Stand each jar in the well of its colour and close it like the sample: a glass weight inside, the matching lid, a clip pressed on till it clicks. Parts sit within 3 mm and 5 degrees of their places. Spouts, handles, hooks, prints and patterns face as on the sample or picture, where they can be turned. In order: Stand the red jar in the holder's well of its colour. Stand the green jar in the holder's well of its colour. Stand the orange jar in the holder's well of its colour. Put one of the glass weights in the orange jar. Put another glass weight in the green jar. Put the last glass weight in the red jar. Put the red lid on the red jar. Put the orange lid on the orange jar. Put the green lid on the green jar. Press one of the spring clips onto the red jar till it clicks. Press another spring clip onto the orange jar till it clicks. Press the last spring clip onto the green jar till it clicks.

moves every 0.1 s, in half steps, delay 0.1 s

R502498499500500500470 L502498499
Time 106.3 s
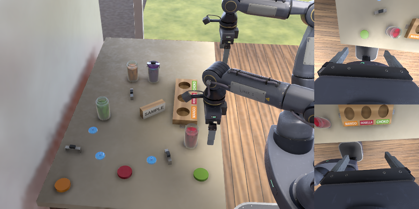C540 R569688554500600500504500600110e646634539 L544702454500600500505500600110e607635406

R498504490 L502498490
R491512478 L502498480
R480522456 L502500462
R470530439 L502500452
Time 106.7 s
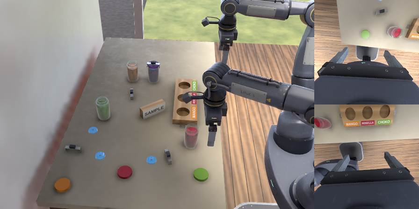C540 R567691550500600500504500600093e644634539 L545702450500600500505500600110e608635404

R464538424500502500500 L501500450
R459544417 L502498458
R455546413 L502498473
R455546413501502502500
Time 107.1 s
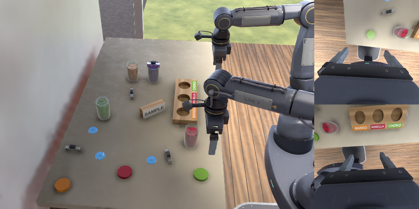C540 R558700534501600500505500600080e636634536 L544702442500600500505500600110e610634400

R454548411
R456548414
R458548414
R458548414498502501500
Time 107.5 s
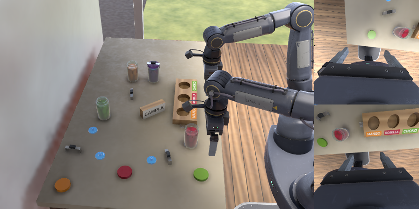C540 R549710516500600501506499600080e624634530 L544702442500600500505500600110e610634400

R456550414
R456554414
R458554420
R465552430501502502500
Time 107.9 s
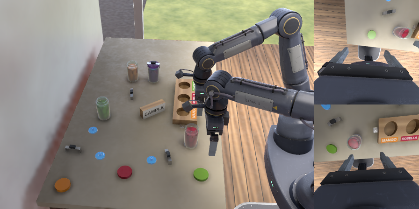C540 R540721499500600500507500600080e610637522 L544702442500600500505500600110e610634400

R473548444
R484538466
R490524482498500501500
hold
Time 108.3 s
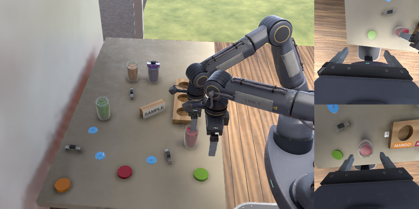C540 R535729491500600500508500600080e603640516 L544702442500600500505500600110e610634400

hold
hold
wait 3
R504498500 L504498498
hold
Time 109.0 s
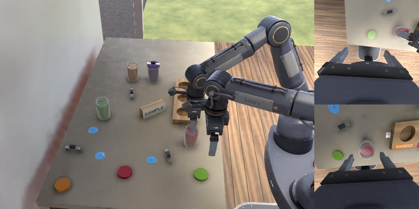C540 R535730491500600500508500600080e603640516 L544702442500600500505500600110e610634400

hold
hold
R500518500
R498536501
R501550502
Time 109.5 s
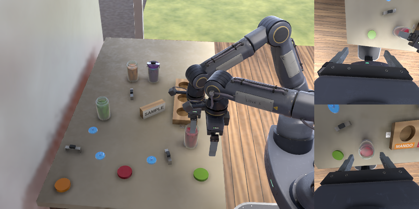C540 R535732491500600500508500600080e601641515 L545702442500600500505500600110e611634400

R501552502
R503546501
R502534499500500500460
R502520499500500500460
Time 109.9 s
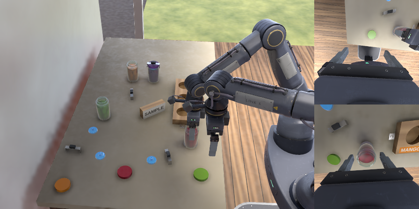C540 R535742491500600500508500600080e597643514 L545702442500600500505500600110e611634400

R502510499500500500460
hold
R503500501501500502460
R503498501501500502460
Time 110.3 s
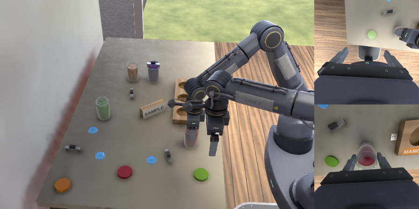C540 R535744491500600500508500600057e597643514 L545702442500600500505500600110e611634400

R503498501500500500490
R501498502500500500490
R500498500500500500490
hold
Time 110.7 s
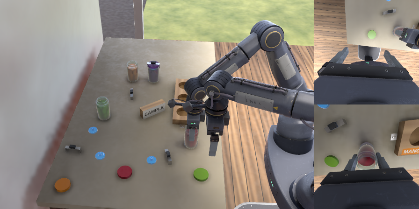C540 R535744491500600500508500600057e597643514 L545702442500600500505500600110e611634400

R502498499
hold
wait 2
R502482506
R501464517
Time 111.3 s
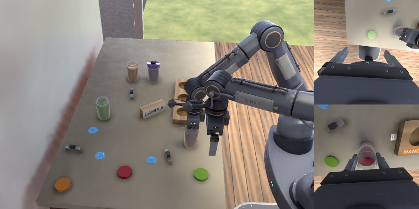C540 R535744491501600500508500600057e597643514 L544702442500600500505500600110e611634400

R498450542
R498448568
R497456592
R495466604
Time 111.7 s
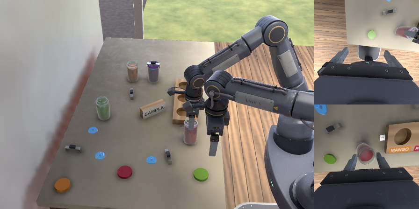C540 R534734503500600500508500600056e602640521 L545702442500600500505500600110e611634400

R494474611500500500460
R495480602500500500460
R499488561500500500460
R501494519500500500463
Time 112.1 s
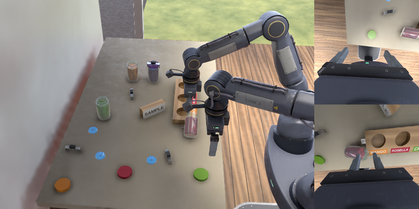C540 R533730522500600500508500600031e605640527 L545702442500600500505500600110e611634400

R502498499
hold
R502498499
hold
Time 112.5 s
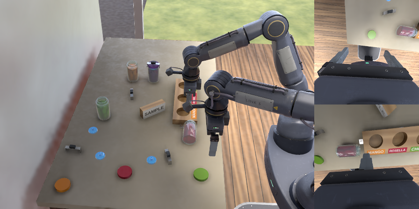C540 R533730523500600500508500600000e605640528 L545702442500600500505500600110e611634400

R503498497499504498540
R504502494500516494540
R507504491499528487540
R507506486498534484540
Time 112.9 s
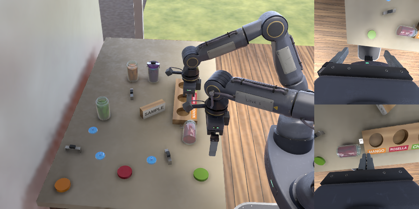C540 R533730522505600499518500598016e603641527 L545702442500600500505500600110e611634400

R506506484497536482540
R507506486495536483540
R507504486493536483535
R508504484492536486500
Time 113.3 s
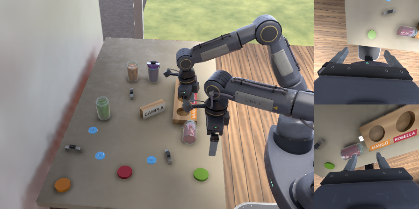C540 R534732519516598493542500591074e598644525 L545702442500600500505500600110e611634400

R506504482492536486500
R506506482489536485500
R505506485489536485500
R505504485488536488500
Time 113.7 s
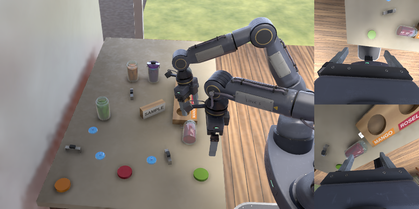C540 R535733516523596481564500577080e594646525 L545702442500600500505500600110e611634400

R506504482488536488500
R505504481487536490500
R503504481487536490500
R501502482485534491500
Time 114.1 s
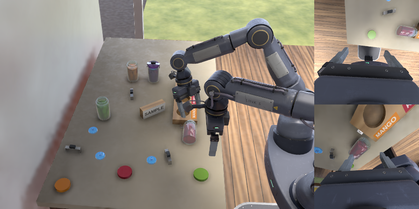C540 R536734512524591467582500558080e593648527 L545702442500600500505500600110e611634400

R501504482485534491500
R501504482484536492500
R501502482484536494500
R501502482483536496500
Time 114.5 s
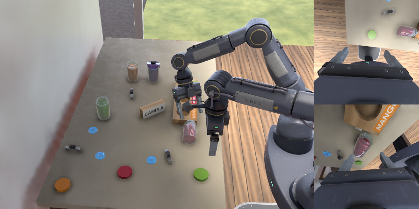C540 R535735509519586452593500536080e594648529 L545702442500600500505500600110e611634400

R501504482483536496500
R499504483483536496500
R498502484483536496500
R498502484482536499500
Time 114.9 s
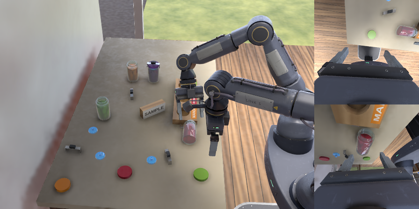C540 R535736505507579439599500511080e596647532 L545702442500600500505500600110e611634400

R498502484483534501500
R499506481487526501500
R500508480492518501500
R501506487496510500500
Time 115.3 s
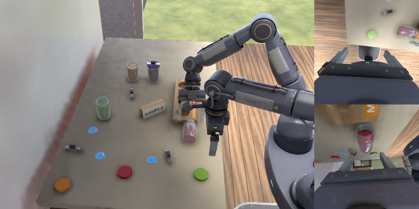C540 R534737501494572431600500492080e599646534 L545702442500600500505500600110e611634400

R502500495
hold
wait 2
R502502499
R500518500501500502500
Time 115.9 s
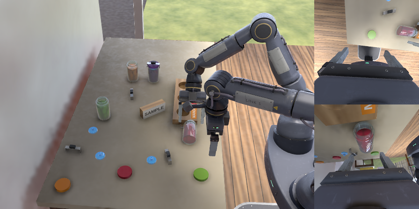C540 R534738501493572431599499490080e599646535 L545702442500600500505500600110e611634400

R501538502
R503554501
R502558499
R502552499
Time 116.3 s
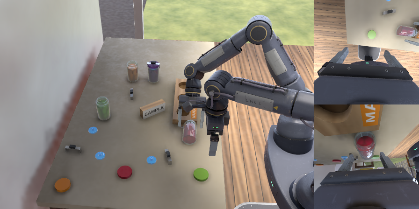C540 R534748501493572431599500490080e594650536 L545702442500600500505500600110e611634400

R502540499501500502460
R504524498501500502460
R502512499500500500460
hold
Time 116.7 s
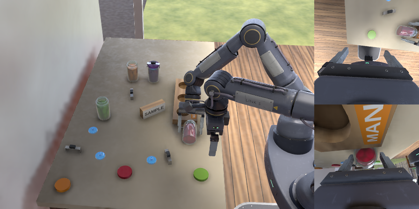C540 R534754501493572431599500490080e591653536 L545702442500600500505500600110e611634400

hold
R502498499500500500460
R504498498500500500490
R504498498500500500490
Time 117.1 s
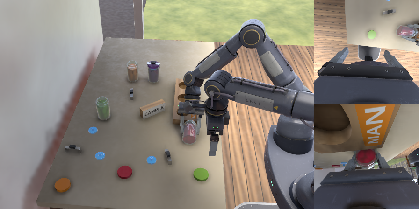C540 R534754501493572431599500490058e590653536 L545702442500600500505500600110e611634400

R502498499500500500490
R502498499
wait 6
R501498497
hold
hold
hold
hold
R502494499
R502480499504500500500
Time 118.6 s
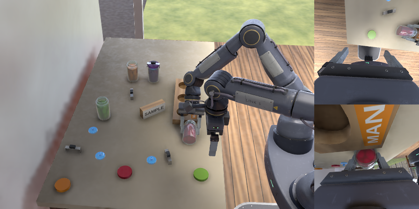C540 R534754501493572431599500490058e590653536 L545702442500600500505500600110e611634400

R503464501509500501500
R504454505519500499500
R502450510531500496500
R500450515537498495500
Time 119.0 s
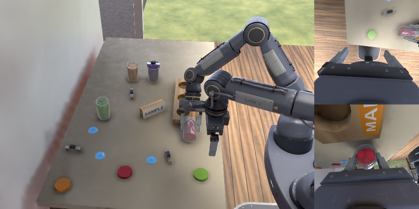C540 R534747502494578438599500490058e596646531 L545702442500600500505500600110e611634400

R500452522538498497500
R500456530538500497500
R501460539540500497500
R499466546540500497500
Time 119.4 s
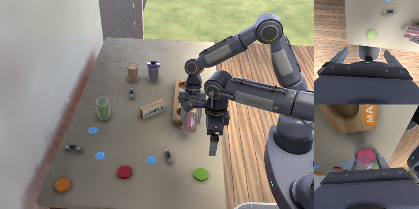C540 R534738507496592462600500490058e603641523 L545702442500600500505500600110e611634400

R498472553540500497500
R498480557540500497500
R499486559537500495500
R499490559537500495500
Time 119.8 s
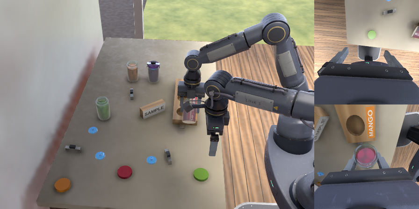C540 R533734518499599489600500491058e604639517 L545702442500600500505500600110e611634400

R497494562540500497500
R497496562540500497500
R499496561538500497500
R499494561538500497500e482512458
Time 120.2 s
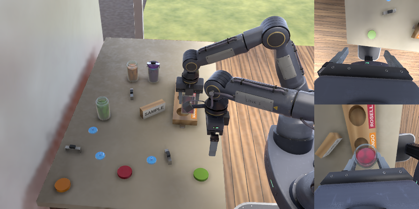C540 R533733531502599516600500490058e601640511 L545702442500600500505500600110e611634400

R499492559540500497500e479514455
R497492560540500497500e475518456
R497494562540500497500
R499496561539500495500
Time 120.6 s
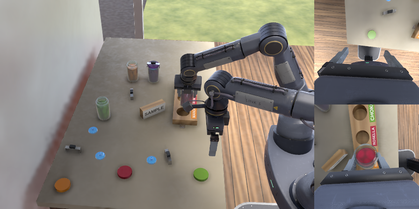C540 R532732543504590542600500490058e597643502 L545702442500600500505500600110e611634400

R499496559539500495500
R498498557538500497500
R500504556536500498500
R499516546525500498500
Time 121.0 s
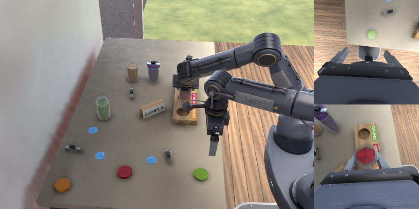C540 R531732555507576565599500490058e591649494 L545702442500600500505500600110e611634400

R500524532
R502518514
hold
hold
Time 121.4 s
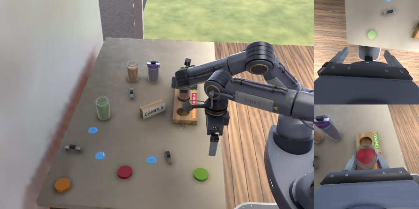C540 R531736561507570571599500490058e587653493 L544702442500600500505500600110e611634400

hold
R502504499
R500512500
R500518500
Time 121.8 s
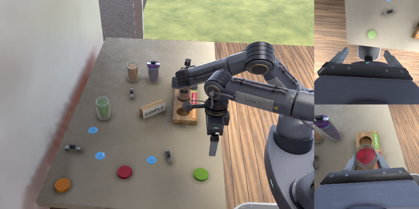C540 R531737561507570571599500490058e587653492 L545702442500600500505500600110e611634400

R502518499
R502522499
R502524499
R502520499
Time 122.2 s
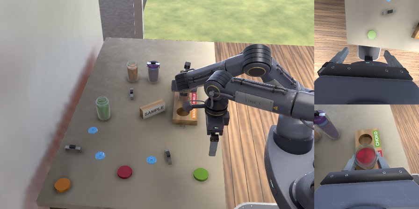C540 R531742561507570571599500490058e584656492 L545702442500600500505500600110e611634400

R502514499500500500515
R502506499
R502502499
hold
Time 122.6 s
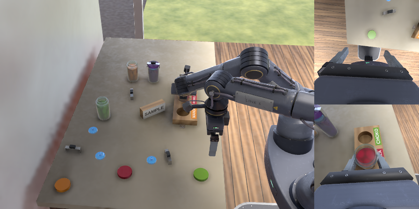C540 R531745561508570571599500490063e583657491 L545702442500600500505500600110e611634400

hold
hold
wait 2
R502494499 L502494499
R502482499e501484502 L502484499e498484501
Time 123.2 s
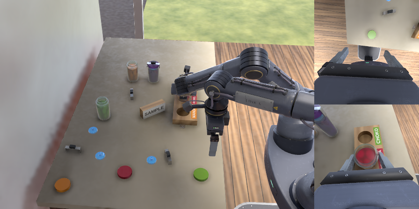C540 R531745561508570571599499490073e583657491 L545702441500600500505500600110e611634400

R502466499e499466503 L503468501e498466501
R503452501e499454503 L503452501e498454501
R503444501e503450501 L502442499e498454501
R503444501e503450501 L502444499e498454501
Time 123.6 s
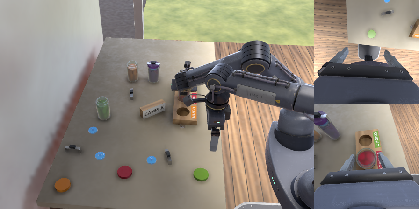C540 R531736561508570571599500490073e584648492 L544693442500600500505500600110e611626400

R502450499e500454500 L503450501e498456501
R502454499e499458498 L503456501e498456501
R502454499e499456498 L502454499e499456503
R502456499e498458501 L502456499e499456503
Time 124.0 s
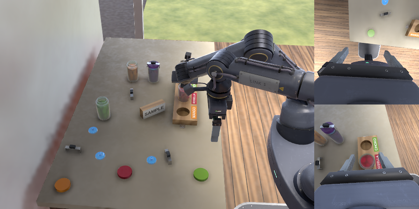C540 R531726561508570571599499490073e584639492 L545683442500600500505500600110e611617400

R502462499e496460500 L502460499e498458501
R502474499e493470499 L502474499e496462500
R502488499 L502488499
hold
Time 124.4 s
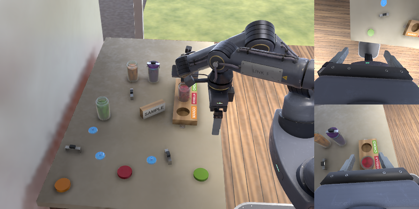C540 R531720561507570571599500490073e583632492 L544677441500600500505500600110e610610400

hold
hold
R503496501
B501499499
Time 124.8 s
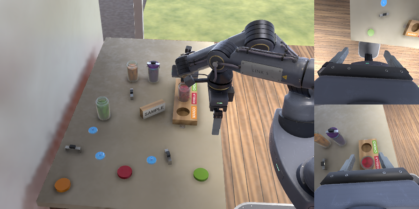C540 R531721561508570571599500490073e583633492 L544678442500600500505500600110e610610400

B505495495
L503498501 B513489487
B522481477
B529474469
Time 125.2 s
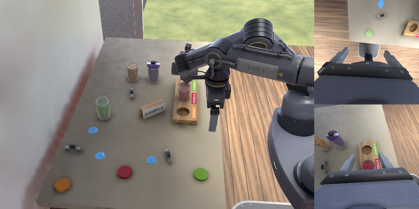C540 R530720566509570571599500488073e582633495 L541677447500600500507500600110e607610403

B536467462
B542461455
B546456450
B549453446
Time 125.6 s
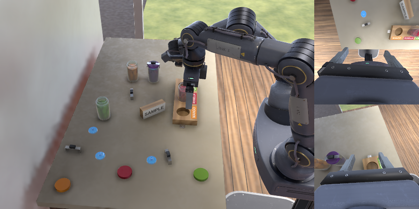C540 R529721600519570569597499475073e570633524 L524678480500600500520500598110e583610429

B552451444
B553451443
B552451444
B548455448
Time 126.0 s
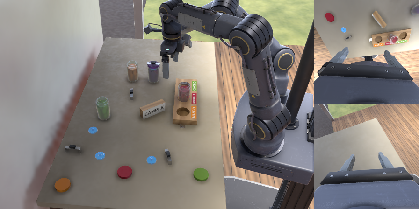C540 R533721640529570565591499460073e562633558 L509678522500600500535500594110e559610462

B546456451
B540462456
B535468462
B529474469
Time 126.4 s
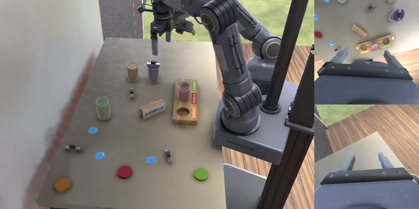C540 R541721669536570561586499449073e560632580 L503678554500600500546500589110e548610485

B521481478
B512489488
hold
hold
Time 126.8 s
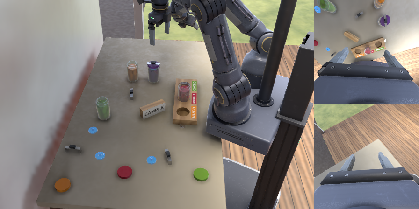C540 R546721682540570559583500445073e560632596 L502677570500600500551500586110e541610502

hold
hold
hold
hold
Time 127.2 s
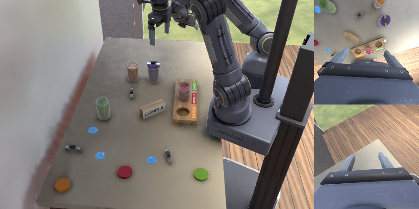C540 R545721681540570559583499445073e559633596 L502677569500600500551500586110e541610502

hold
L489508489500498500470
L473520481500494500500
L451536471500490500500
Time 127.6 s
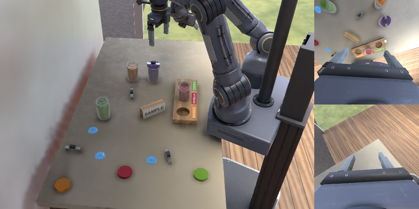C540 R545720681540570559583499445073e559633596 L499679568500600500549500587110e540610502

L435548462500486500500
L423558454500484500500
L417560450501484502500
L416560448501484502500
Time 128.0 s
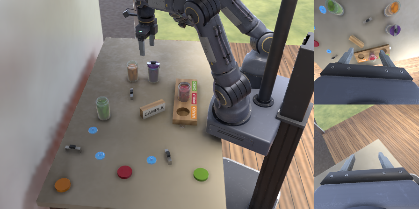C540 R545720681540570559583499445073e559633596 L484691559501600500540500592080e534613502

L416560448501482502500
L415562451500482500500
L415562451500482500500
L415564451501484502500
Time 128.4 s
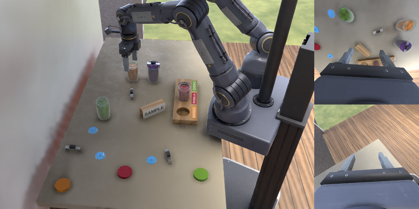C540 R545720681540570559583500445073e559633596 L466704549501600500528500596080e525618505

L417564450501482502500
L419564451499482503500
L420566453498484501500
L426564457501484502500
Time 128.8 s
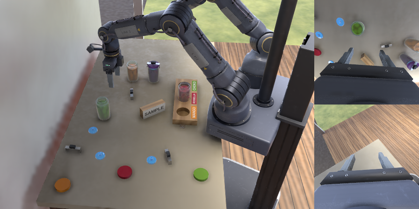C540 R545720681540570559583500445073e559632596 L449717540500600500516500599080e513627508

L434564460501486502500
L455552471501490502500
L473540483500494500500
L489520494
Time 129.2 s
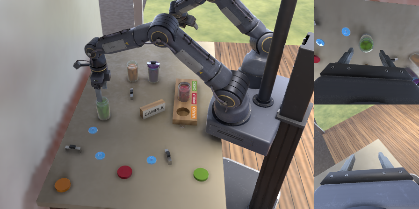C540 R545720681540570559583500445073e559632596 L438729533501600500509500600080e505636508

hold
L503498501
hold
hold
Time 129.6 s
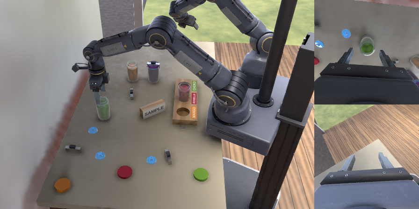C540 R545720681540570559583499445073e559632596 L437730533500600500508500600080e504637508

hold
hold
L505498502
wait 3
L502514499
L502534499501498502500
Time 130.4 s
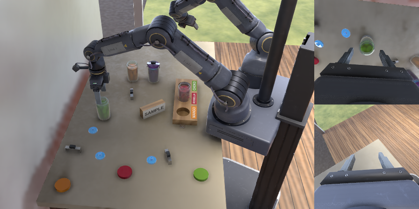C540 R545720681540570559583499445073e559632596 L438730533500600500508500600080e504637509

L503550501
L503550501
L503542501
L502534499500500500460
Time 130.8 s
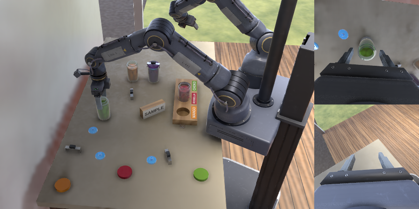C540 R545720681540570559583499445073e559632596 L438740534500600500508500600080e501641510

L502520499500500500460
L502510499500500500460
hold
hold
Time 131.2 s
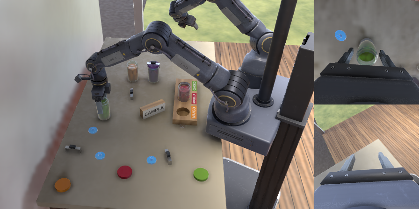C540 R545720681540570559583499445073e559632596 L438744534500600500508500600075e500643510

L502498499501500502460
L502498499501500502460
L502498499500500500490
L502498499498500501490
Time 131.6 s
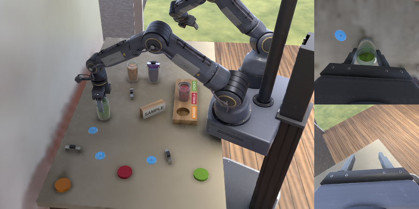C540 R545720681540570559583500445073e559632596 L438744533500600500508500600057e500643510

L502498499498500501490
hold
hold
hold
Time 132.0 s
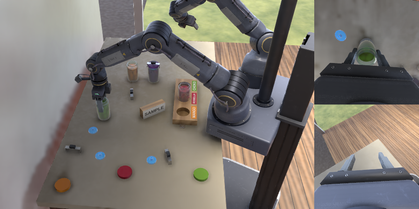C540 R545720681540570559583499445073e559632596 L438744533500600500508500600057e500643510

hold
L510484504
L524470512
L548462528
L572462537
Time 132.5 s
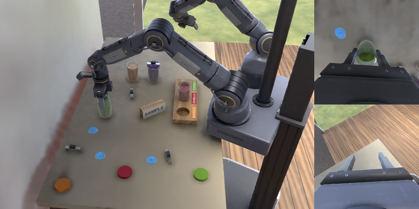C540 R545720681540570559583499445073e559632596 L442740536500600500507500600057e504638511

L589466547
L599472550
L602480553
L602484553
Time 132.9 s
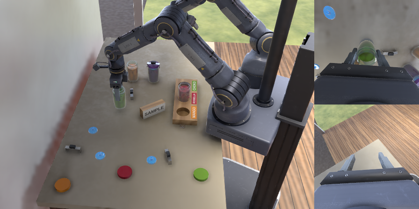C540 R545720681540570559583499445073e559632596 L461735546499600500508501600057e514627513

L601486551
L602486553
L602486553
L602488553
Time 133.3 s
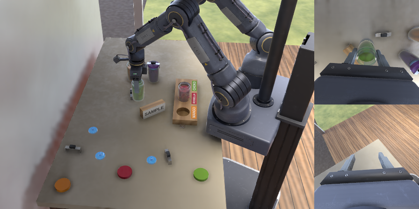C540 R545720681540570559583499445073e559633596 L482732557499600499508501600057e524621517

L602490553
L602490553
L605488554
L602490553
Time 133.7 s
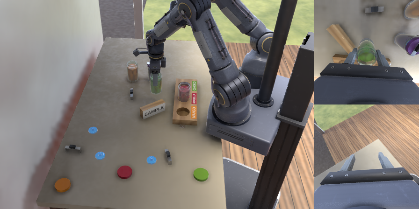C540 R545720681540570559583499445073e559633596 L503731568499600499508501600057e534617522

L601492551
L602496553
L593500548
L587506544
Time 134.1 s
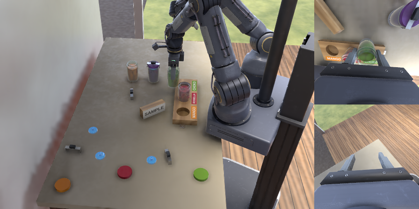C540 R545720682540570559583499445073e559633596 L523730579499600499508501600057e543615528

L565512531
L545516520
L521512509
hold
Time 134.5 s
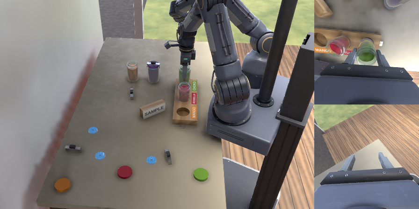C540 R545721682540570559583499445073e559633596 L533734584500600499508501600057e547616533

hold
hold
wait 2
L498498496
hold
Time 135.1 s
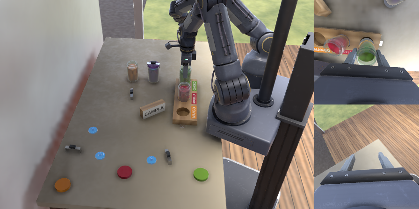C540 R545721682540570559583499445073e559633596 L533734584500600499508501600057e547617533

hold
L501496497
hold
L501498497
L502504499
L502510499502502499500
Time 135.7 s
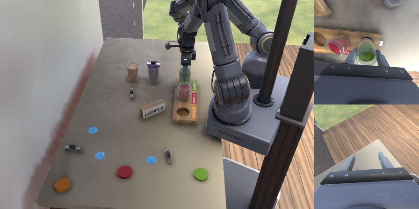C540 R545720682540570559583499445073e559633596 L532734583500600499508501600057e547617534

L502516499
L501518497
L502522499
L502524499
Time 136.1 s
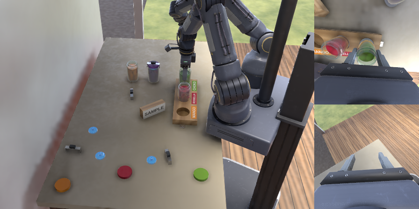C540 R545721682540570559583499445073e559633596 L532738583500600500509500600057e546618536

L502520499
L501514497500500500512
L499506498
hold
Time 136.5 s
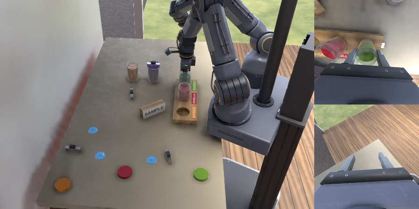C540 R545721682540570559583499445073e559633596 L532742584500600500509500600057e545620539

hold
hold
hold
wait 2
L501480497
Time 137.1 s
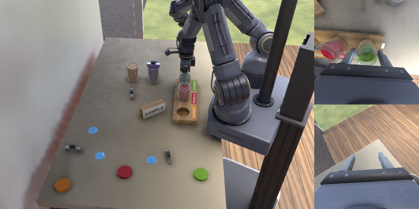C540 R545721682540570559583499445073e559633596 L532742584500600500509500600069e545620539

L501458497
L502436499
L496428502
L468430511
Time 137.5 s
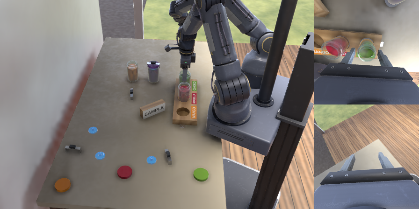C540 R545720682540570559583499445073e559633596 L532733584500600500509500600069e547615531

L435446521500500500511
L406468530
L395484535
L392494536
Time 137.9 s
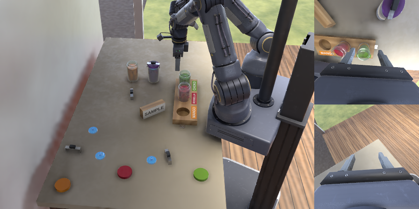C540 R545721682540570559583499445073e559633596 L518723589500600500509500600080e540618531

L394498537
L393502536
L393504536
L393506536
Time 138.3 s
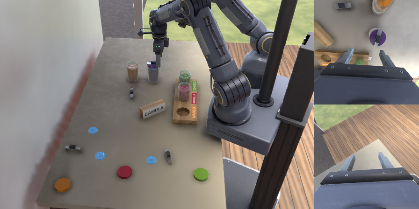C540 R545720682540570559583500445073e559633596 L495723597501600500509500600080e530628539

L394510537
L400514535
L411518531
L434522523
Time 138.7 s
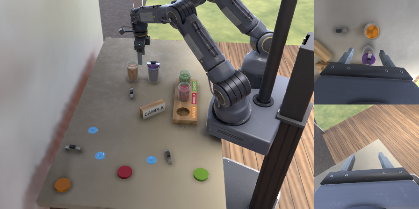C540 R545721682540570559583500445073e559632596 L474726604501600500509500600080e519643547

L459524515
L483514505
L494504500
hold
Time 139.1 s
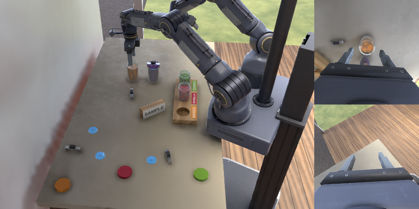C540 R545720682540570559583500445073e559632595 L466730607500600500509500600080e516650549

L502498499
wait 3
L502498499
hold
L504498498
L504498498
hold
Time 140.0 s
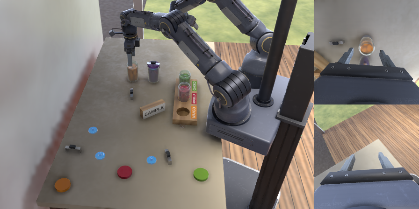C540 R545721682540570559583499445073e559632596 L466730607500600500509500600080e516650549

L502508499
L501524497
L503542497
L503552497
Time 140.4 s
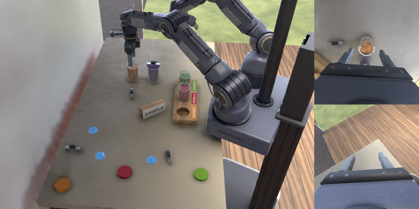C540 R545720682540570559583499445073e559632596 L466733607500600500509500600080e515652550

L504548498
L501538497
L501526497500500500460
L501516497500500500460
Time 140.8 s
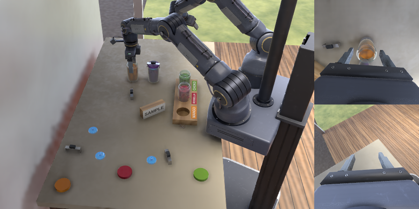C540 R545720682540570559583499445073e559632596 L467743607500600500508500600080e514656551

L502506499501500502460
hold
L502498499500500500460
L502498499500500500460
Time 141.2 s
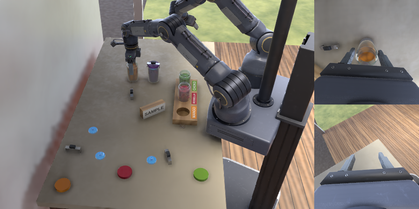C540 R545720682540570559583499445073e559632596 L467744607500600500508500600058e514656551

L502498499500500500490
L502498499500500500490
L501498497500500500490
hold
hold
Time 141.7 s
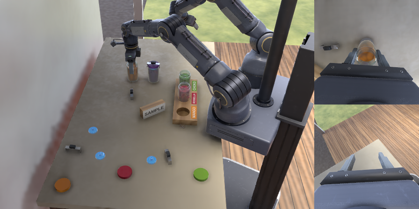C540 R545720682540570559583499445073e559632596 L467744607500600500508500600057e514656551

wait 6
L500480496
L502458495
L506430493
L512410488
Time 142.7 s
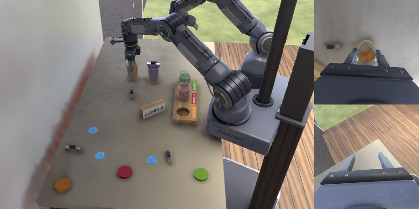C540 R545721682540570559583499445073e559632595 L467737606500600500508500600057e515652550

L519398479
L526394470
L539402453
L551414440
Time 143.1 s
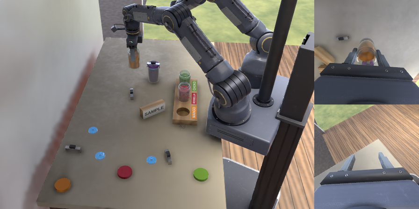C540 R545721682540570559583499445073e559632595 L472717601499600500508500600057e521637542

L561436429
L565454423
L569472417
L572484414
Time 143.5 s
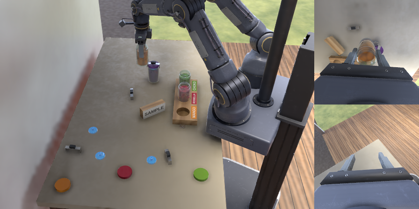C540 R545720682540570559583499445073e559633596 L485707586499600500508500600057e530621527

L574494413
L575500410
L575504415
L574506413
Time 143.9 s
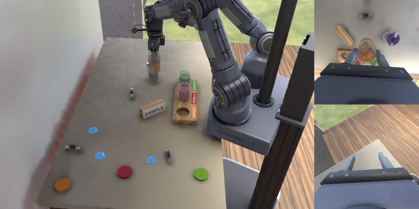C540 R545720681540570559583499445073e559633596 L500708567499600500508500600057e539612510

L573508415
L571514416
L571522416
L570530419
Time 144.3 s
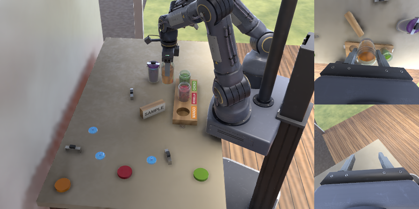C540 R545720681540570559583499445073e559633596 L514711550499600500508500600057e547608494

L566544425
L560556432
L547568446
L534574462
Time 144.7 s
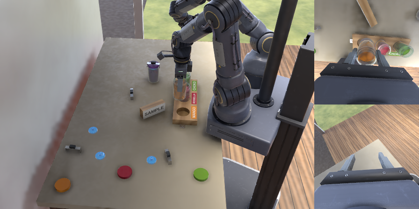C540 R545720681540570559583499445073e559633596 L526723536499600500509500600057e549608486

L519566479
L511548489
L505524496
hold
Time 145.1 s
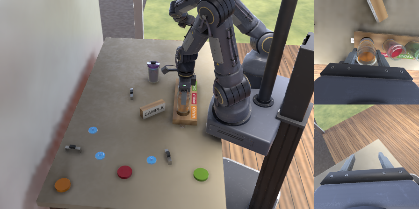C540 R545721682540570559583499445073e559633596 L529734533500600500508500600057e545608495

hold
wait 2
L501498502
hold
hold
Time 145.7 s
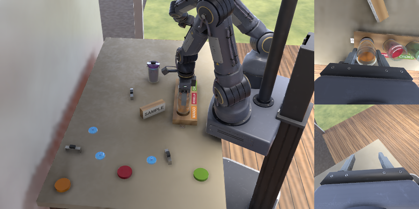C540 R545720681540570559583499445073e559633596 L528734534500600500508500600057e545609496

hold
L502506499
L502512499
L502518499
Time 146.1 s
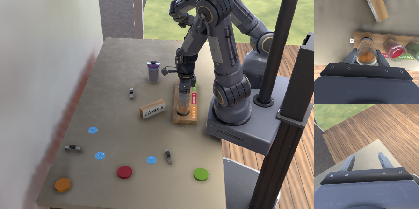C540 R545720681540570559583499445073e559633596 L528735534500600500508500600057e544609498

L504518498
L504522498
L502524499
L502520499
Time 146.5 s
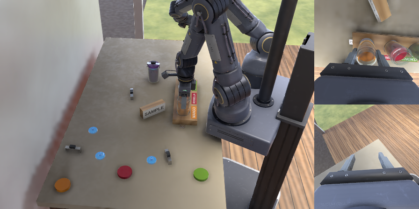C540 R545720681540570559583500445073e559633596 L529740534500600500508500600057e541610504

L502514499500500500512
L502506499
L502502499
hold
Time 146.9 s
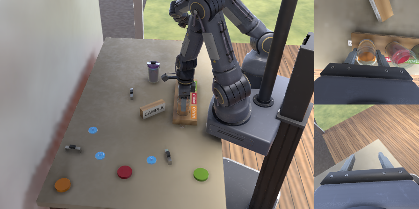C540 R545720681540570559583500445073e559633596 L529742534500600500508500600057e540611507

hold
hold
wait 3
L502480499
L502458499
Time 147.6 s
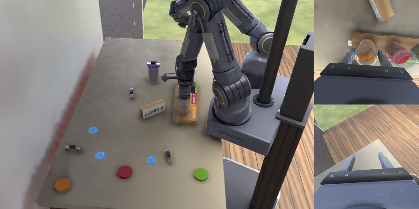C540 R545721682540570559583499445073e559633596 L529741534500600500508500600069e541610505

L502436499
L500426494
L484434472
L470450443500498500463
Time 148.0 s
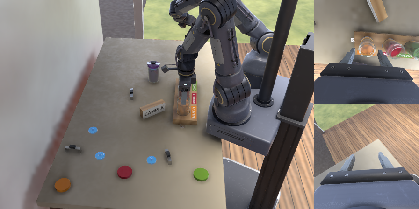C540 R545720681540570559583499445073e559633596 L528729533500600500509500600069e547608492

L457478418
L453502407
L451520403
L450526401
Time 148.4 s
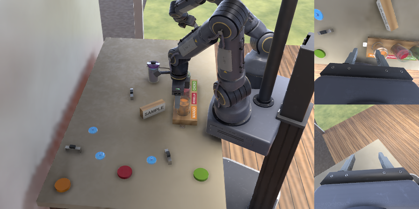C540 R545720681540570559583499445073e559633596 L518727514500600501508499600041e553609475

L450530401
L450534401
L451536403
L452536405
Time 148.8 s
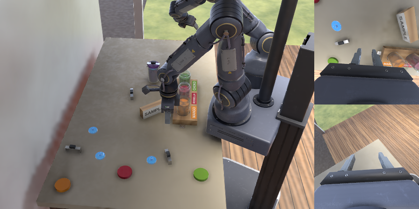C540 R545720681540570559583500445073e559633596 L508733495500600501508499600032e549610478

L452538405
L455540406
L458542415
L464544424
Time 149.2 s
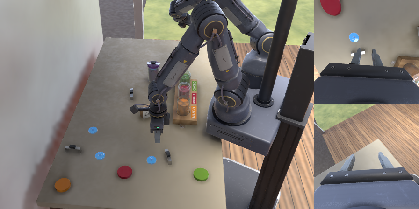C540 R545720681540570559583500445073e559633596 L498742476500600501507499600032e535614481

L475538445
L484532468
L494518485
hold
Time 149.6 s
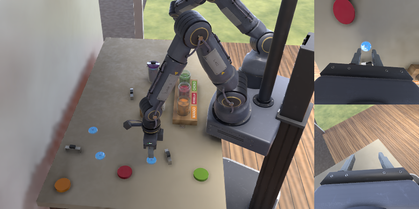C540 R545720681540570559583500445073e559633596 L494748468500600500508500600032e527618479

hold
L503498501
L503502501
L503512501
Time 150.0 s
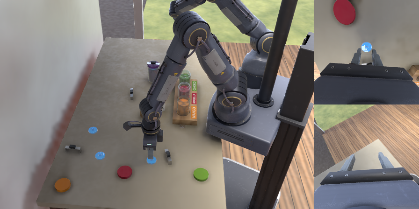C540 R545720681540570559583499445073e559633596 L494749468500600500508500600032e526619479

L502524499
L502532499
L503530501500502500468
L503518501
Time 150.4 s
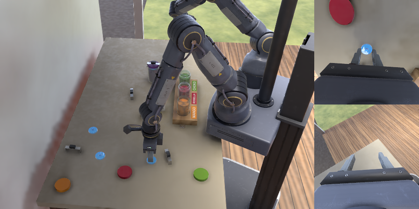C540 R545720681540570559583499445073e559633596 L494755468500600500508500600032e521623478

L503508501
hold
hold
hold
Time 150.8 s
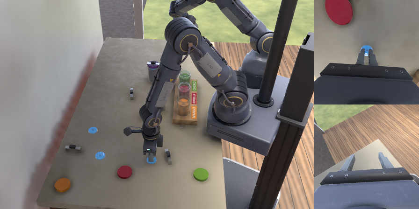C540 R545720681540570559583499445073e559633596 L494756468500600500508500600011e520624478

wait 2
L505484507
L511468515
L522452536
L533446558
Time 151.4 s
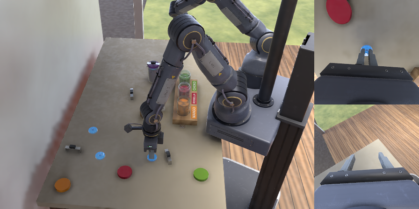C540 R545720681540570559583499445073e559633596 L495752470500600500508500600011e523621479

L540442576
L546444585
L548448589
L548452589
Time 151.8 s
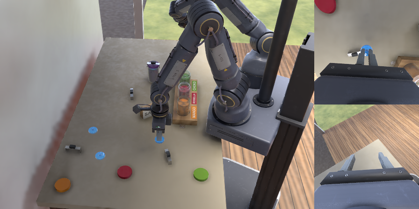C540 R545720681540570559583499445073e559633596 L504739488500600500508500600011e541611484

L548454590
L550454594
L549458592
L547460593
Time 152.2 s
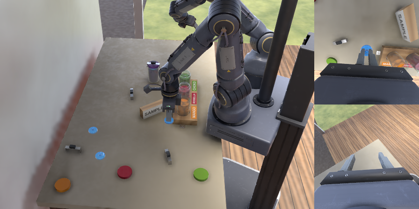C540 R545720681540570559583499445073e559633596 L514730506499600500509500600011e552609478

L551462596
L551464598
L550476590
L547486582
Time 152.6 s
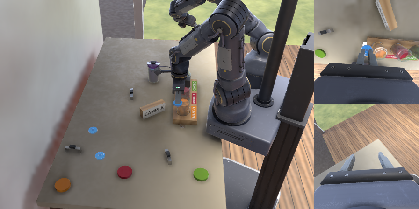C540 R545720681540570559583499445073e559633596 L523724525499600499509501600011e553609479

L536504561
L522516538
L511516517
hold
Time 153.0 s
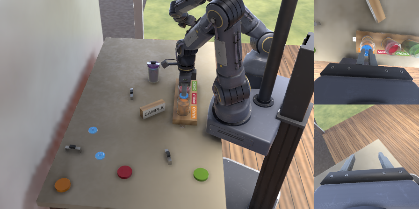C540 R545720682540570559583499445073e559633596 L528726534500600500509500600011e551607488

hold
hold
L500506500
L500512500
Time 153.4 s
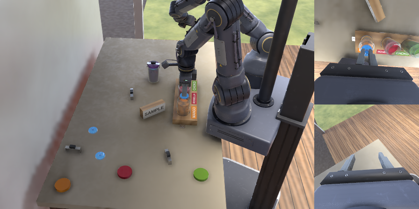C540 R545720681540570559583500445073e559633596 L528726534500600500509500600011e551607489

L500518500
L502520499
L502524499e494500537
L502524499
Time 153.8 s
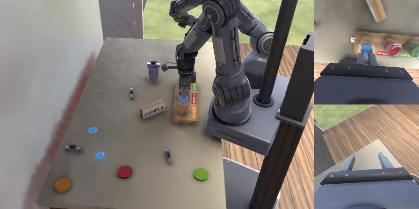C540 R545720681540570559583499445073e559633596 L528731534500600500508500600011e549607494

L502522499500500500500
L502516499500500500510
L502508499500500500503
hold
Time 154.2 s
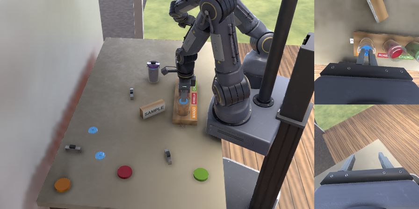C540 R545720681540570559583499445073e559633596 L528734534500600500508500600011e548608500

L502500499
hold
hold
hold
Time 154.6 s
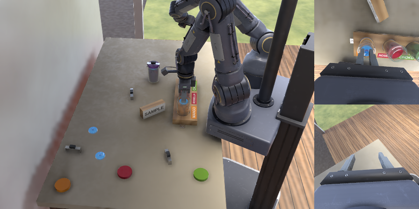C540 R545720681540570559583499445073e559633596 L528735534500600500508500600014e548608500

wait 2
L502490499
L502478499
L501464497
L498458494
L476466480
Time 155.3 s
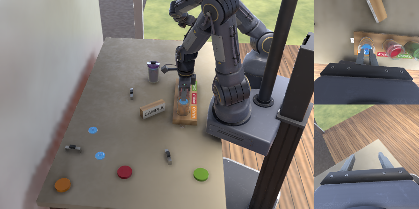C540 R545720681540570559583499445073e559633596 L528730534500600500508500600014e550607492

L448480463500500500518
L423498445
L410508435
L406516431
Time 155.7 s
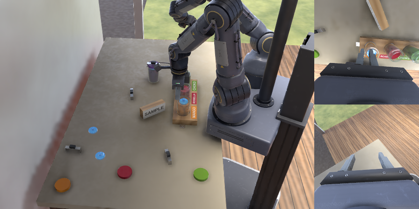C540 R545720681540570559583499445073e559633596 L517727526501600500508500600014e548608487

L404518430
L407518433
L406520431
L404520431
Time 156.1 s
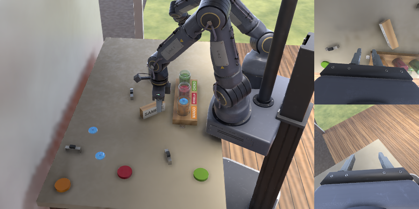C540 R545720681540570559583500445073e559633596 L497730512501600500508500600032e539611491

L404520431
L405520433
L409522432
L407522433
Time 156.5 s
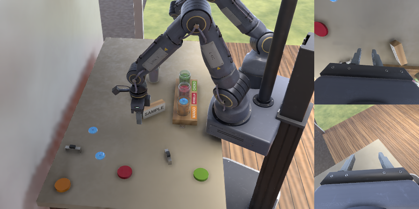C540 R545720681540570559583500445073e559633596 L477735498501600500508500600032e526617492

L406522431
L409522436
L408526434
L414530438
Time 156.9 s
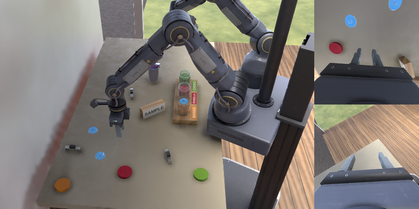C540 R545720681540570559583500445073e559633596 L458740484501600500508500600032e512628490

L422532443
L444532458
L465530473
L485516489
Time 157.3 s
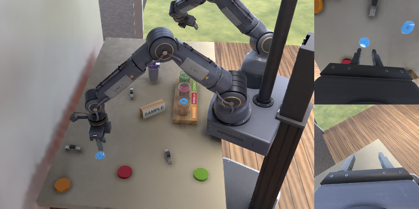C540 R545720681540570559583500445073e559633596 L443747474501600500508500600032e502640487

hold
L503498501
hold
L503498501
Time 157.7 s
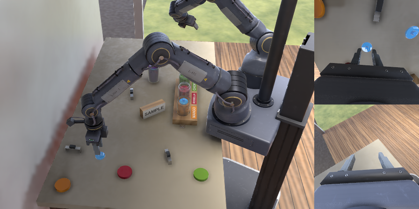C540 R545720681540570559583500445073e559633596 L442749473500600500508500600032e501641487

hold
hold
L503496503
hold
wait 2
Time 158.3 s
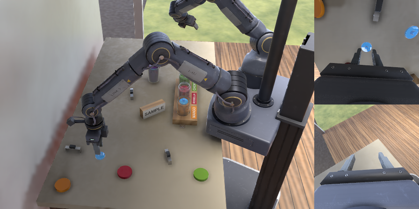C540 R545720681540570559583499445073e559633596 L442748473500600500508500600032e502640487

L504512498
L502524499
L503532501
L503528501500500500468
L504518500
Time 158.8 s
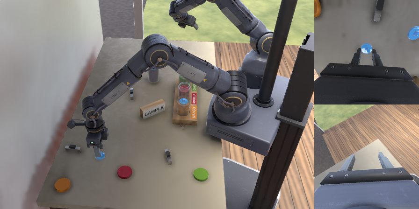C540 R545720681540570559583499445073e559633596 L442754473500600500508500600032e499644487

L502508499
hold
hold
hold
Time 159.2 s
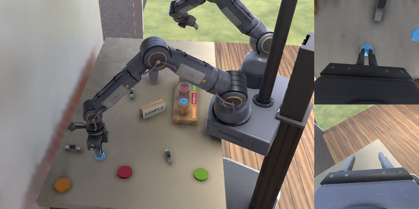C540 R545720681540570559583499445073e559633596 L442755473500600500508500600011e499645487

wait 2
L510484509
L519468520
L535454542
L551454561
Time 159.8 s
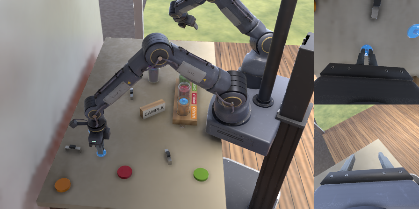C540 R545720681540570559583499445073e559633596 L444752475500600500508500600011e501642487

L565458577
L571464583
L573468587
L574470590500500500500e550452542
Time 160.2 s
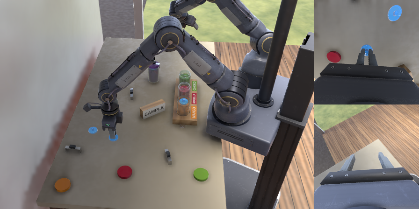C540 R545720681540570559583499445073e559633596 L458743493500600500508500600011e512627495

L576472590
L574476589
L575476588
L576476590
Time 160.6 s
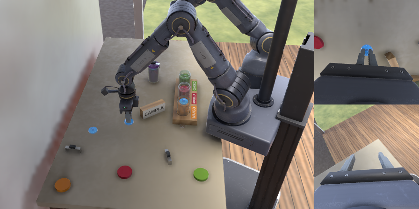C540 R545720681540570559583499445073e559633596 L473738511500600500508500600011e523619502

L575476588
L574476589
L574476589
L574476590
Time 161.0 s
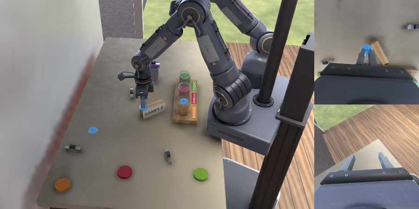C540 R545720681540570559583499445073e559633596 L488734529500600500508500600011e533614508

L576476590
L575478588
L575478588
L573478587
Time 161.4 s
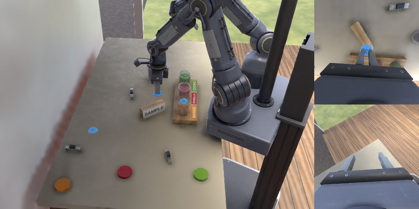C540 R545720681540570559583499445073e559633596 L503729548500600500508500600011e542611514

L574476589
L574478590
L574480589
L573484587
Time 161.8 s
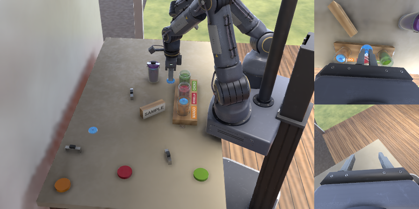C540 R545720682540570559583499445073e559633596 L518725566500600500508500600011e550611521

L571488581e539508547
L564494575
L550506557
L533514538
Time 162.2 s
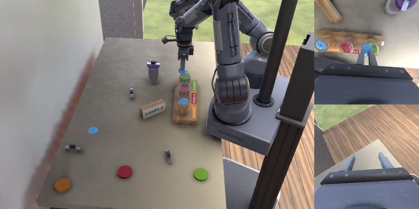C540 R545720682540570559583499445073e559633596 L531724581500600499508501600011e557612530

L516512517
hold
L501498497
hold
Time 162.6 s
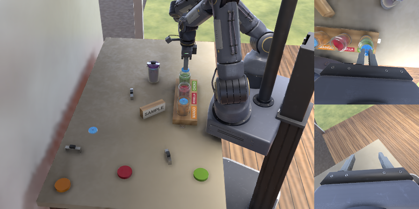C540 R545720682540570559583499445073e559633596 L533726584500600500508500600011e558613532

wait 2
L500500496
hold
L500500496
hold
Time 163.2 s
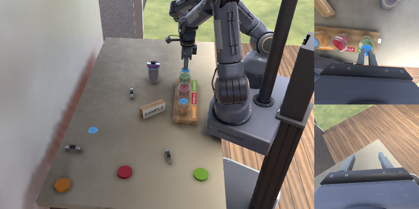C540 R545720682540570559583499445073e559633596 L533726584500600500508500600011e558613532

hold
hold
L499504498
L499512498
L502518499
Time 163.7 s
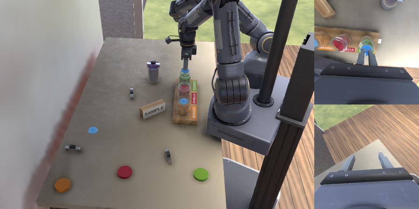C540 R545720682540570559583499445073e559633596 L532727583500600500508500600011e557614533

L502520499
L502524499
L501524497
L501522497
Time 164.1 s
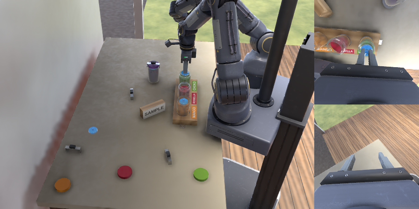C540 R545721682540570559583499445073e559633596 L533732584500600500508500600011e557616536

L501516497500500500510
L501508497500500500503
hold
L501500497
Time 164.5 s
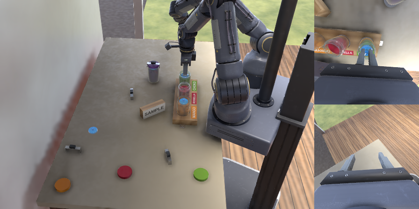C540 R545720682540570559583499445073e559633596 L533734583500600500508500600014e556616538

L502500499
hold
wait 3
L501490497
L501478497
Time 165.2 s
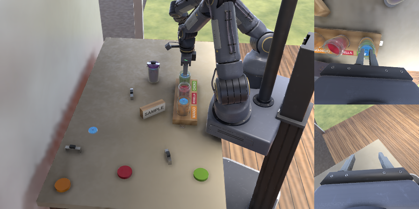C540 R545721682540570559583499445073e559633596 L533734584500600500508500600014e556616537

L501464497
L496456495
L474464480
L450478462500500500518
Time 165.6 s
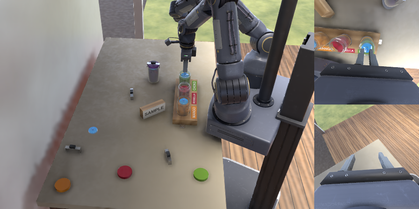C540 R545720682540570559583500445073e559633596 L531726582500600500508500600014e556613532

L427496444
L414504434
L406510431
L407514433
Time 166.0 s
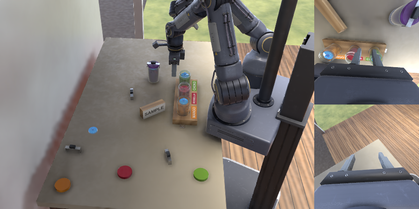C540 R545721682540570559583499445073e559633596 L516727572500600500508500600032e550613527

L409516432
L409516432
L406516431
L410516434
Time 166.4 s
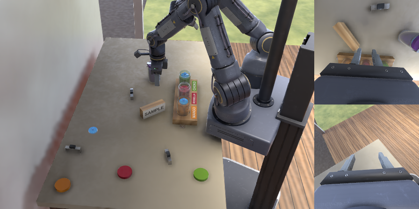C540 R545720681540570559583500445073e559633596 L495730556501600500508500600032e536616521

L409516432
L409516432
L409516432
L410516434
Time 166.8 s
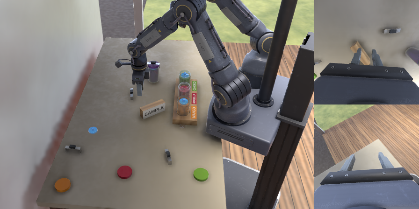C540 R545720681540570559583500445073e559633596 L475734543501600500508500600032e525620517

L407516433
L406516431
L410518434
L410518434
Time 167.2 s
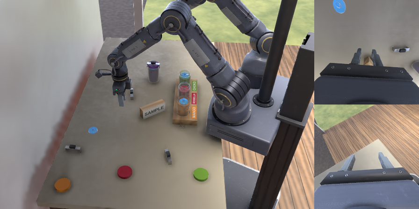C540 R545720681540570559583500445073e559632596 L456738529501600500508500600032e513628512

L410520434501500502500
L412522435
L417526437
L425528445
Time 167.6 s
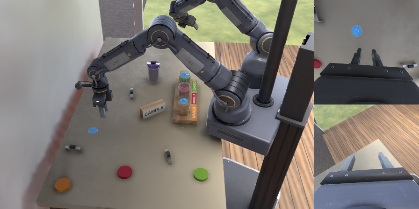C540 R545720681540570559583500445073e559632596 L439742517500600500508500600032e505637509

L445530460
L466528475
L486516488
hold
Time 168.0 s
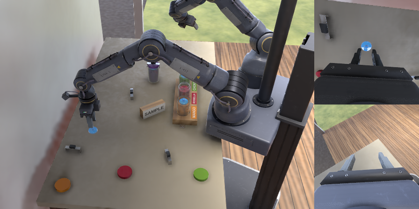C540 R545720681540570559583499445073e559632596 L428749509500600500508500600032e496649505

hold
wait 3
L503498501
L503498503
hold
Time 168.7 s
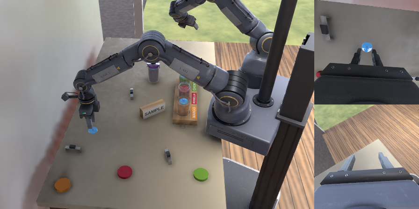C540 R545720681540570559583499445073e559632596 L429748509500600500508500600032e496649505

hold
hold
L502512499
L502524499
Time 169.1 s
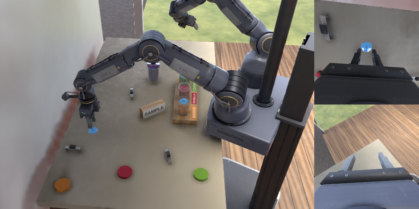C540 R545720681540570559583500445073e559632596 L429749510500600500508500600032e496649505

L503532501
L503528501500500500468
L503518501
L502508499
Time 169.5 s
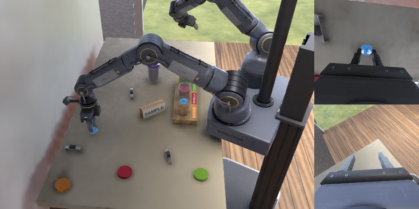C540 R545720681540570559583499445073e559632596 L429755510500600500508500600031e494653505

hold
hold
hold
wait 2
L510484504
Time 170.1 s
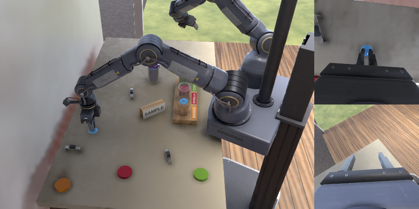C540 R545720681540570559583499445073e559632596 L429756510500600500508500600011e494653505

L522468510e518470512
L543456521
L567452531
L586454540
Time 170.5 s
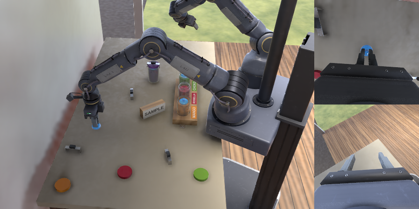C540 R545720681540570559583499445073e559632596 L436749513500600500508500600011e500643508

L595458545
L597464546
L598466548
L599468546
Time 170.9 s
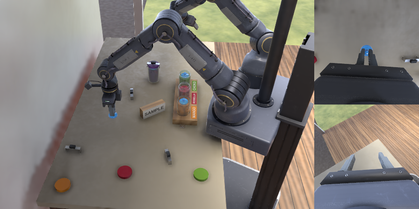C540 R545720681540570559583499445073e559633596 L456741523500600500508500600011e512629510

L600470547
L602470548
L600472547
L600472547
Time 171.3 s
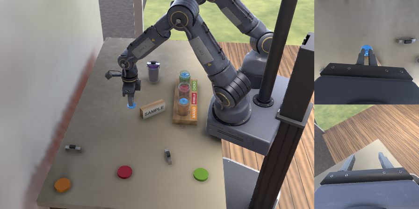C540 R545720681540570559583499445073e559633596 L476735532500600500508500600011e525619511

L597472546
L600472547
L599472546
L600474547
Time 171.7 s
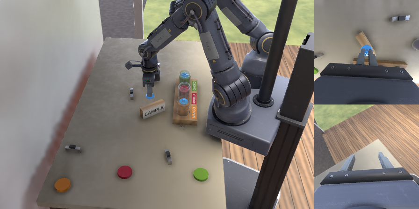C540 R545720681540570559583499445073e559633596 L496730542500600500508500600011e538612511

L602474548
L602476548
L600478547
L595484545e547490509
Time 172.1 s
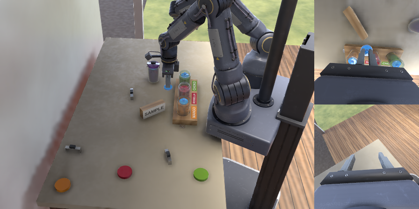C540 R545720681540570559583499445073e559633596 L516725552500600500508500600011e549608510

L586492540
L564502530
L544510518
L521510509
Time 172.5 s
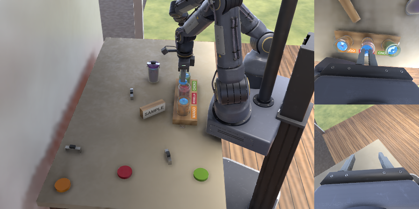C540 R545720682540570559583499445073e559633596 L530725558500600500508500600011e556608513

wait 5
L501500497
hold
hold
hold
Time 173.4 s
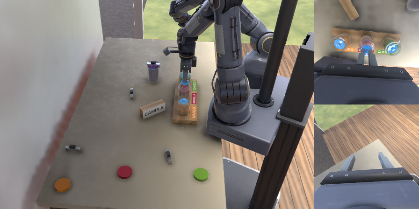C540 R545720682540570559583499445073e559633596 L531726559500600500508500600011e556608514

L501506497
L501512497
L501518497
L502520499
L502524499
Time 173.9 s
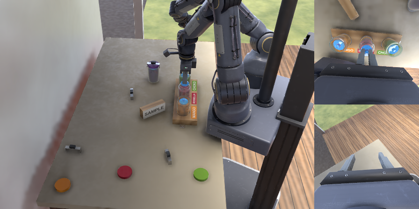C540 R545720682540570559583499445073e559633596 L531729559500600500508500600011e555609517

L501524497
L499520498
L500514500500500500510
L502508499500500500503
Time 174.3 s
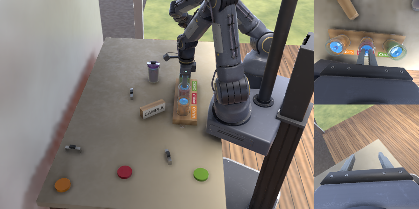C540 R545720682540570559583499445073e559633596 L530734559500600500508500600011e553610521

L502504499
hold
hold
hold
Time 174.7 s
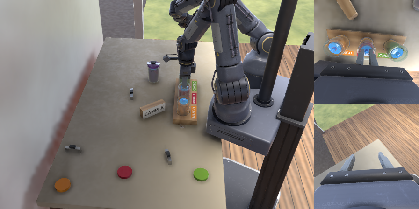C540 R545720682540570559583499445073e559633596 L530735559500600500508500600014e553610522

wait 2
L502490499
L502478499
L501464497
L500456494
L487458475
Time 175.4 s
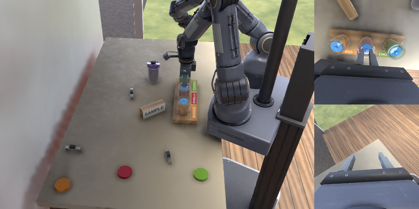C540 R545720682540570559583499445073e559633596 L530729559500600500508500600014e555608516

L473468451500500500540
L460486424500500500540
L449500409500500500540
L446510401500500500540
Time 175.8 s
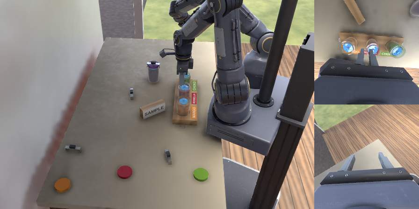C540 R545720682540570559583499445073e559633596 L524724547500600500508500600014e552607503

L446514401498500501540
L445518399499500503540
L446520401499500503537
L444522402
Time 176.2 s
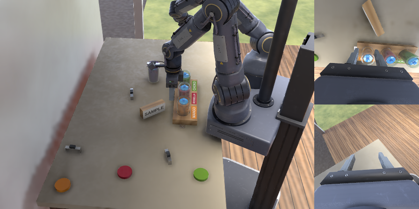C540 R545720681540570559583499445073e559633596 L512728527500600500508500600059e548608493

L445522404
L445522404
L445520404
L444522402
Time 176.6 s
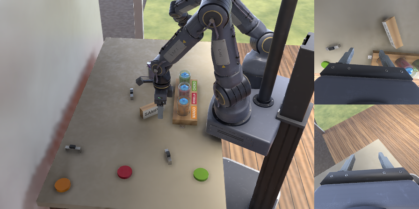C540 R545720681540570559583499445073e559633596 L501732507500600500508500600078e542610490

L445522404500500500500
L447522405
L447522403
L447522403
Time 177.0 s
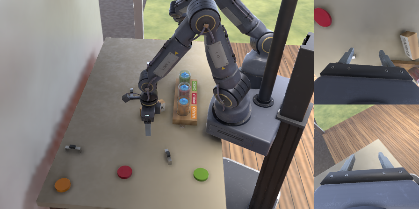C540 R545720681540570559583500445073e559633596 L489737488500600501508499600078e532614488

L446524401
L445526404
L447528403
L450530410
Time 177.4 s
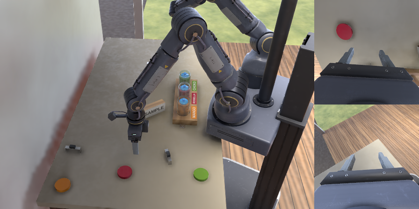C540 R545720681540570559583500445073e559633596 L477743468500600501508499600078e520622482

L458532424
L470532443
L482528462
L491516484
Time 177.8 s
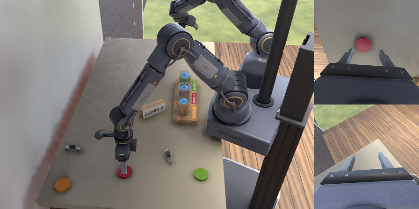C540 R545720681540570559583499445073e559633596 L469750453500600501508499600078e512631477

hold
hold
hold
hold
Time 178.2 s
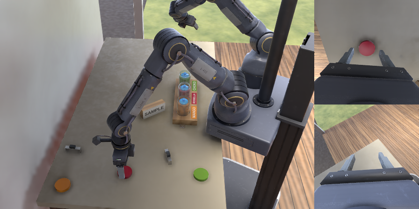C540 R545720681540570559583499445073e559633596 L468751452500600500508500600078e512632477

hold
hold
L503496503
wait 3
L504512500
L504526498
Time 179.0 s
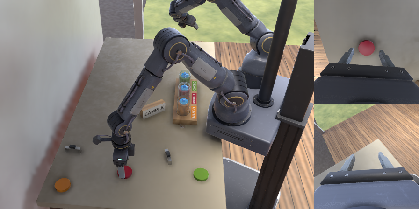C540 R545720681540570559583499445073e559633596 L468751452500600500508500600078e511632477

L502532499
L500526500498500501460
L503518503500500500460
L503508501500500500460
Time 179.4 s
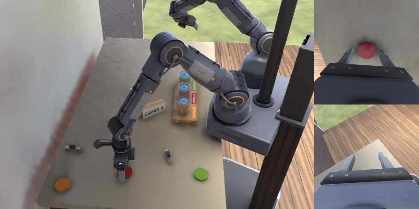C540 R545720681540570559583499445073e559633596 L468757452500600500508500600078e508635476

hold
L503498501500500500460
L504498500500500500460
L504498500500500500490
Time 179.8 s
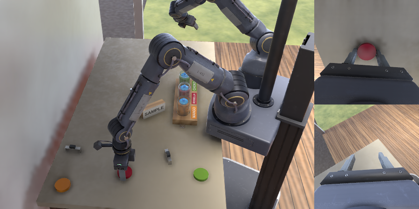C540 R545720681540570559583499445073e559633596 L468758452500600500508500600057e508636476

L503498501500500500490
L503498501500500500490
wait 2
L508482508
L512466519e517474521
L526454541
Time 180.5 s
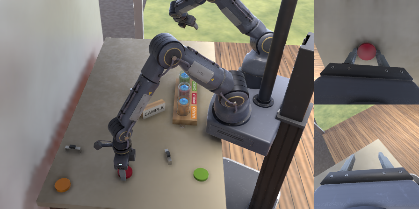C540 R545720681540570559583499445073e559633596 L469756453500600500508500600057e510633478

L537452563
L548452580
L554456588
L555462592
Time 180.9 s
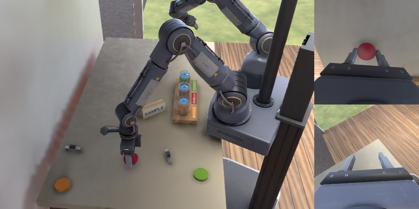C540 R545720681540570559583499445073e559633596 L477747466500600500508500600057e520622485

L556462594
L557464595500500500500
L557466595
L556470594
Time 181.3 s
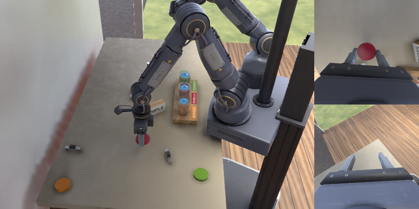C540 R545720681540570559583499445073e559633596 L488740485500600500508500600057e532614490

L557468595
L558468597e551476518
L558468597
L559468595
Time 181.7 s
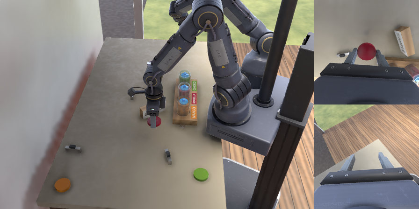C540 R545720681540570559583499445073e559633596 L499733505500600500508500600057e543609493

L558468593
L557468595
L557470595
L558470597
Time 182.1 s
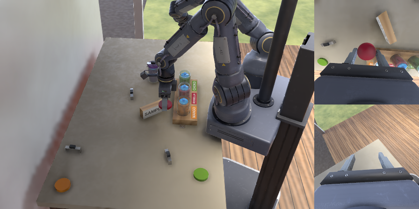C540 R545720681540570559583499445073e559633596 L510727524500600500508501600057e550607495

L558472597
L557478595
L557486595
L553500591e523502571
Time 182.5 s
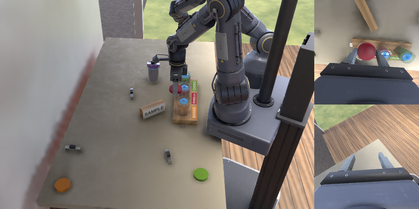C540 R545720681540570559583499445073e559633596 L522722544500600499508501600057e555606503

L547514578
L533526553
L519532531
L508522510
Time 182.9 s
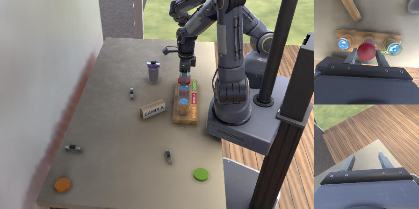C540 R545721682540570559583500445073e559633596 L530726558500600499508501600057e558608516

L503508501
hold
hold
hold
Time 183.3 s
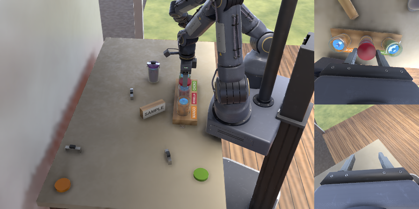C540 R545720682540570559583499445073e559633596 L531728559500600500508500600057e557608517

hold
L501500497
L500500496
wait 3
L500506500
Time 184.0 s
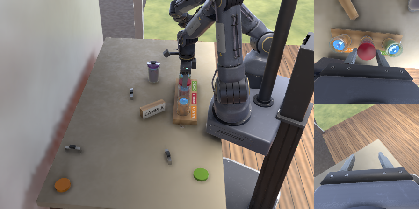C540 R545720682540570559583499445073e559633596 L531728558500600500508500600057e557608517

L500512500
L502518499
L504518498
L501516497
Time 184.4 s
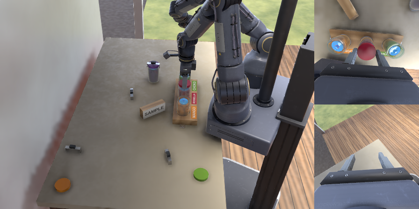C540 R545720682540570559583499445073e559633596 L531731559500600500508500600057e556609520

L501510497500500500512
L502506499
hold
hold
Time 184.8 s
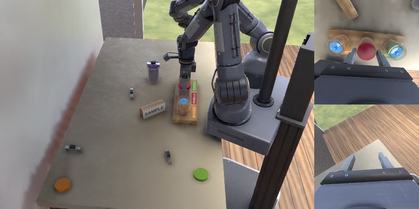C540 R545720682540570559583499445073e559633596 L531733559500600500508500600069e556610522

L501500497
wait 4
L502478499
L498458496
L480450478501498502500
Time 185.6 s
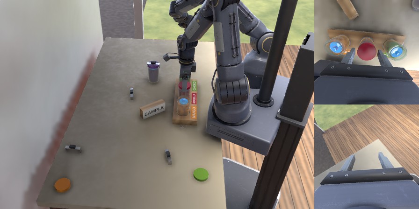C540 R545721682540570559583499445073e559633596 L530731559500600500508500600069e557609518

L457460453501496502509
L434478430499496503500
L422494417500494504500
L417506411500494504500
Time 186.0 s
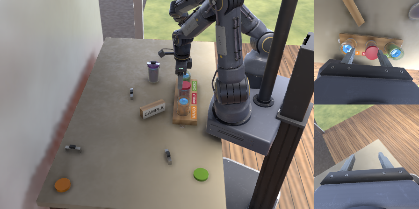C540 R545720681540570559583499445073e559633596 L521724549499600500506500600069e553607507

L417510411500494504500
L417514411500494504500
L421514414500496504500
L418516413500496504500
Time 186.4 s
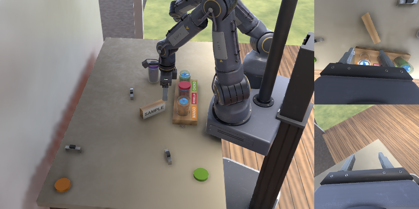C540 R545720681540570559583499445073e559633596 L504727531496600500502500600078e546608501

L418516413500494504500
L419516415498494505500
L418516413498494505500
L419514415500496504500
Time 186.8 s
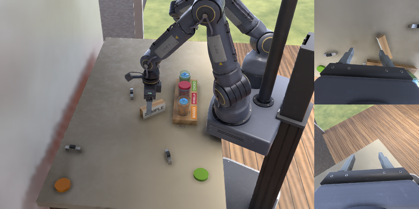C540 R545720681540570559583500445073e559633596 L487730513494600500498500600078e537611499

L418514413500494504500
L421516414500494504500
L418516413500494504500
L419516415500496504500
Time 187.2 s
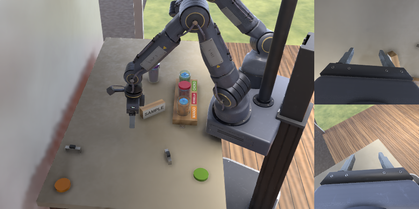C540 R545720681540570559583500445073e559633596 L469734495491600500494500600078e525617495

L419514415500496504500
L421514414500494504500
L419514415498494505500
L422516416498494505500
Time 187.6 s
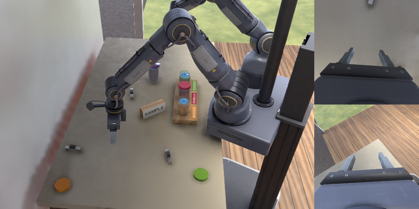C540 R545720681540570559583500445073e559633596 L452737478489599499491500600078e514626490

L419516415500494504500e442562476
L418516413500494504500
L420516416500496504500
L422518416499496507500
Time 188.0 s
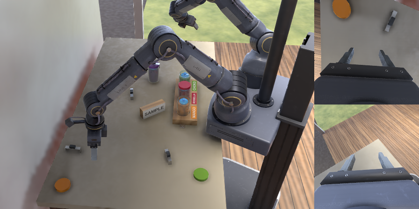C540 R545720681540570559583500445073e559632596 L435741460487599498487500599078e502640484

L422520416499494507500
L424522421
L431526427500496504500
L449528445500496504500
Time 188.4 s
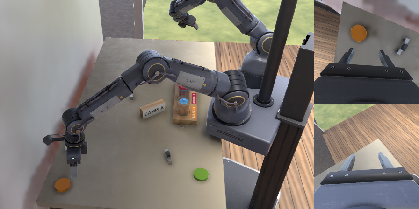C540 R545720681540570559583500445073e559632596 L419746443485599498484500599078e493661474

L468526464
L484514487
hold
L501496502
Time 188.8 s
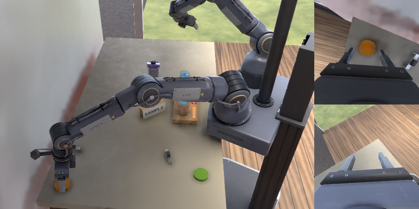C540 R545720681540570559583500445073e559632596 L413751437483599497482500598078e491672471

hold
hold
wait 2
L505494502
hold
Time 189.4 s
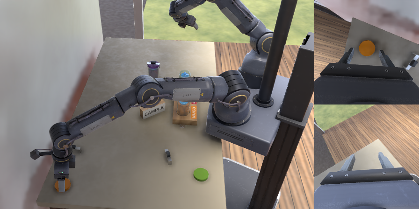C540 R545720681540570559583499445073e559633596 L413751437483599497482500598078e492671471

L503496503
hold
hold
L501510502
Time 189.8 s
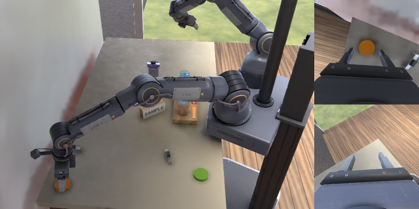C540 R545720681540570559583499445073e559633596 L413750437483599497482500598078e492671471

L498524501
L498532501
L498528501498500501460
L500516500498500501460
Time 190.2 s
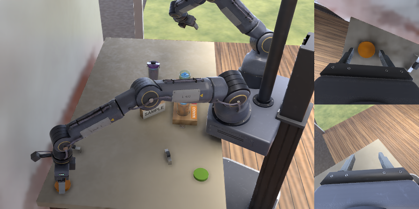C540 R545720681540570559583499445073e559633596 L412756437483599497482500598078e491676470

L500506500500500500460
L502500499500500500460
L503498501500500500460
L505498502500500500490
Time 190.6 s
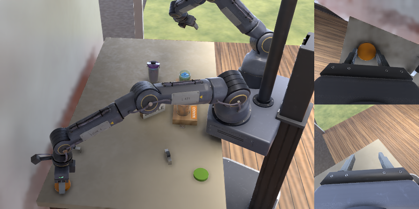C540 R545720681540570559583500445073e559632596 L412757437483599497482500598056e490678470

L503498501500500500490
L503498501500500500490
hold
hold
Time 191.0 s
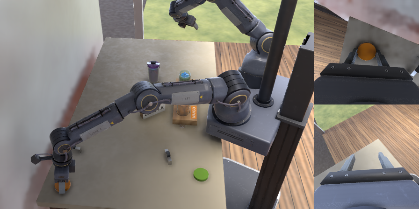C540 R545720681540570559583499445073e559633596 L412757437483599497482500598056e490678470

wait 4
L505500502
hold
hold
hold
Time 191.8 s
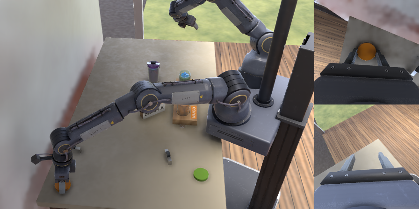C540 R545720681540570559583500445073e559633596 L412757437483599497482500598056e490677470

L511486506
L521470515
L539456531501502502500
L559454549500504500500
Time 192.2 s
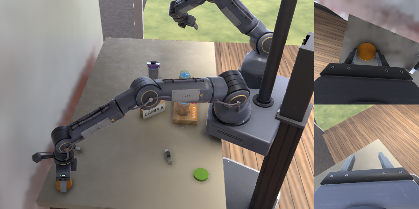C540 R545720681540570559583499445073e559633596 L414754439483599497482500598056e492666473

L576456564500506500500
L585464569500506500500
L590472571500506500500
L593474572499506498500
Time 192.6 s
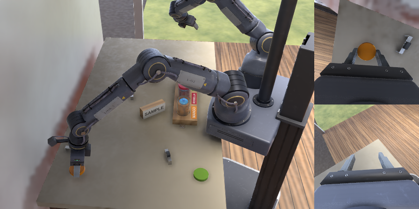C540 R545720681540570559583499445073e559633596 L429746452482598497486500599056e501642480

L590476571501504497500e550428538
L588478572501504497500
L589478573501506497500
L588478572499506498500
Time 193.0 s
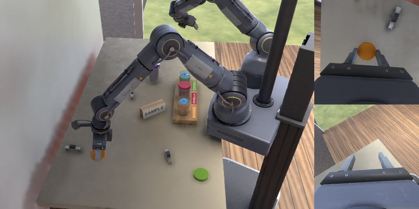C540 R545720681540570559583499445073e559633596 L447742466482598498490500599056e512628487

L592478575500506500500
L589478573500506500500
L591478573502506499500
L588478572499506498500
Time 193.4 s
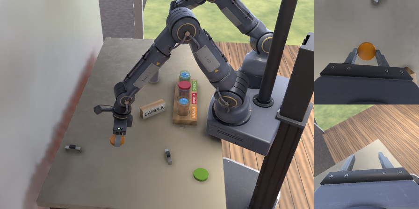C540 R545720681540570559583499445073e559633596 L465737481482598499494500600056e526618491

L588478572499506498500
L589478573
L586478571500504500500
L589478573500506500500
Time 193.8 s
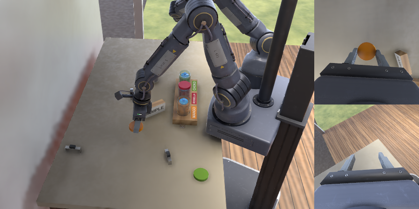C540 R545720681540570559583499445073e559633596 L482733496482598499497500600056e540611493

L589478573502508499500
L589478573502506499500e563482500
L589478573500506500500
L589478573500506500500
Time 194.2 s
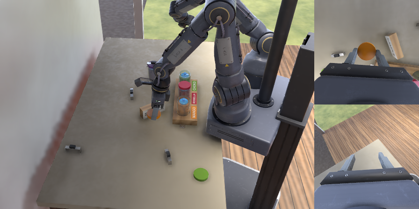C540 R545720681540570559583499445073e559633596 L500729510482598500501500600056e554606493

L587482574500506500500
L587484574502506499500
L585488569502506499500
L577494561501506497500
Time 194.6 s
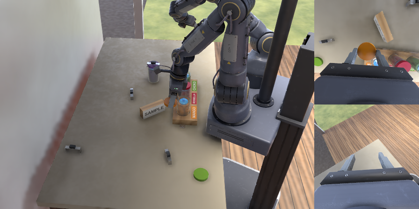C540 R545720681540570559583499445073e559633596 L518726525482598501506500600056e564605494

L559506549
L540514533
L520512518502502499500
L509504507
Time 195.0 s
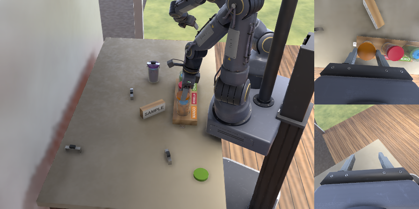C540 R545721682540570559583499445073e559633596 L528727533483599501507501600056e568605501

hold
hold
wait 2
L499498498
hold
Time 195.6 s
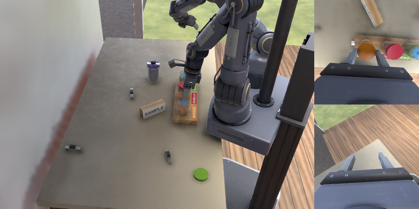C540 R545720681540570559583499445073e559633596 L529728534483599502508500600056e568605501

hold
hold
L502506499
L502512499
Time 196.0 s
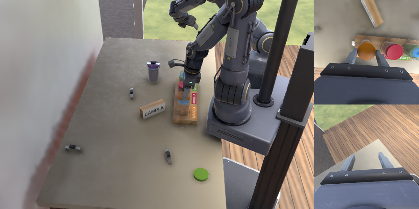C540 R545720681540570559583500445073e559633596 L528728534483599502508500600056e568605501

L503516497
L503516497
L502516499
L502512499498500501513
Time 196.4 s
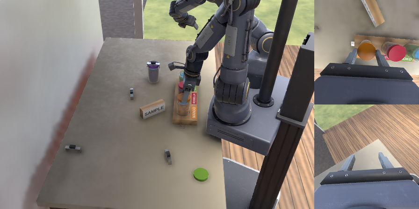C540 R545720681540570559583500445073e559633596 L528732534483599501508500600056e566605507

L502506499
L502502499
hold
hold
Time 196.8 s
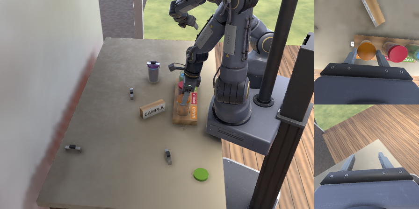C540 R545720681540570559583500445073e559633596 L528733534483598501508501600069e566606509

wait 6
L503500497
hold
hold
hold
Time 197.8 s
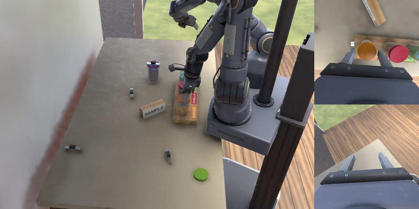C540 R545720681540570559583499445073e559633596 L529733534483598501508501600069e566606509

L502478499
L499454498
L498432496502500499500
L500428494e488506371
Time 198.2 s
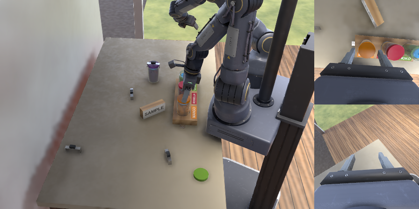C540 R545720682540570559583499445073e559633596 L528725534483599501508500600069e569605496

L500452494499500498500e463512396
L500478496e455512439
Le464508470
L502498499e473506481
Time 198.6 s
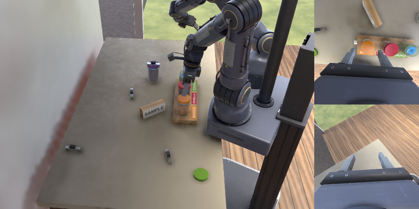C540 R545720681540570559583499445073e559633596 L528719533484599501508500600069e561607480

Le479506485
hold
Le485504491
hold
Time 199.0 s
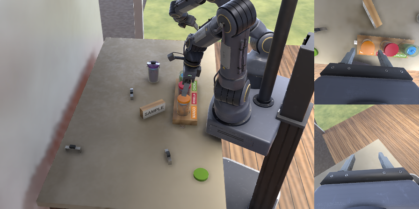C540 R545720681540570559583500445073e559633596 L528719533484599501508500600069e558608478

Le486504493
hold
hold
Le492502497
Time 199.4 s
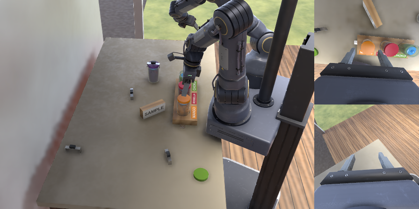C540 R545720681540570559583499445073e559633596 L528719533484599501508500600069e556609477

hold
hold
hold
Le492502497
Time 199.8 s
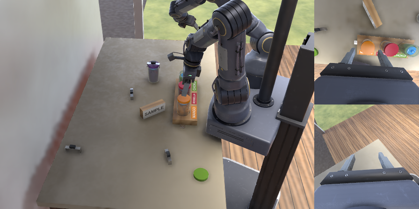C540 R545720681540570559583499445073e559633596 L528719533484599501508500600069e555609476

hold
hold
hold
Le492502497
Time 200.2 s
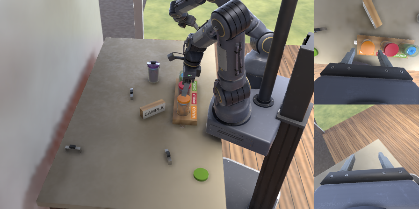C540 R545720681540570559583499445073e559633596 L528719533484599501508500600069e554609476

hold
hold
hold
L503498501500500500509e492502497
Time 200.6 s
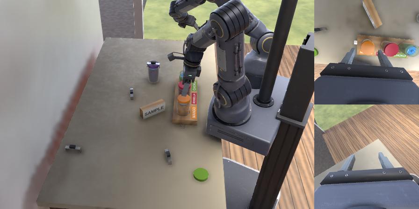C540 R545720681540570559583499445073e559633596 L528719533484599501508500600069e553610475

L494474492
L482436477499500498500
L472412460501500497500
L468414444500500496500
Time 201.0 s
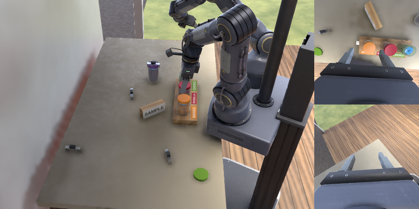C540 R545720681540570559583499445073e559633596 L525708529485599501508500600078e562611467

L463428427500500496500e584512463
L464442413498500496500e581512477
L474462400498500496500
L484476394498500496500
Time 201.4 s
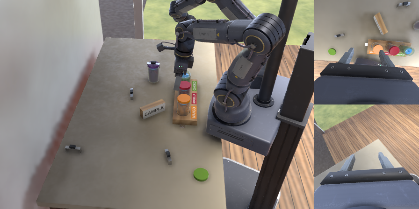C540 R545721681540570559583499445073e559633596 L517696512488599501508500600078e579614460

L497490389498500496500
L510500388498500496500
L524508390
L535514392498500496500
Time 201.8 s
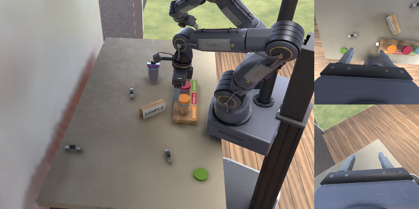C540 R545720681540570559583499445073e559633596 L518695490490600501508499600078e594618458

L546522397
L555528403497500497500
L559540408496500495500
L560550415498500494500e553530502
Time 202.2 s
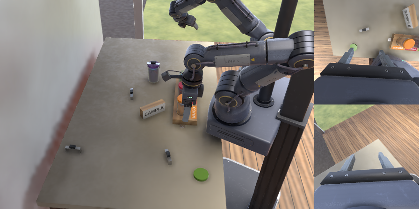C540 R545720681540570559583499445073e559633596 L528701469493600501508500600078e608625458

L555562423
L549574430498500496500
L543588441498500494500
L533596454e476490488
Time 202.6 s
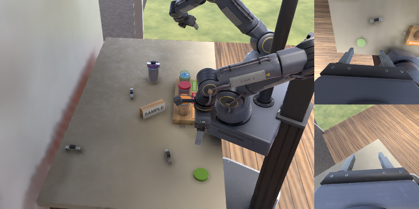C540 R545720681540570559583500445073e559633596 L538715455496600501508499600078e613628458

L524604468497500497500e451484475
L517610478498500496500e422478463
L510608487498500494500e397478456
L507600495e398498443
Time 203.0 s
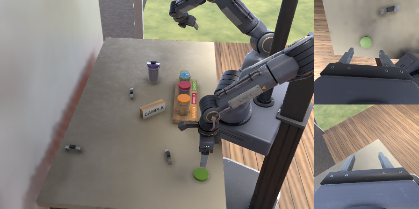C540 R545720681540570559583500445073e559633596 L542737450499600501508499600078e599625451

L504580498e420514442
L503558501e443520452
L504536500499500498500e464516470
L503514501
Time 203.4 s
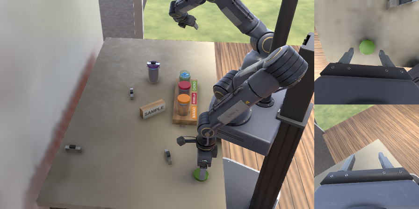C540 R545720681540570559583499445073e559633596 L542751450500600500508500600078e587628441

L503502501
hold
hold
L502506499
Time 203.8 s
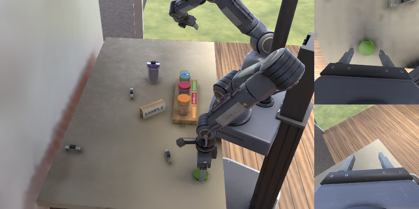C540 R545720681540570559583499445073e559633596 L542751450500600500508500600078e586628441

L504520498
L504530498
L503530501500500500460
L503520501500500500460
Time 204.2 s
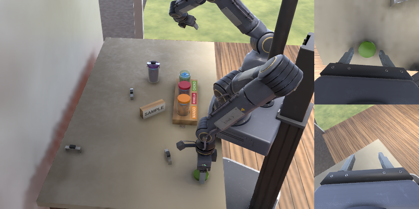C540 R545720681540570559583499445073e559633596 L542756450500600500508500600078e584633436

L503512501500500500460
hold
hold
L502498499498500501460
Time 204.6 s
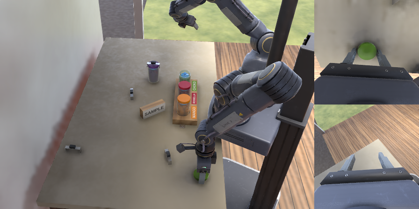C540 R545720681540570559583500445073e559633596 L542758450500600500508500600057e584635434

L502498499498500501490
L503500501500500500490
L501500502500500500490
hold
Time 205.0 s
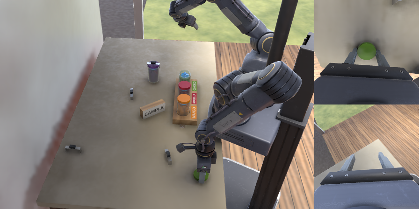C540 R545720681540570559583499445073e559633596 L542758450500600500508500600057e583635434

hold
L502496499
L502480499
L499460503
L489434511
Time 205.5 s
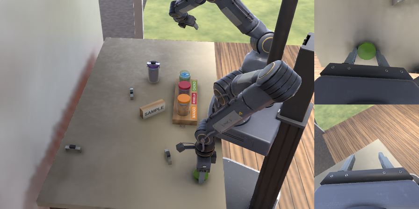C540 R545720681540570559583500445073e559633596 L542755450500600499508501600057e584630438

L477420523
L460416538e519460557
L446422553503500501500e515480531
L438432565e491486515
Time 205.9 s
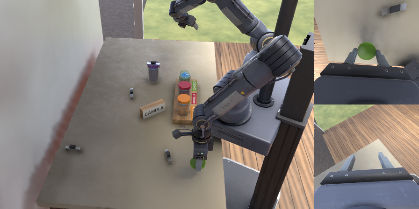C540 R545721681540570559583499445073e559633596 L535740455500600499508501600057e586621450

L435442577e465484510
L437454589e443482513
L447466596e433478521
L455474605e425474533
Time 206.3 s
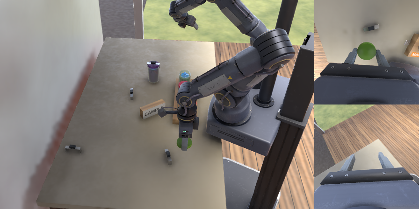C540 R545720681540570559583500445073e559633596 L523729471500600499508501600057e575617453

L468484611e425474544
L480488614e429476553
L491492614e438478558
L504494615
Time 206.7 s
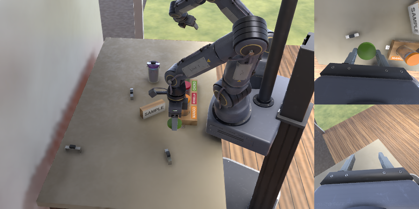C540 R545720681540570559583499445073e559633596 L516726494500600499508501600057e561612464

L515494615
L522494614
L523494618
L525494617
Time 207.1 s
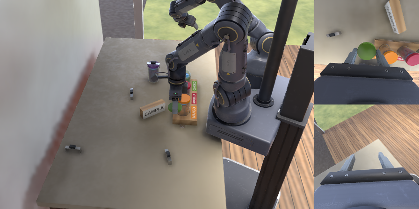C540 R545720681540570559583500445073e559633596 L519725517500600499508501600057e552609478

L525494617
L523494614
L524494616
L525494617
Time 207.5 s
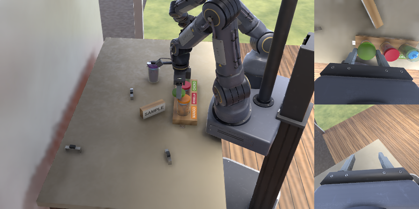C540 R545720681540570559583500445073e559633596 L524725540500600499508501600057e548608497

L524494616
L524498616
L523500612
L520506606e509520589
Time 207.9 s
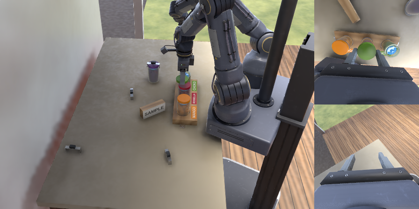C540 R545720682540570559583500445073e559633596 L529724564500600499508501600057e548610515

L520510596
L515516574
L510518546
L505514522
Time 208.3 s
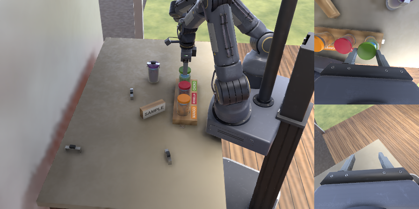C540 R545721682540570559583500445073e559633596 L532727582500600499508501600057e550614529

hold
hold
hold
hold
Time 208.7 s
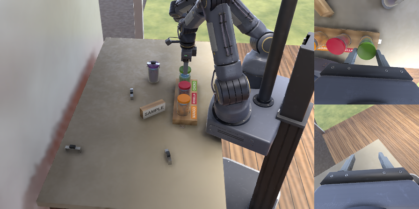C540 R545720682540570559583500445073e559633596 L533728584500600500508500600057e550614530

L501506497
L503512497
L504518498
L502518499
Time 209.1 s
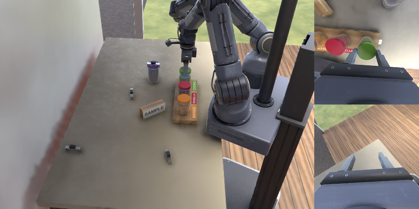C540 R545720682540570559583499445073e559633596 L533730584500600500508500600057e549615532

L501516497
L501510497500500500512
L501506497
hold
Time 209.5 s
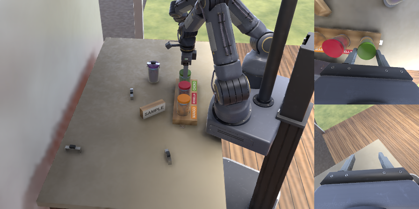C540 R545720682540570559583499445073e559633596 L533733584500600500508500600061e549616533

L501502497
hold
hold
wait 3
L502476499
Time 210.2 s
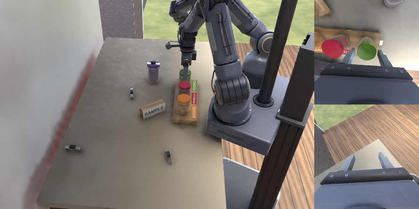C540 R545720682540570559583499445073e559633596 L533733584500600500508500600069e549616534

L495458498
L469462493500498500500
L437484485500496500473
L408502482500494500500
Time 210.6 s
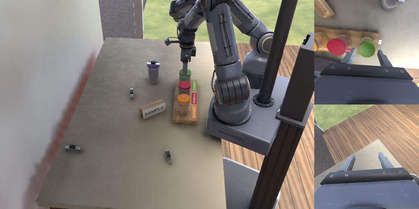C540 R545720682540570559583500445073e559633596 L529727583500600500507500600069e547615529

L393514477500492500500
L389520477500492500500
L393524477500492500500
L393524477501492502500
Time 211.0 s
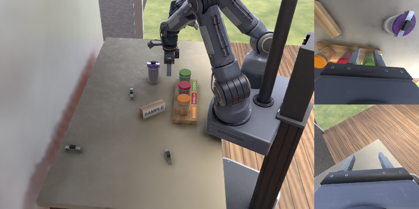C540 R545721682540570559583499445073e559633596 L507730579501600500502500600042e536619530

L390526476501492502500
L390528476501492502500
L396532478500492500500
L404534482500494500500
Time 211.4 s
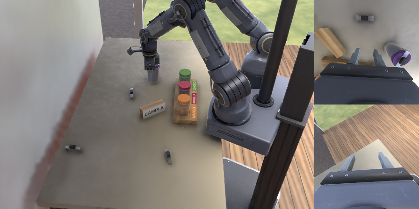C540 R545720682540570559583500445073e559633596 L485736574500600500496500600042e524627531

L412536482501494502500
L436536486
L462530492501498502500
L483518496
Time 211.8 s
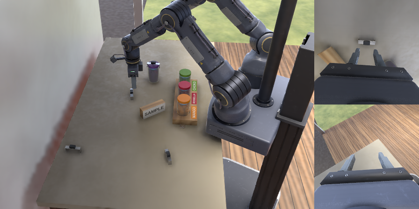C540 R545720681540570559583499445073e559632596 L469744571500600500493500600042e515636532

hold
hold
hold
L502500499
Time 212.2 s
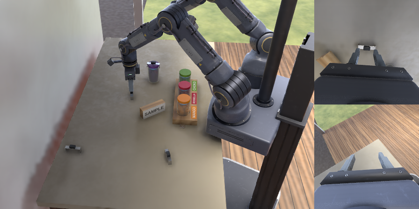C540 R545720681540570559583500445073e559632596 L467745571500600500493500600042e514636533

hold
hold
L503498501
hold
hold
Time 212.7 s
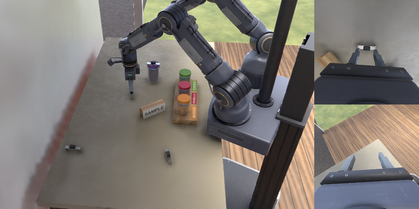C540 R545720681540570559583499445073e559633596 L467746571500600500493500600042e514637533

hold
L501512497
L501526497500498500500
L501532497
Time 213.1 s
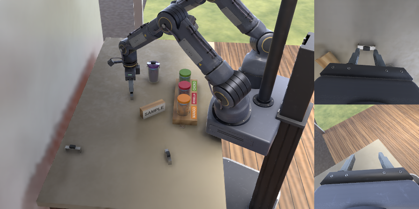C540 R545720681540570559583500445073e559633596 L467748571500600500492500600042e513638533

L500528500500500500460
L502516499500500500460
L502508499500500500460
hold
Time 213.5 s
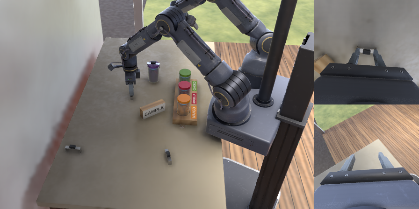C540 R545720681540570559583499445073e559633596 L467752571500600500492500600028e512640535

L502500499500500500472
hold
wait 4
L509484496
L519466494
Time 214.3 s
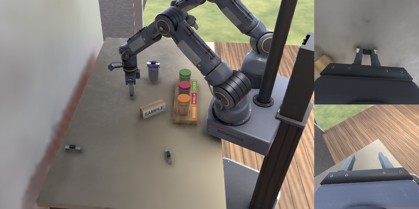C540 R545720681540570559583499445073e559633596 L467752571500600500492500600023e513640534

L540450492501502502500
L562444487500506500500
L582442483500508500500
L594442481500508500500
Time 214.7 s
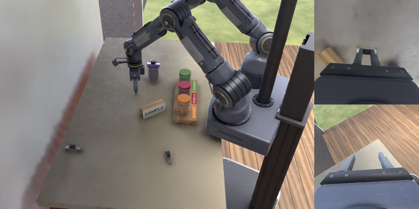C540 R545720681540570559583499445073e559633596 L476743570500600500495500600023e521629530

L602446479500508500500
L602448479499508498500
L602450479497506499500
L604452479497506499500
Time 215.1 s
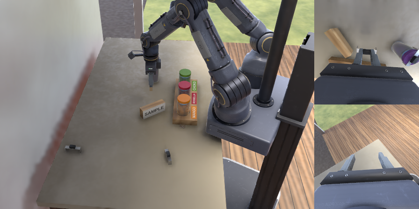C540 R545720681540570559583499445073e559633596 L497732565500600500500500600023e534617521

L604456479499508498500
L604460479499508498500
L602464479500508500500
L592474481500506500500
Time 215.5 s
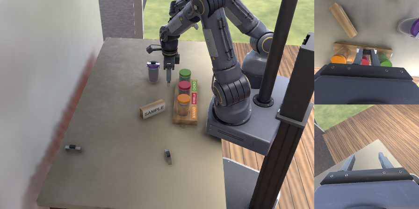C540 R545720681540570559583499445073e559633596 L517723561500600500505500600023e546609510

L570490486
L548504491499502498500
L524506494
L510502498
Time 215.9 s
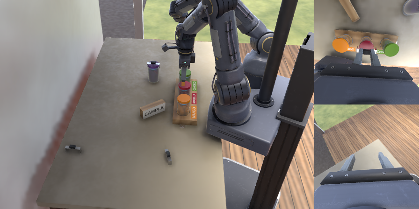C540 R545720681540570559583499445073e559633596 L530722559500600500508500600023e550608507

hold
hold
L502508499
L502518499
L502524499
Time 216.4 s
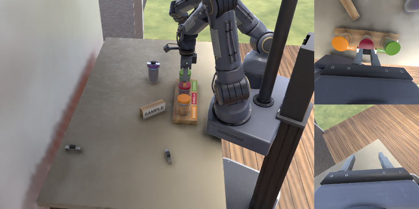C540 R545720681540570559583500445073e559633596 L531723559500600500508500600023e549608508

L502524499
L502524499
L502526499
L502524499
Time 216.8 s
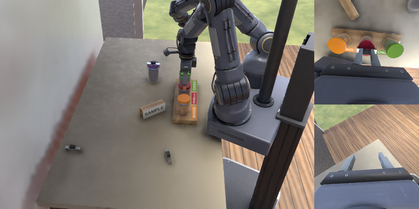C540 R545720681540570559583500445073e559633596 L531728559500600500508500600023e548609513

L501524497
L501526497
L501532497
L501536497
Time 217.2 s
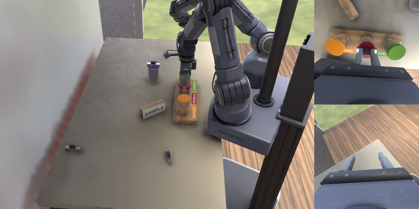C540 R546720681540570559583500445073e559633596 L531730559500600500508500600023e547610515

L501532497500500500500
L501520497
R500500500 L500500500
hold
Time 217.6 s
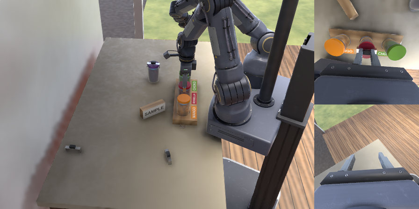C540 R545721681540570559583499445073e559633596 L531730559500600500508500600023e548610514

hold
hold
hold
L502496499
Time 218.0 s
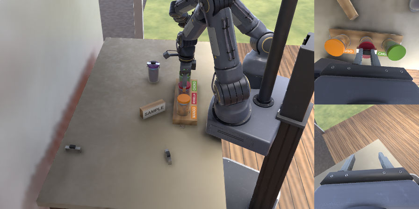C540 R545721682540570559583500445073e559633596 L530730559500600500508500600023e548610514

L503492497
L503488497
L503486497
L502488499
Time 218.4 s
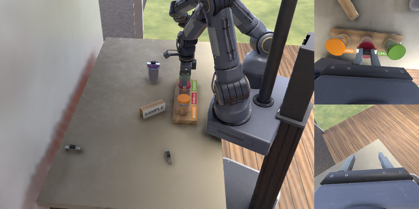C540 R545721682540570559583499445073e559633596 L531729559500600500508500600023e548609513

hold
hold
L502498499
L502500499
L502506499
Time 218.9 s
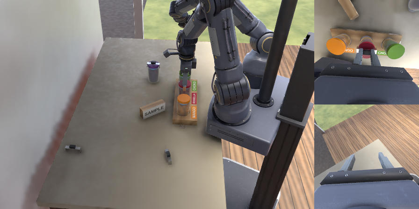C540 R545721682540570559583499445073e559633596 L531729559500600500508500600023e548609512

L502512499500500500513
L502510499
hold
hold
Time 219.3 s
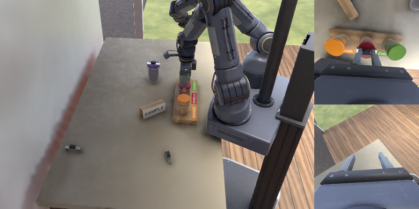C540 R545721681540570559583499445073e559633596 L531730559500600500508500600036e548610514

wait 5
L503500497
hold
hold
L501480497
L499460492
L493454468501498502500
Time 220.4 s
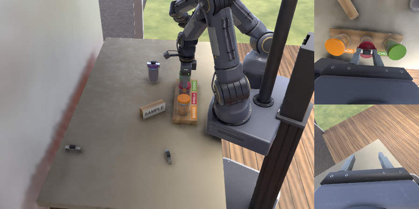C540 R545721682540570559583499445073e559633596 L531728559500600500508500600036e549609510

L485462439500494500506
L478482410500490500500
L473498392500490500500
L471508384500490500500
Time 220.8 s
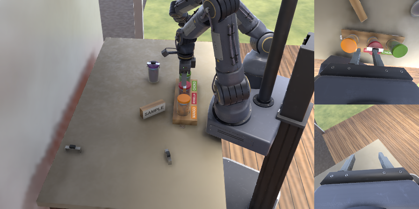C540 R545721682540570559583499445073e559633596 L527722545500600500503500600036e550607493

L470512385500490500500
L470516387498490501500
L472518386498490501500
L471520384498490501500
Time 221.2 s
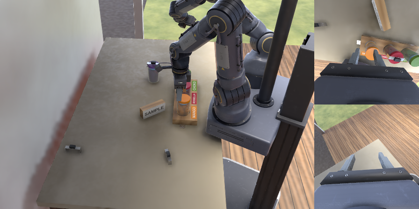C540 R545721681540570559583499445073e559633596 L521725522500600501496499600042e553609477

L472522382498490501500
L477524382498490501500
L481526382498490501500
L483530386498488501500
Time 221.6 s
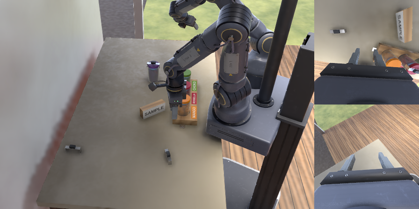C540 R545721681540570559583499445073e559633596 L515730498500600501489499599042e557610470

L482536388498488501500
L482544399499490503500
L484550414499492503500
L490552439496494502500
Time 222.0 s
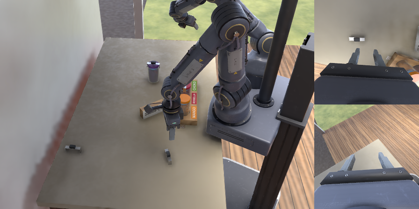C540 R545721681540570559583499445073e559633596 L512738477500600501482499598042e547610478

L495548463
L498528486
L502510495
hold
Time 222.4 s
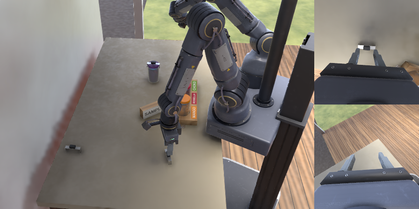C540 R545721681540570559583499445073e559633596 L510746470500600500480500598042e536614481

hold
hold
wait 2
L501498502
hold
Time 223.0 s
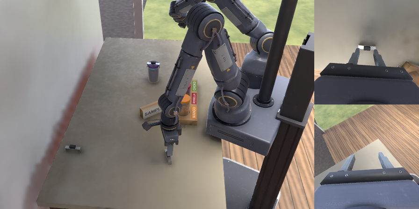C540 R545721681540570559583499445073e559633596 L511746471500600500480500598042e536613481

hold
hold
L504512500502498499500
L505524502
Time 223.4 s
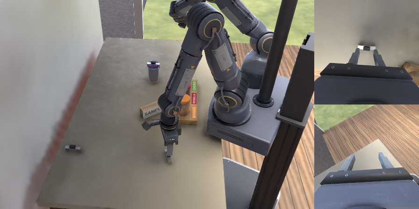C540 R545721681540570559583500445073e559633596 L511746471500600500479500598042e535614481

L503530501500498500500
L500528500500498500460
L502518499500500500460
L504508498500500500460
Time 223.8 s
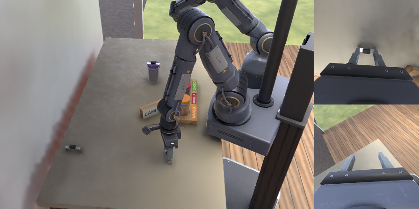C540 R545721681540570559583499445073e559633596 L511752471501600500478500598038e528618480

L503502501500500500462
L503500501
hold
hold
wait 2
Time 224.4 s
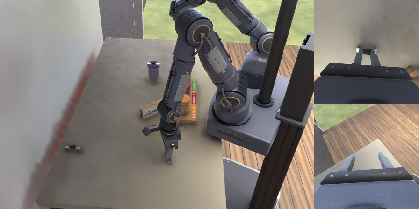C540 R545721681540570559583499445073e559633596 L511752471501600500478500598023e528618480

hold
L504482509
L506464519501502502500
L509446544501506502500
L513436568500510500500e588462498
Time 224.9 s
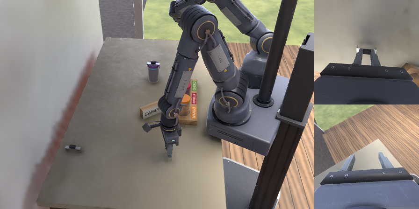C540 R545721681540570559583499445073e559633596 L511746475500600501480499598023e536613483

L517432588499512498500e599470468
L518432594500512500500
L519436598500514500500
L520440600500514500500
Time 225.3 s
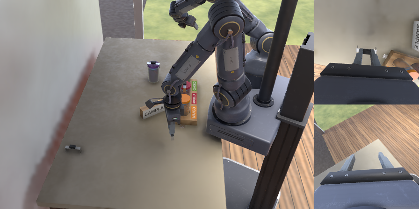C540 R545721681540570559583499445073e559633596 L515733494500600500489500599023e554610473

L521442602500514500500
L524444605502512499500
L532448608502512499500
L541456604502514499500
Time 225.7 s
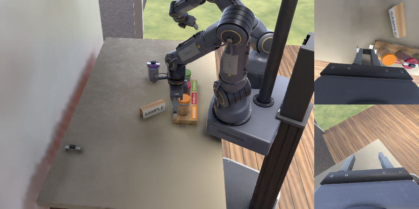C540 R545721681540570559583499445073e559633596 L519722515500600500498500600023e556610470

L548470599502514499500
L548488590502512499500
L535512563502508499500
L522526536
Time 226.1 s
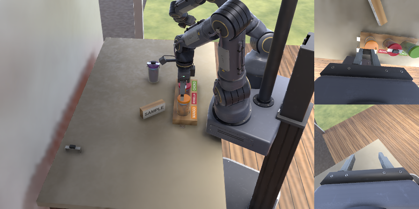C540 R545721681540570559583500445073e559633596 L528719532499600500507500600023e553608479

L510522513
hold
L502502499
L502500499
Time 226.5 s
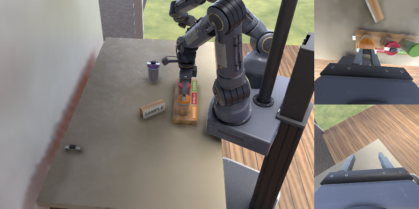C540 R545721681540570559583500445073e559633596 L529722534500600501507499600023e552608483

hold
L502506499500502500500
L502516499
L502524499
L502524499
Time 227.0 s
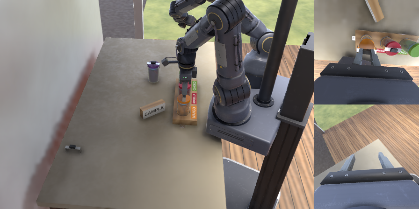C540 R545721681540570559583500445073e559633596 L529724534500600501508499600023e551608486

L504524498
L502524499500500500500
L502524499
L502522499
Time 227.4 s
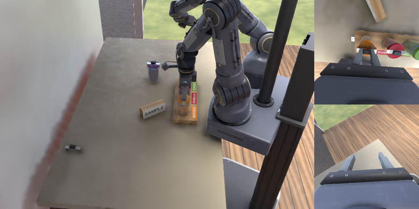C540 R545721681540570559583500445073e559633596 L529729534500600500508500600023e548608492

L502522499
L502528499
L502530499
hold
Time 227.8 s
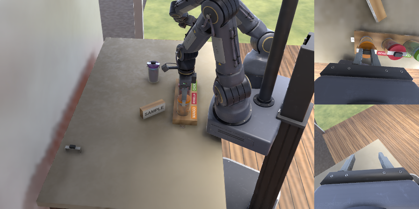C540 R545721681540570559583500445073e559633596 L529730534500600500508500600024e548608493

L502516499
L502504499
L502492499
L504482498
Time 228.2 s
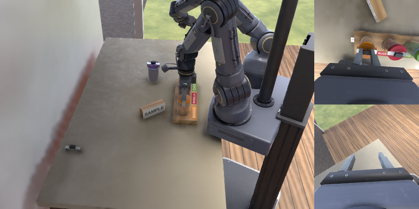C540 R545721681540570559583499445073e559633596 L529730534500600500508500600023e548608493

L504480498
hold
hold
hold
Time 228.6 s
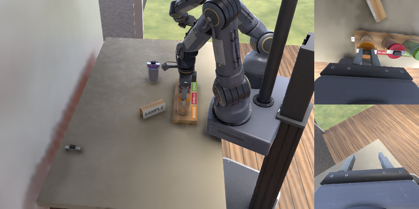C540 R545721681540570559583500445073e559633596 L529728534500600500508500600023e549608490

L502506499
L502514499500500500513
L502512499
L502504499
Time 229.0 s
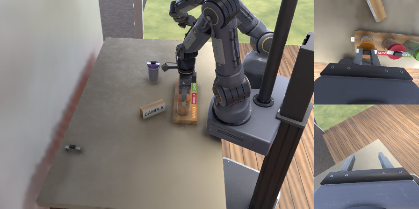C540 R545721681540570559583500445073e559633596 L529730534500600500508500600023e548608493

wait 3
L502500499
hold
hold
L502478499
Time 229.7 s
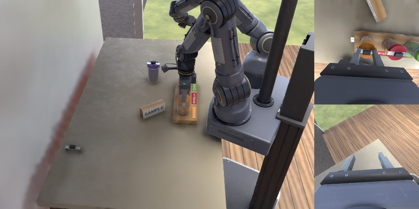C540 R545721681540570559583499445073e559633596 L529730534500600500508500600036e548608493

L498460496500498500500
L472460484500488500500
L440478471500476500506
L413494458500466500500
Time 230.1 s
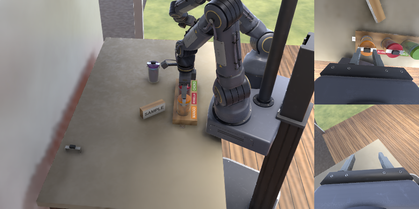C540 R545721681540570559583500445073e559633596 L525724532500600500503500600036e550608485

L405504453498462501500
L399510451498462501500
R502498499 L397514450498460501500
L397514450500460500500
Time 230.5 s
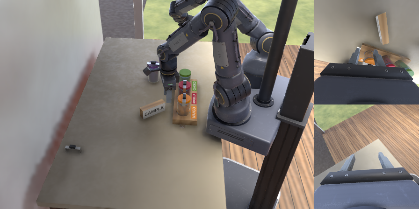C540 R545721681540570559583499445073e559633596 L505725523501600500477500597042e544609489

L398514452501460502500
L398516452501460502500
L400516453499462503500
L399516451498462501500
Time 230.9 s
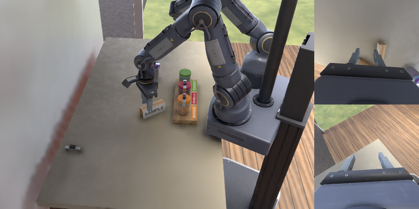C540 R545721681540570559583500445073e559633596 L483729513501600501450500587042e532613496

L399514451500462500500
L397516450501460502500
L398516452501460502500
L398516452499460503500
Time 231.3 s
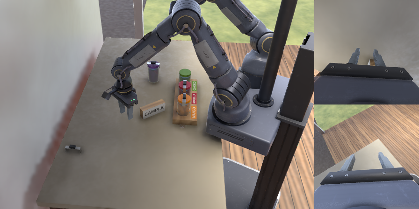C540 R545721681540570559583500445073e559633596 L462732503501600501429500570042e519622500

L398516452498460501500
L400516453500462500500
L400516453501462502500
L400518453499462503500
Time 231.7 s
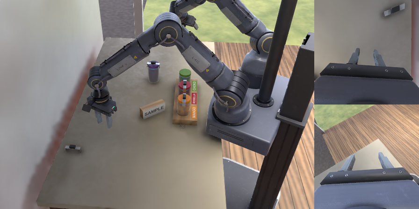C540 R545721681540570559583500445073e559633596 L441736493501600501412501547042e504636501

L401520454499462503500
L404524456501462502500
L413528458501466502500
L438530470499476503500
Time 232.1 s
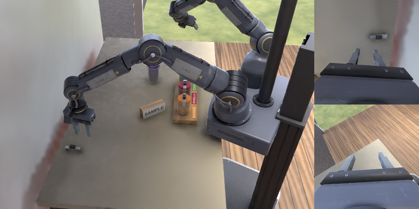C540 R545721681540570559583500445073e559633596 L421741484501600501402501522042e491658497

L460526482499486503500
L480514493
L495504498501498502500
hold
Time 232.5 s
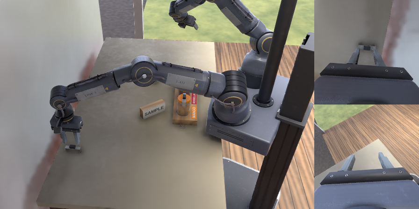C540 R545721681540570559583500445073e559633596 L413746480500600500401500513042e488668494

hold
hold
hold
L504496500
hold
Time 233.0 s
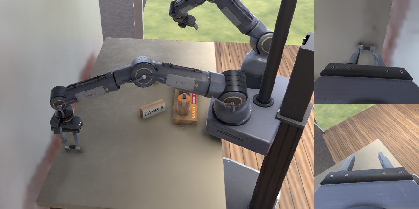C540 R545721681540570559583499445073e559633596 L413746480500600501401500513042e488668494

hold
L503496501
hold
L503498501
L504510500
L504522498498500501500
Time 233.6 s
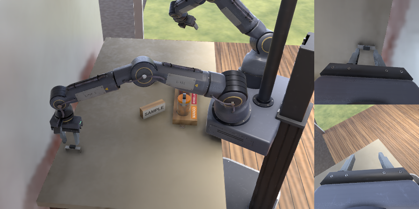C540 R545721681540570559583499445073e559633596 L413746480500600501401500513042e488668494

L504530500
L503528501500500500460
L503516501500500500460
L502506499500500500460
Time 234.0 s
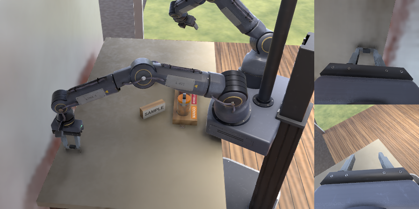C540 R545721681540570559583499445073e559633596 L413752480500600500401500513042e487671494

L503500501500500500461
hold
hold
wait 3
L512484508500502500500
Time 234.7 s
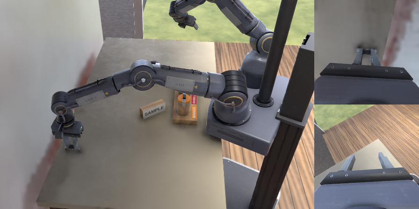C540 R545721681540570559583499445073e559633596 L413752480500600500401500513023e487671494

L525468518500504500500
L543454536498514501500
L563454554500524500500
L579456569500530500500
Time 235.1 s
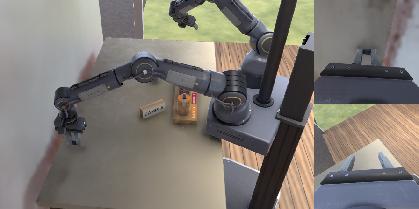C540 R545721681540570559583499445073e559633596 L419746485500600500402500519023e492656499

L586464572500530500500e553406545
L590470575499532498500
L592472576499532498500
L592474576499532498500
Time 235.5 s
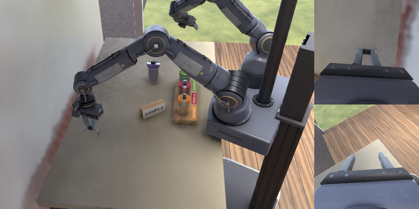C540 R545721681540570559583499445073e559633596 L436740500500600500409500540023e504637507

L592476576500534500500
L590478575502532499500
L591478577502532499500
L591476577499532498500
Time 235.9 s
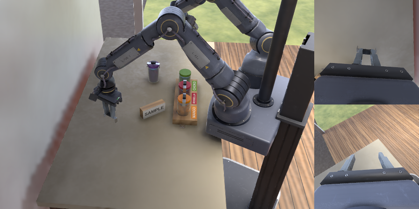C540 R545721681540570559583499445073e559633596 L454735515499600500420499560023e516625510

L588476576499532498500
L588478576500532500500
L590478575500532500500
L591478577500534500500
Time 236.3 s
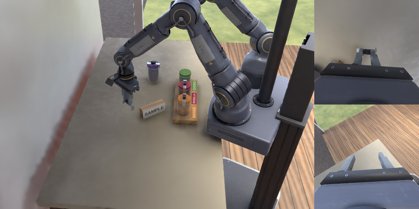C540 R545721681540570559583499445073e559633596 L472731531499600500436500577023e528617512

L591478577499532498500
L591478577501532497500
L590476575502532499500
L590478575500534500500
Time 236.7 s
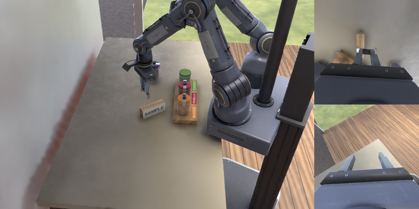C540 R545721681540570559583499445073e559633596 L490726547500600500456500590023e538613514

L590478575500532500500
L590478575500532500500
L590480575502532499500
L590482575500532500500
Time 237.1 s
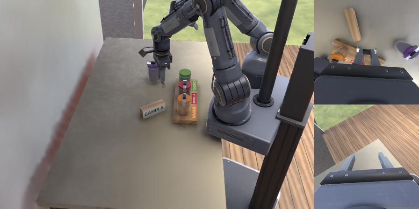C540 R545721681540570559583499445073e559633596 L508722562499600500478500597023e545611517

L590484575499532498500
L585490573499532498500
L578496567502528499500
L559506549502520499500
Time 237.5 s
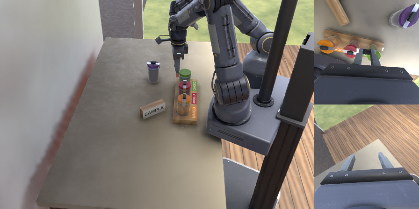C540 R545721682540570559583499445073e559633596 L526720578500600499500501600023e551611523

L541512531502512499500
L521512515
hold
hold
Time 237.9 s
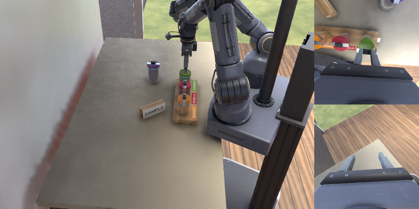C540 R545721682540570559583499445073e559633596 L533722584500600500508500600023e552612527

hold
hold
hold
L498500496
hold
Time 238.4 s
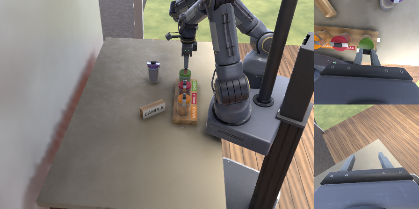C540 R545721682540570559583499445073e559633596 L533722584500600500508500600023e552612527

hold
L501498497
hold
L501500497
L501506497
L501514497
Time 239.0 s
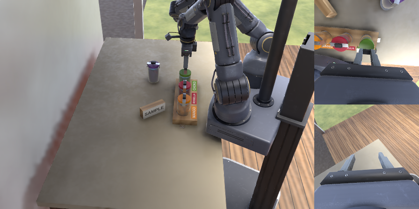C540 R545721682540570559583499445073e559633596 L533722584500600500508500600023e552612527

L501522497
L501524497
L502524499
L502522499
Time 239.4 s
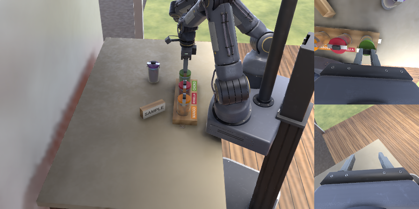C540 R545721682540570559583499445073e559633596 L533727583500600500508500600023e551614530

L502524499
L501522497
L501522497
L501528497
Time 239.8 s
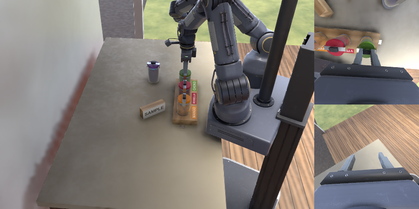C540 R545721681540570559583500445073e559633596 L532730584500600500508500600023e551615532

L501530497
hold
L503518497
L503506497
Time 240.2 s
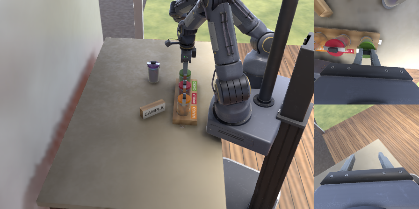C540 R545721681540570559583499445073e559633596 L532730584500600501508499600023e550615532

L503494497
L503484497
L503482497
hold
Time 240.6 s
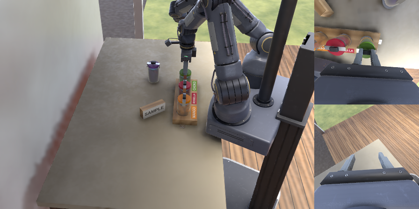C540 R545721682540570559583499445073e559633596 L533728584500600500508500600023e551614531

hold
hold
L500504500
L502508499500500500513
L501508497
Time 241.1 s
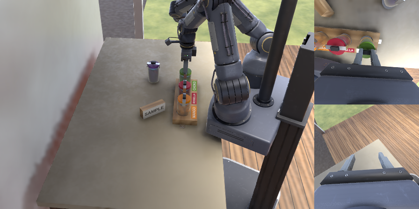C540 R545721682540570559583500445073e559633596 L533729584500600500508500600023e551614532

L501502497
hold
L502498499
hold
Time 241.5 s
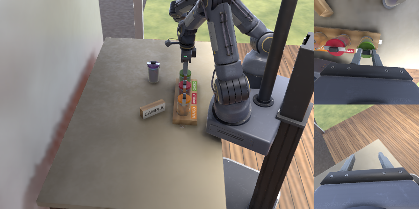C540 R545721682540570559583499445073e559633596 L533730583500600500508500600036e551615532

hold
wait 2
L501478497
L502454495500500500540
L507432486500500500540
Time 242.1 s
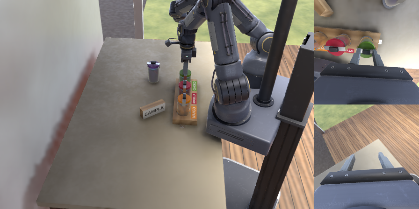C540 R545721682540570559583499445073e559633596 L533727584500600500508500600036e551613529

L513422473500500500540
L521416457500500500540
L525418446500500500540
L525436451498500501540
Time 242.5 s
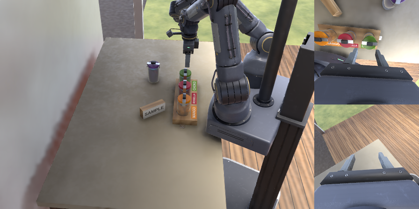C540 R545721682540570559583499445073e559633596 L535711577500600500508500600068e555608513

L520454464498500501535
L511478480
hold
hold
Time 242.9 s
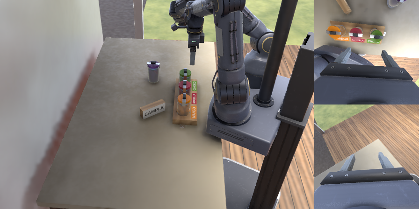C540 R545721681540570559583499445073e559633596 L538703571500600500508500600108e556606505

hold
L502498499
hold
hold
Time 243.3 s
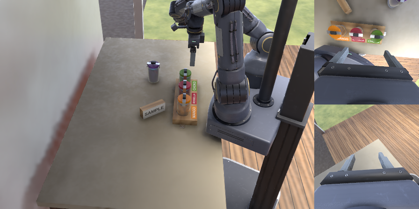C540 R545721682540570559583499445073e559633596 L538703571500600500508500600110e556606505

hold
hold
hold
hold
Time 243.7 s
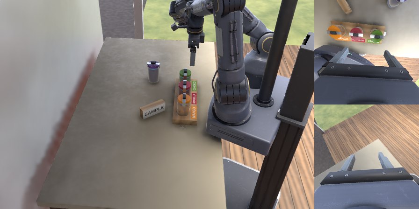C540 R545721682540570559583499445073e559633596 L538703571500600500508500600110e556606505

hold
hold
hold
hold
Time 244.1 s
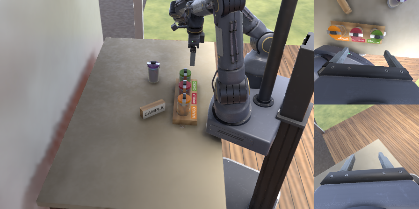C540 R545721682540570559583499445073e559633596 L538703571500600500508500600110e556606505

done
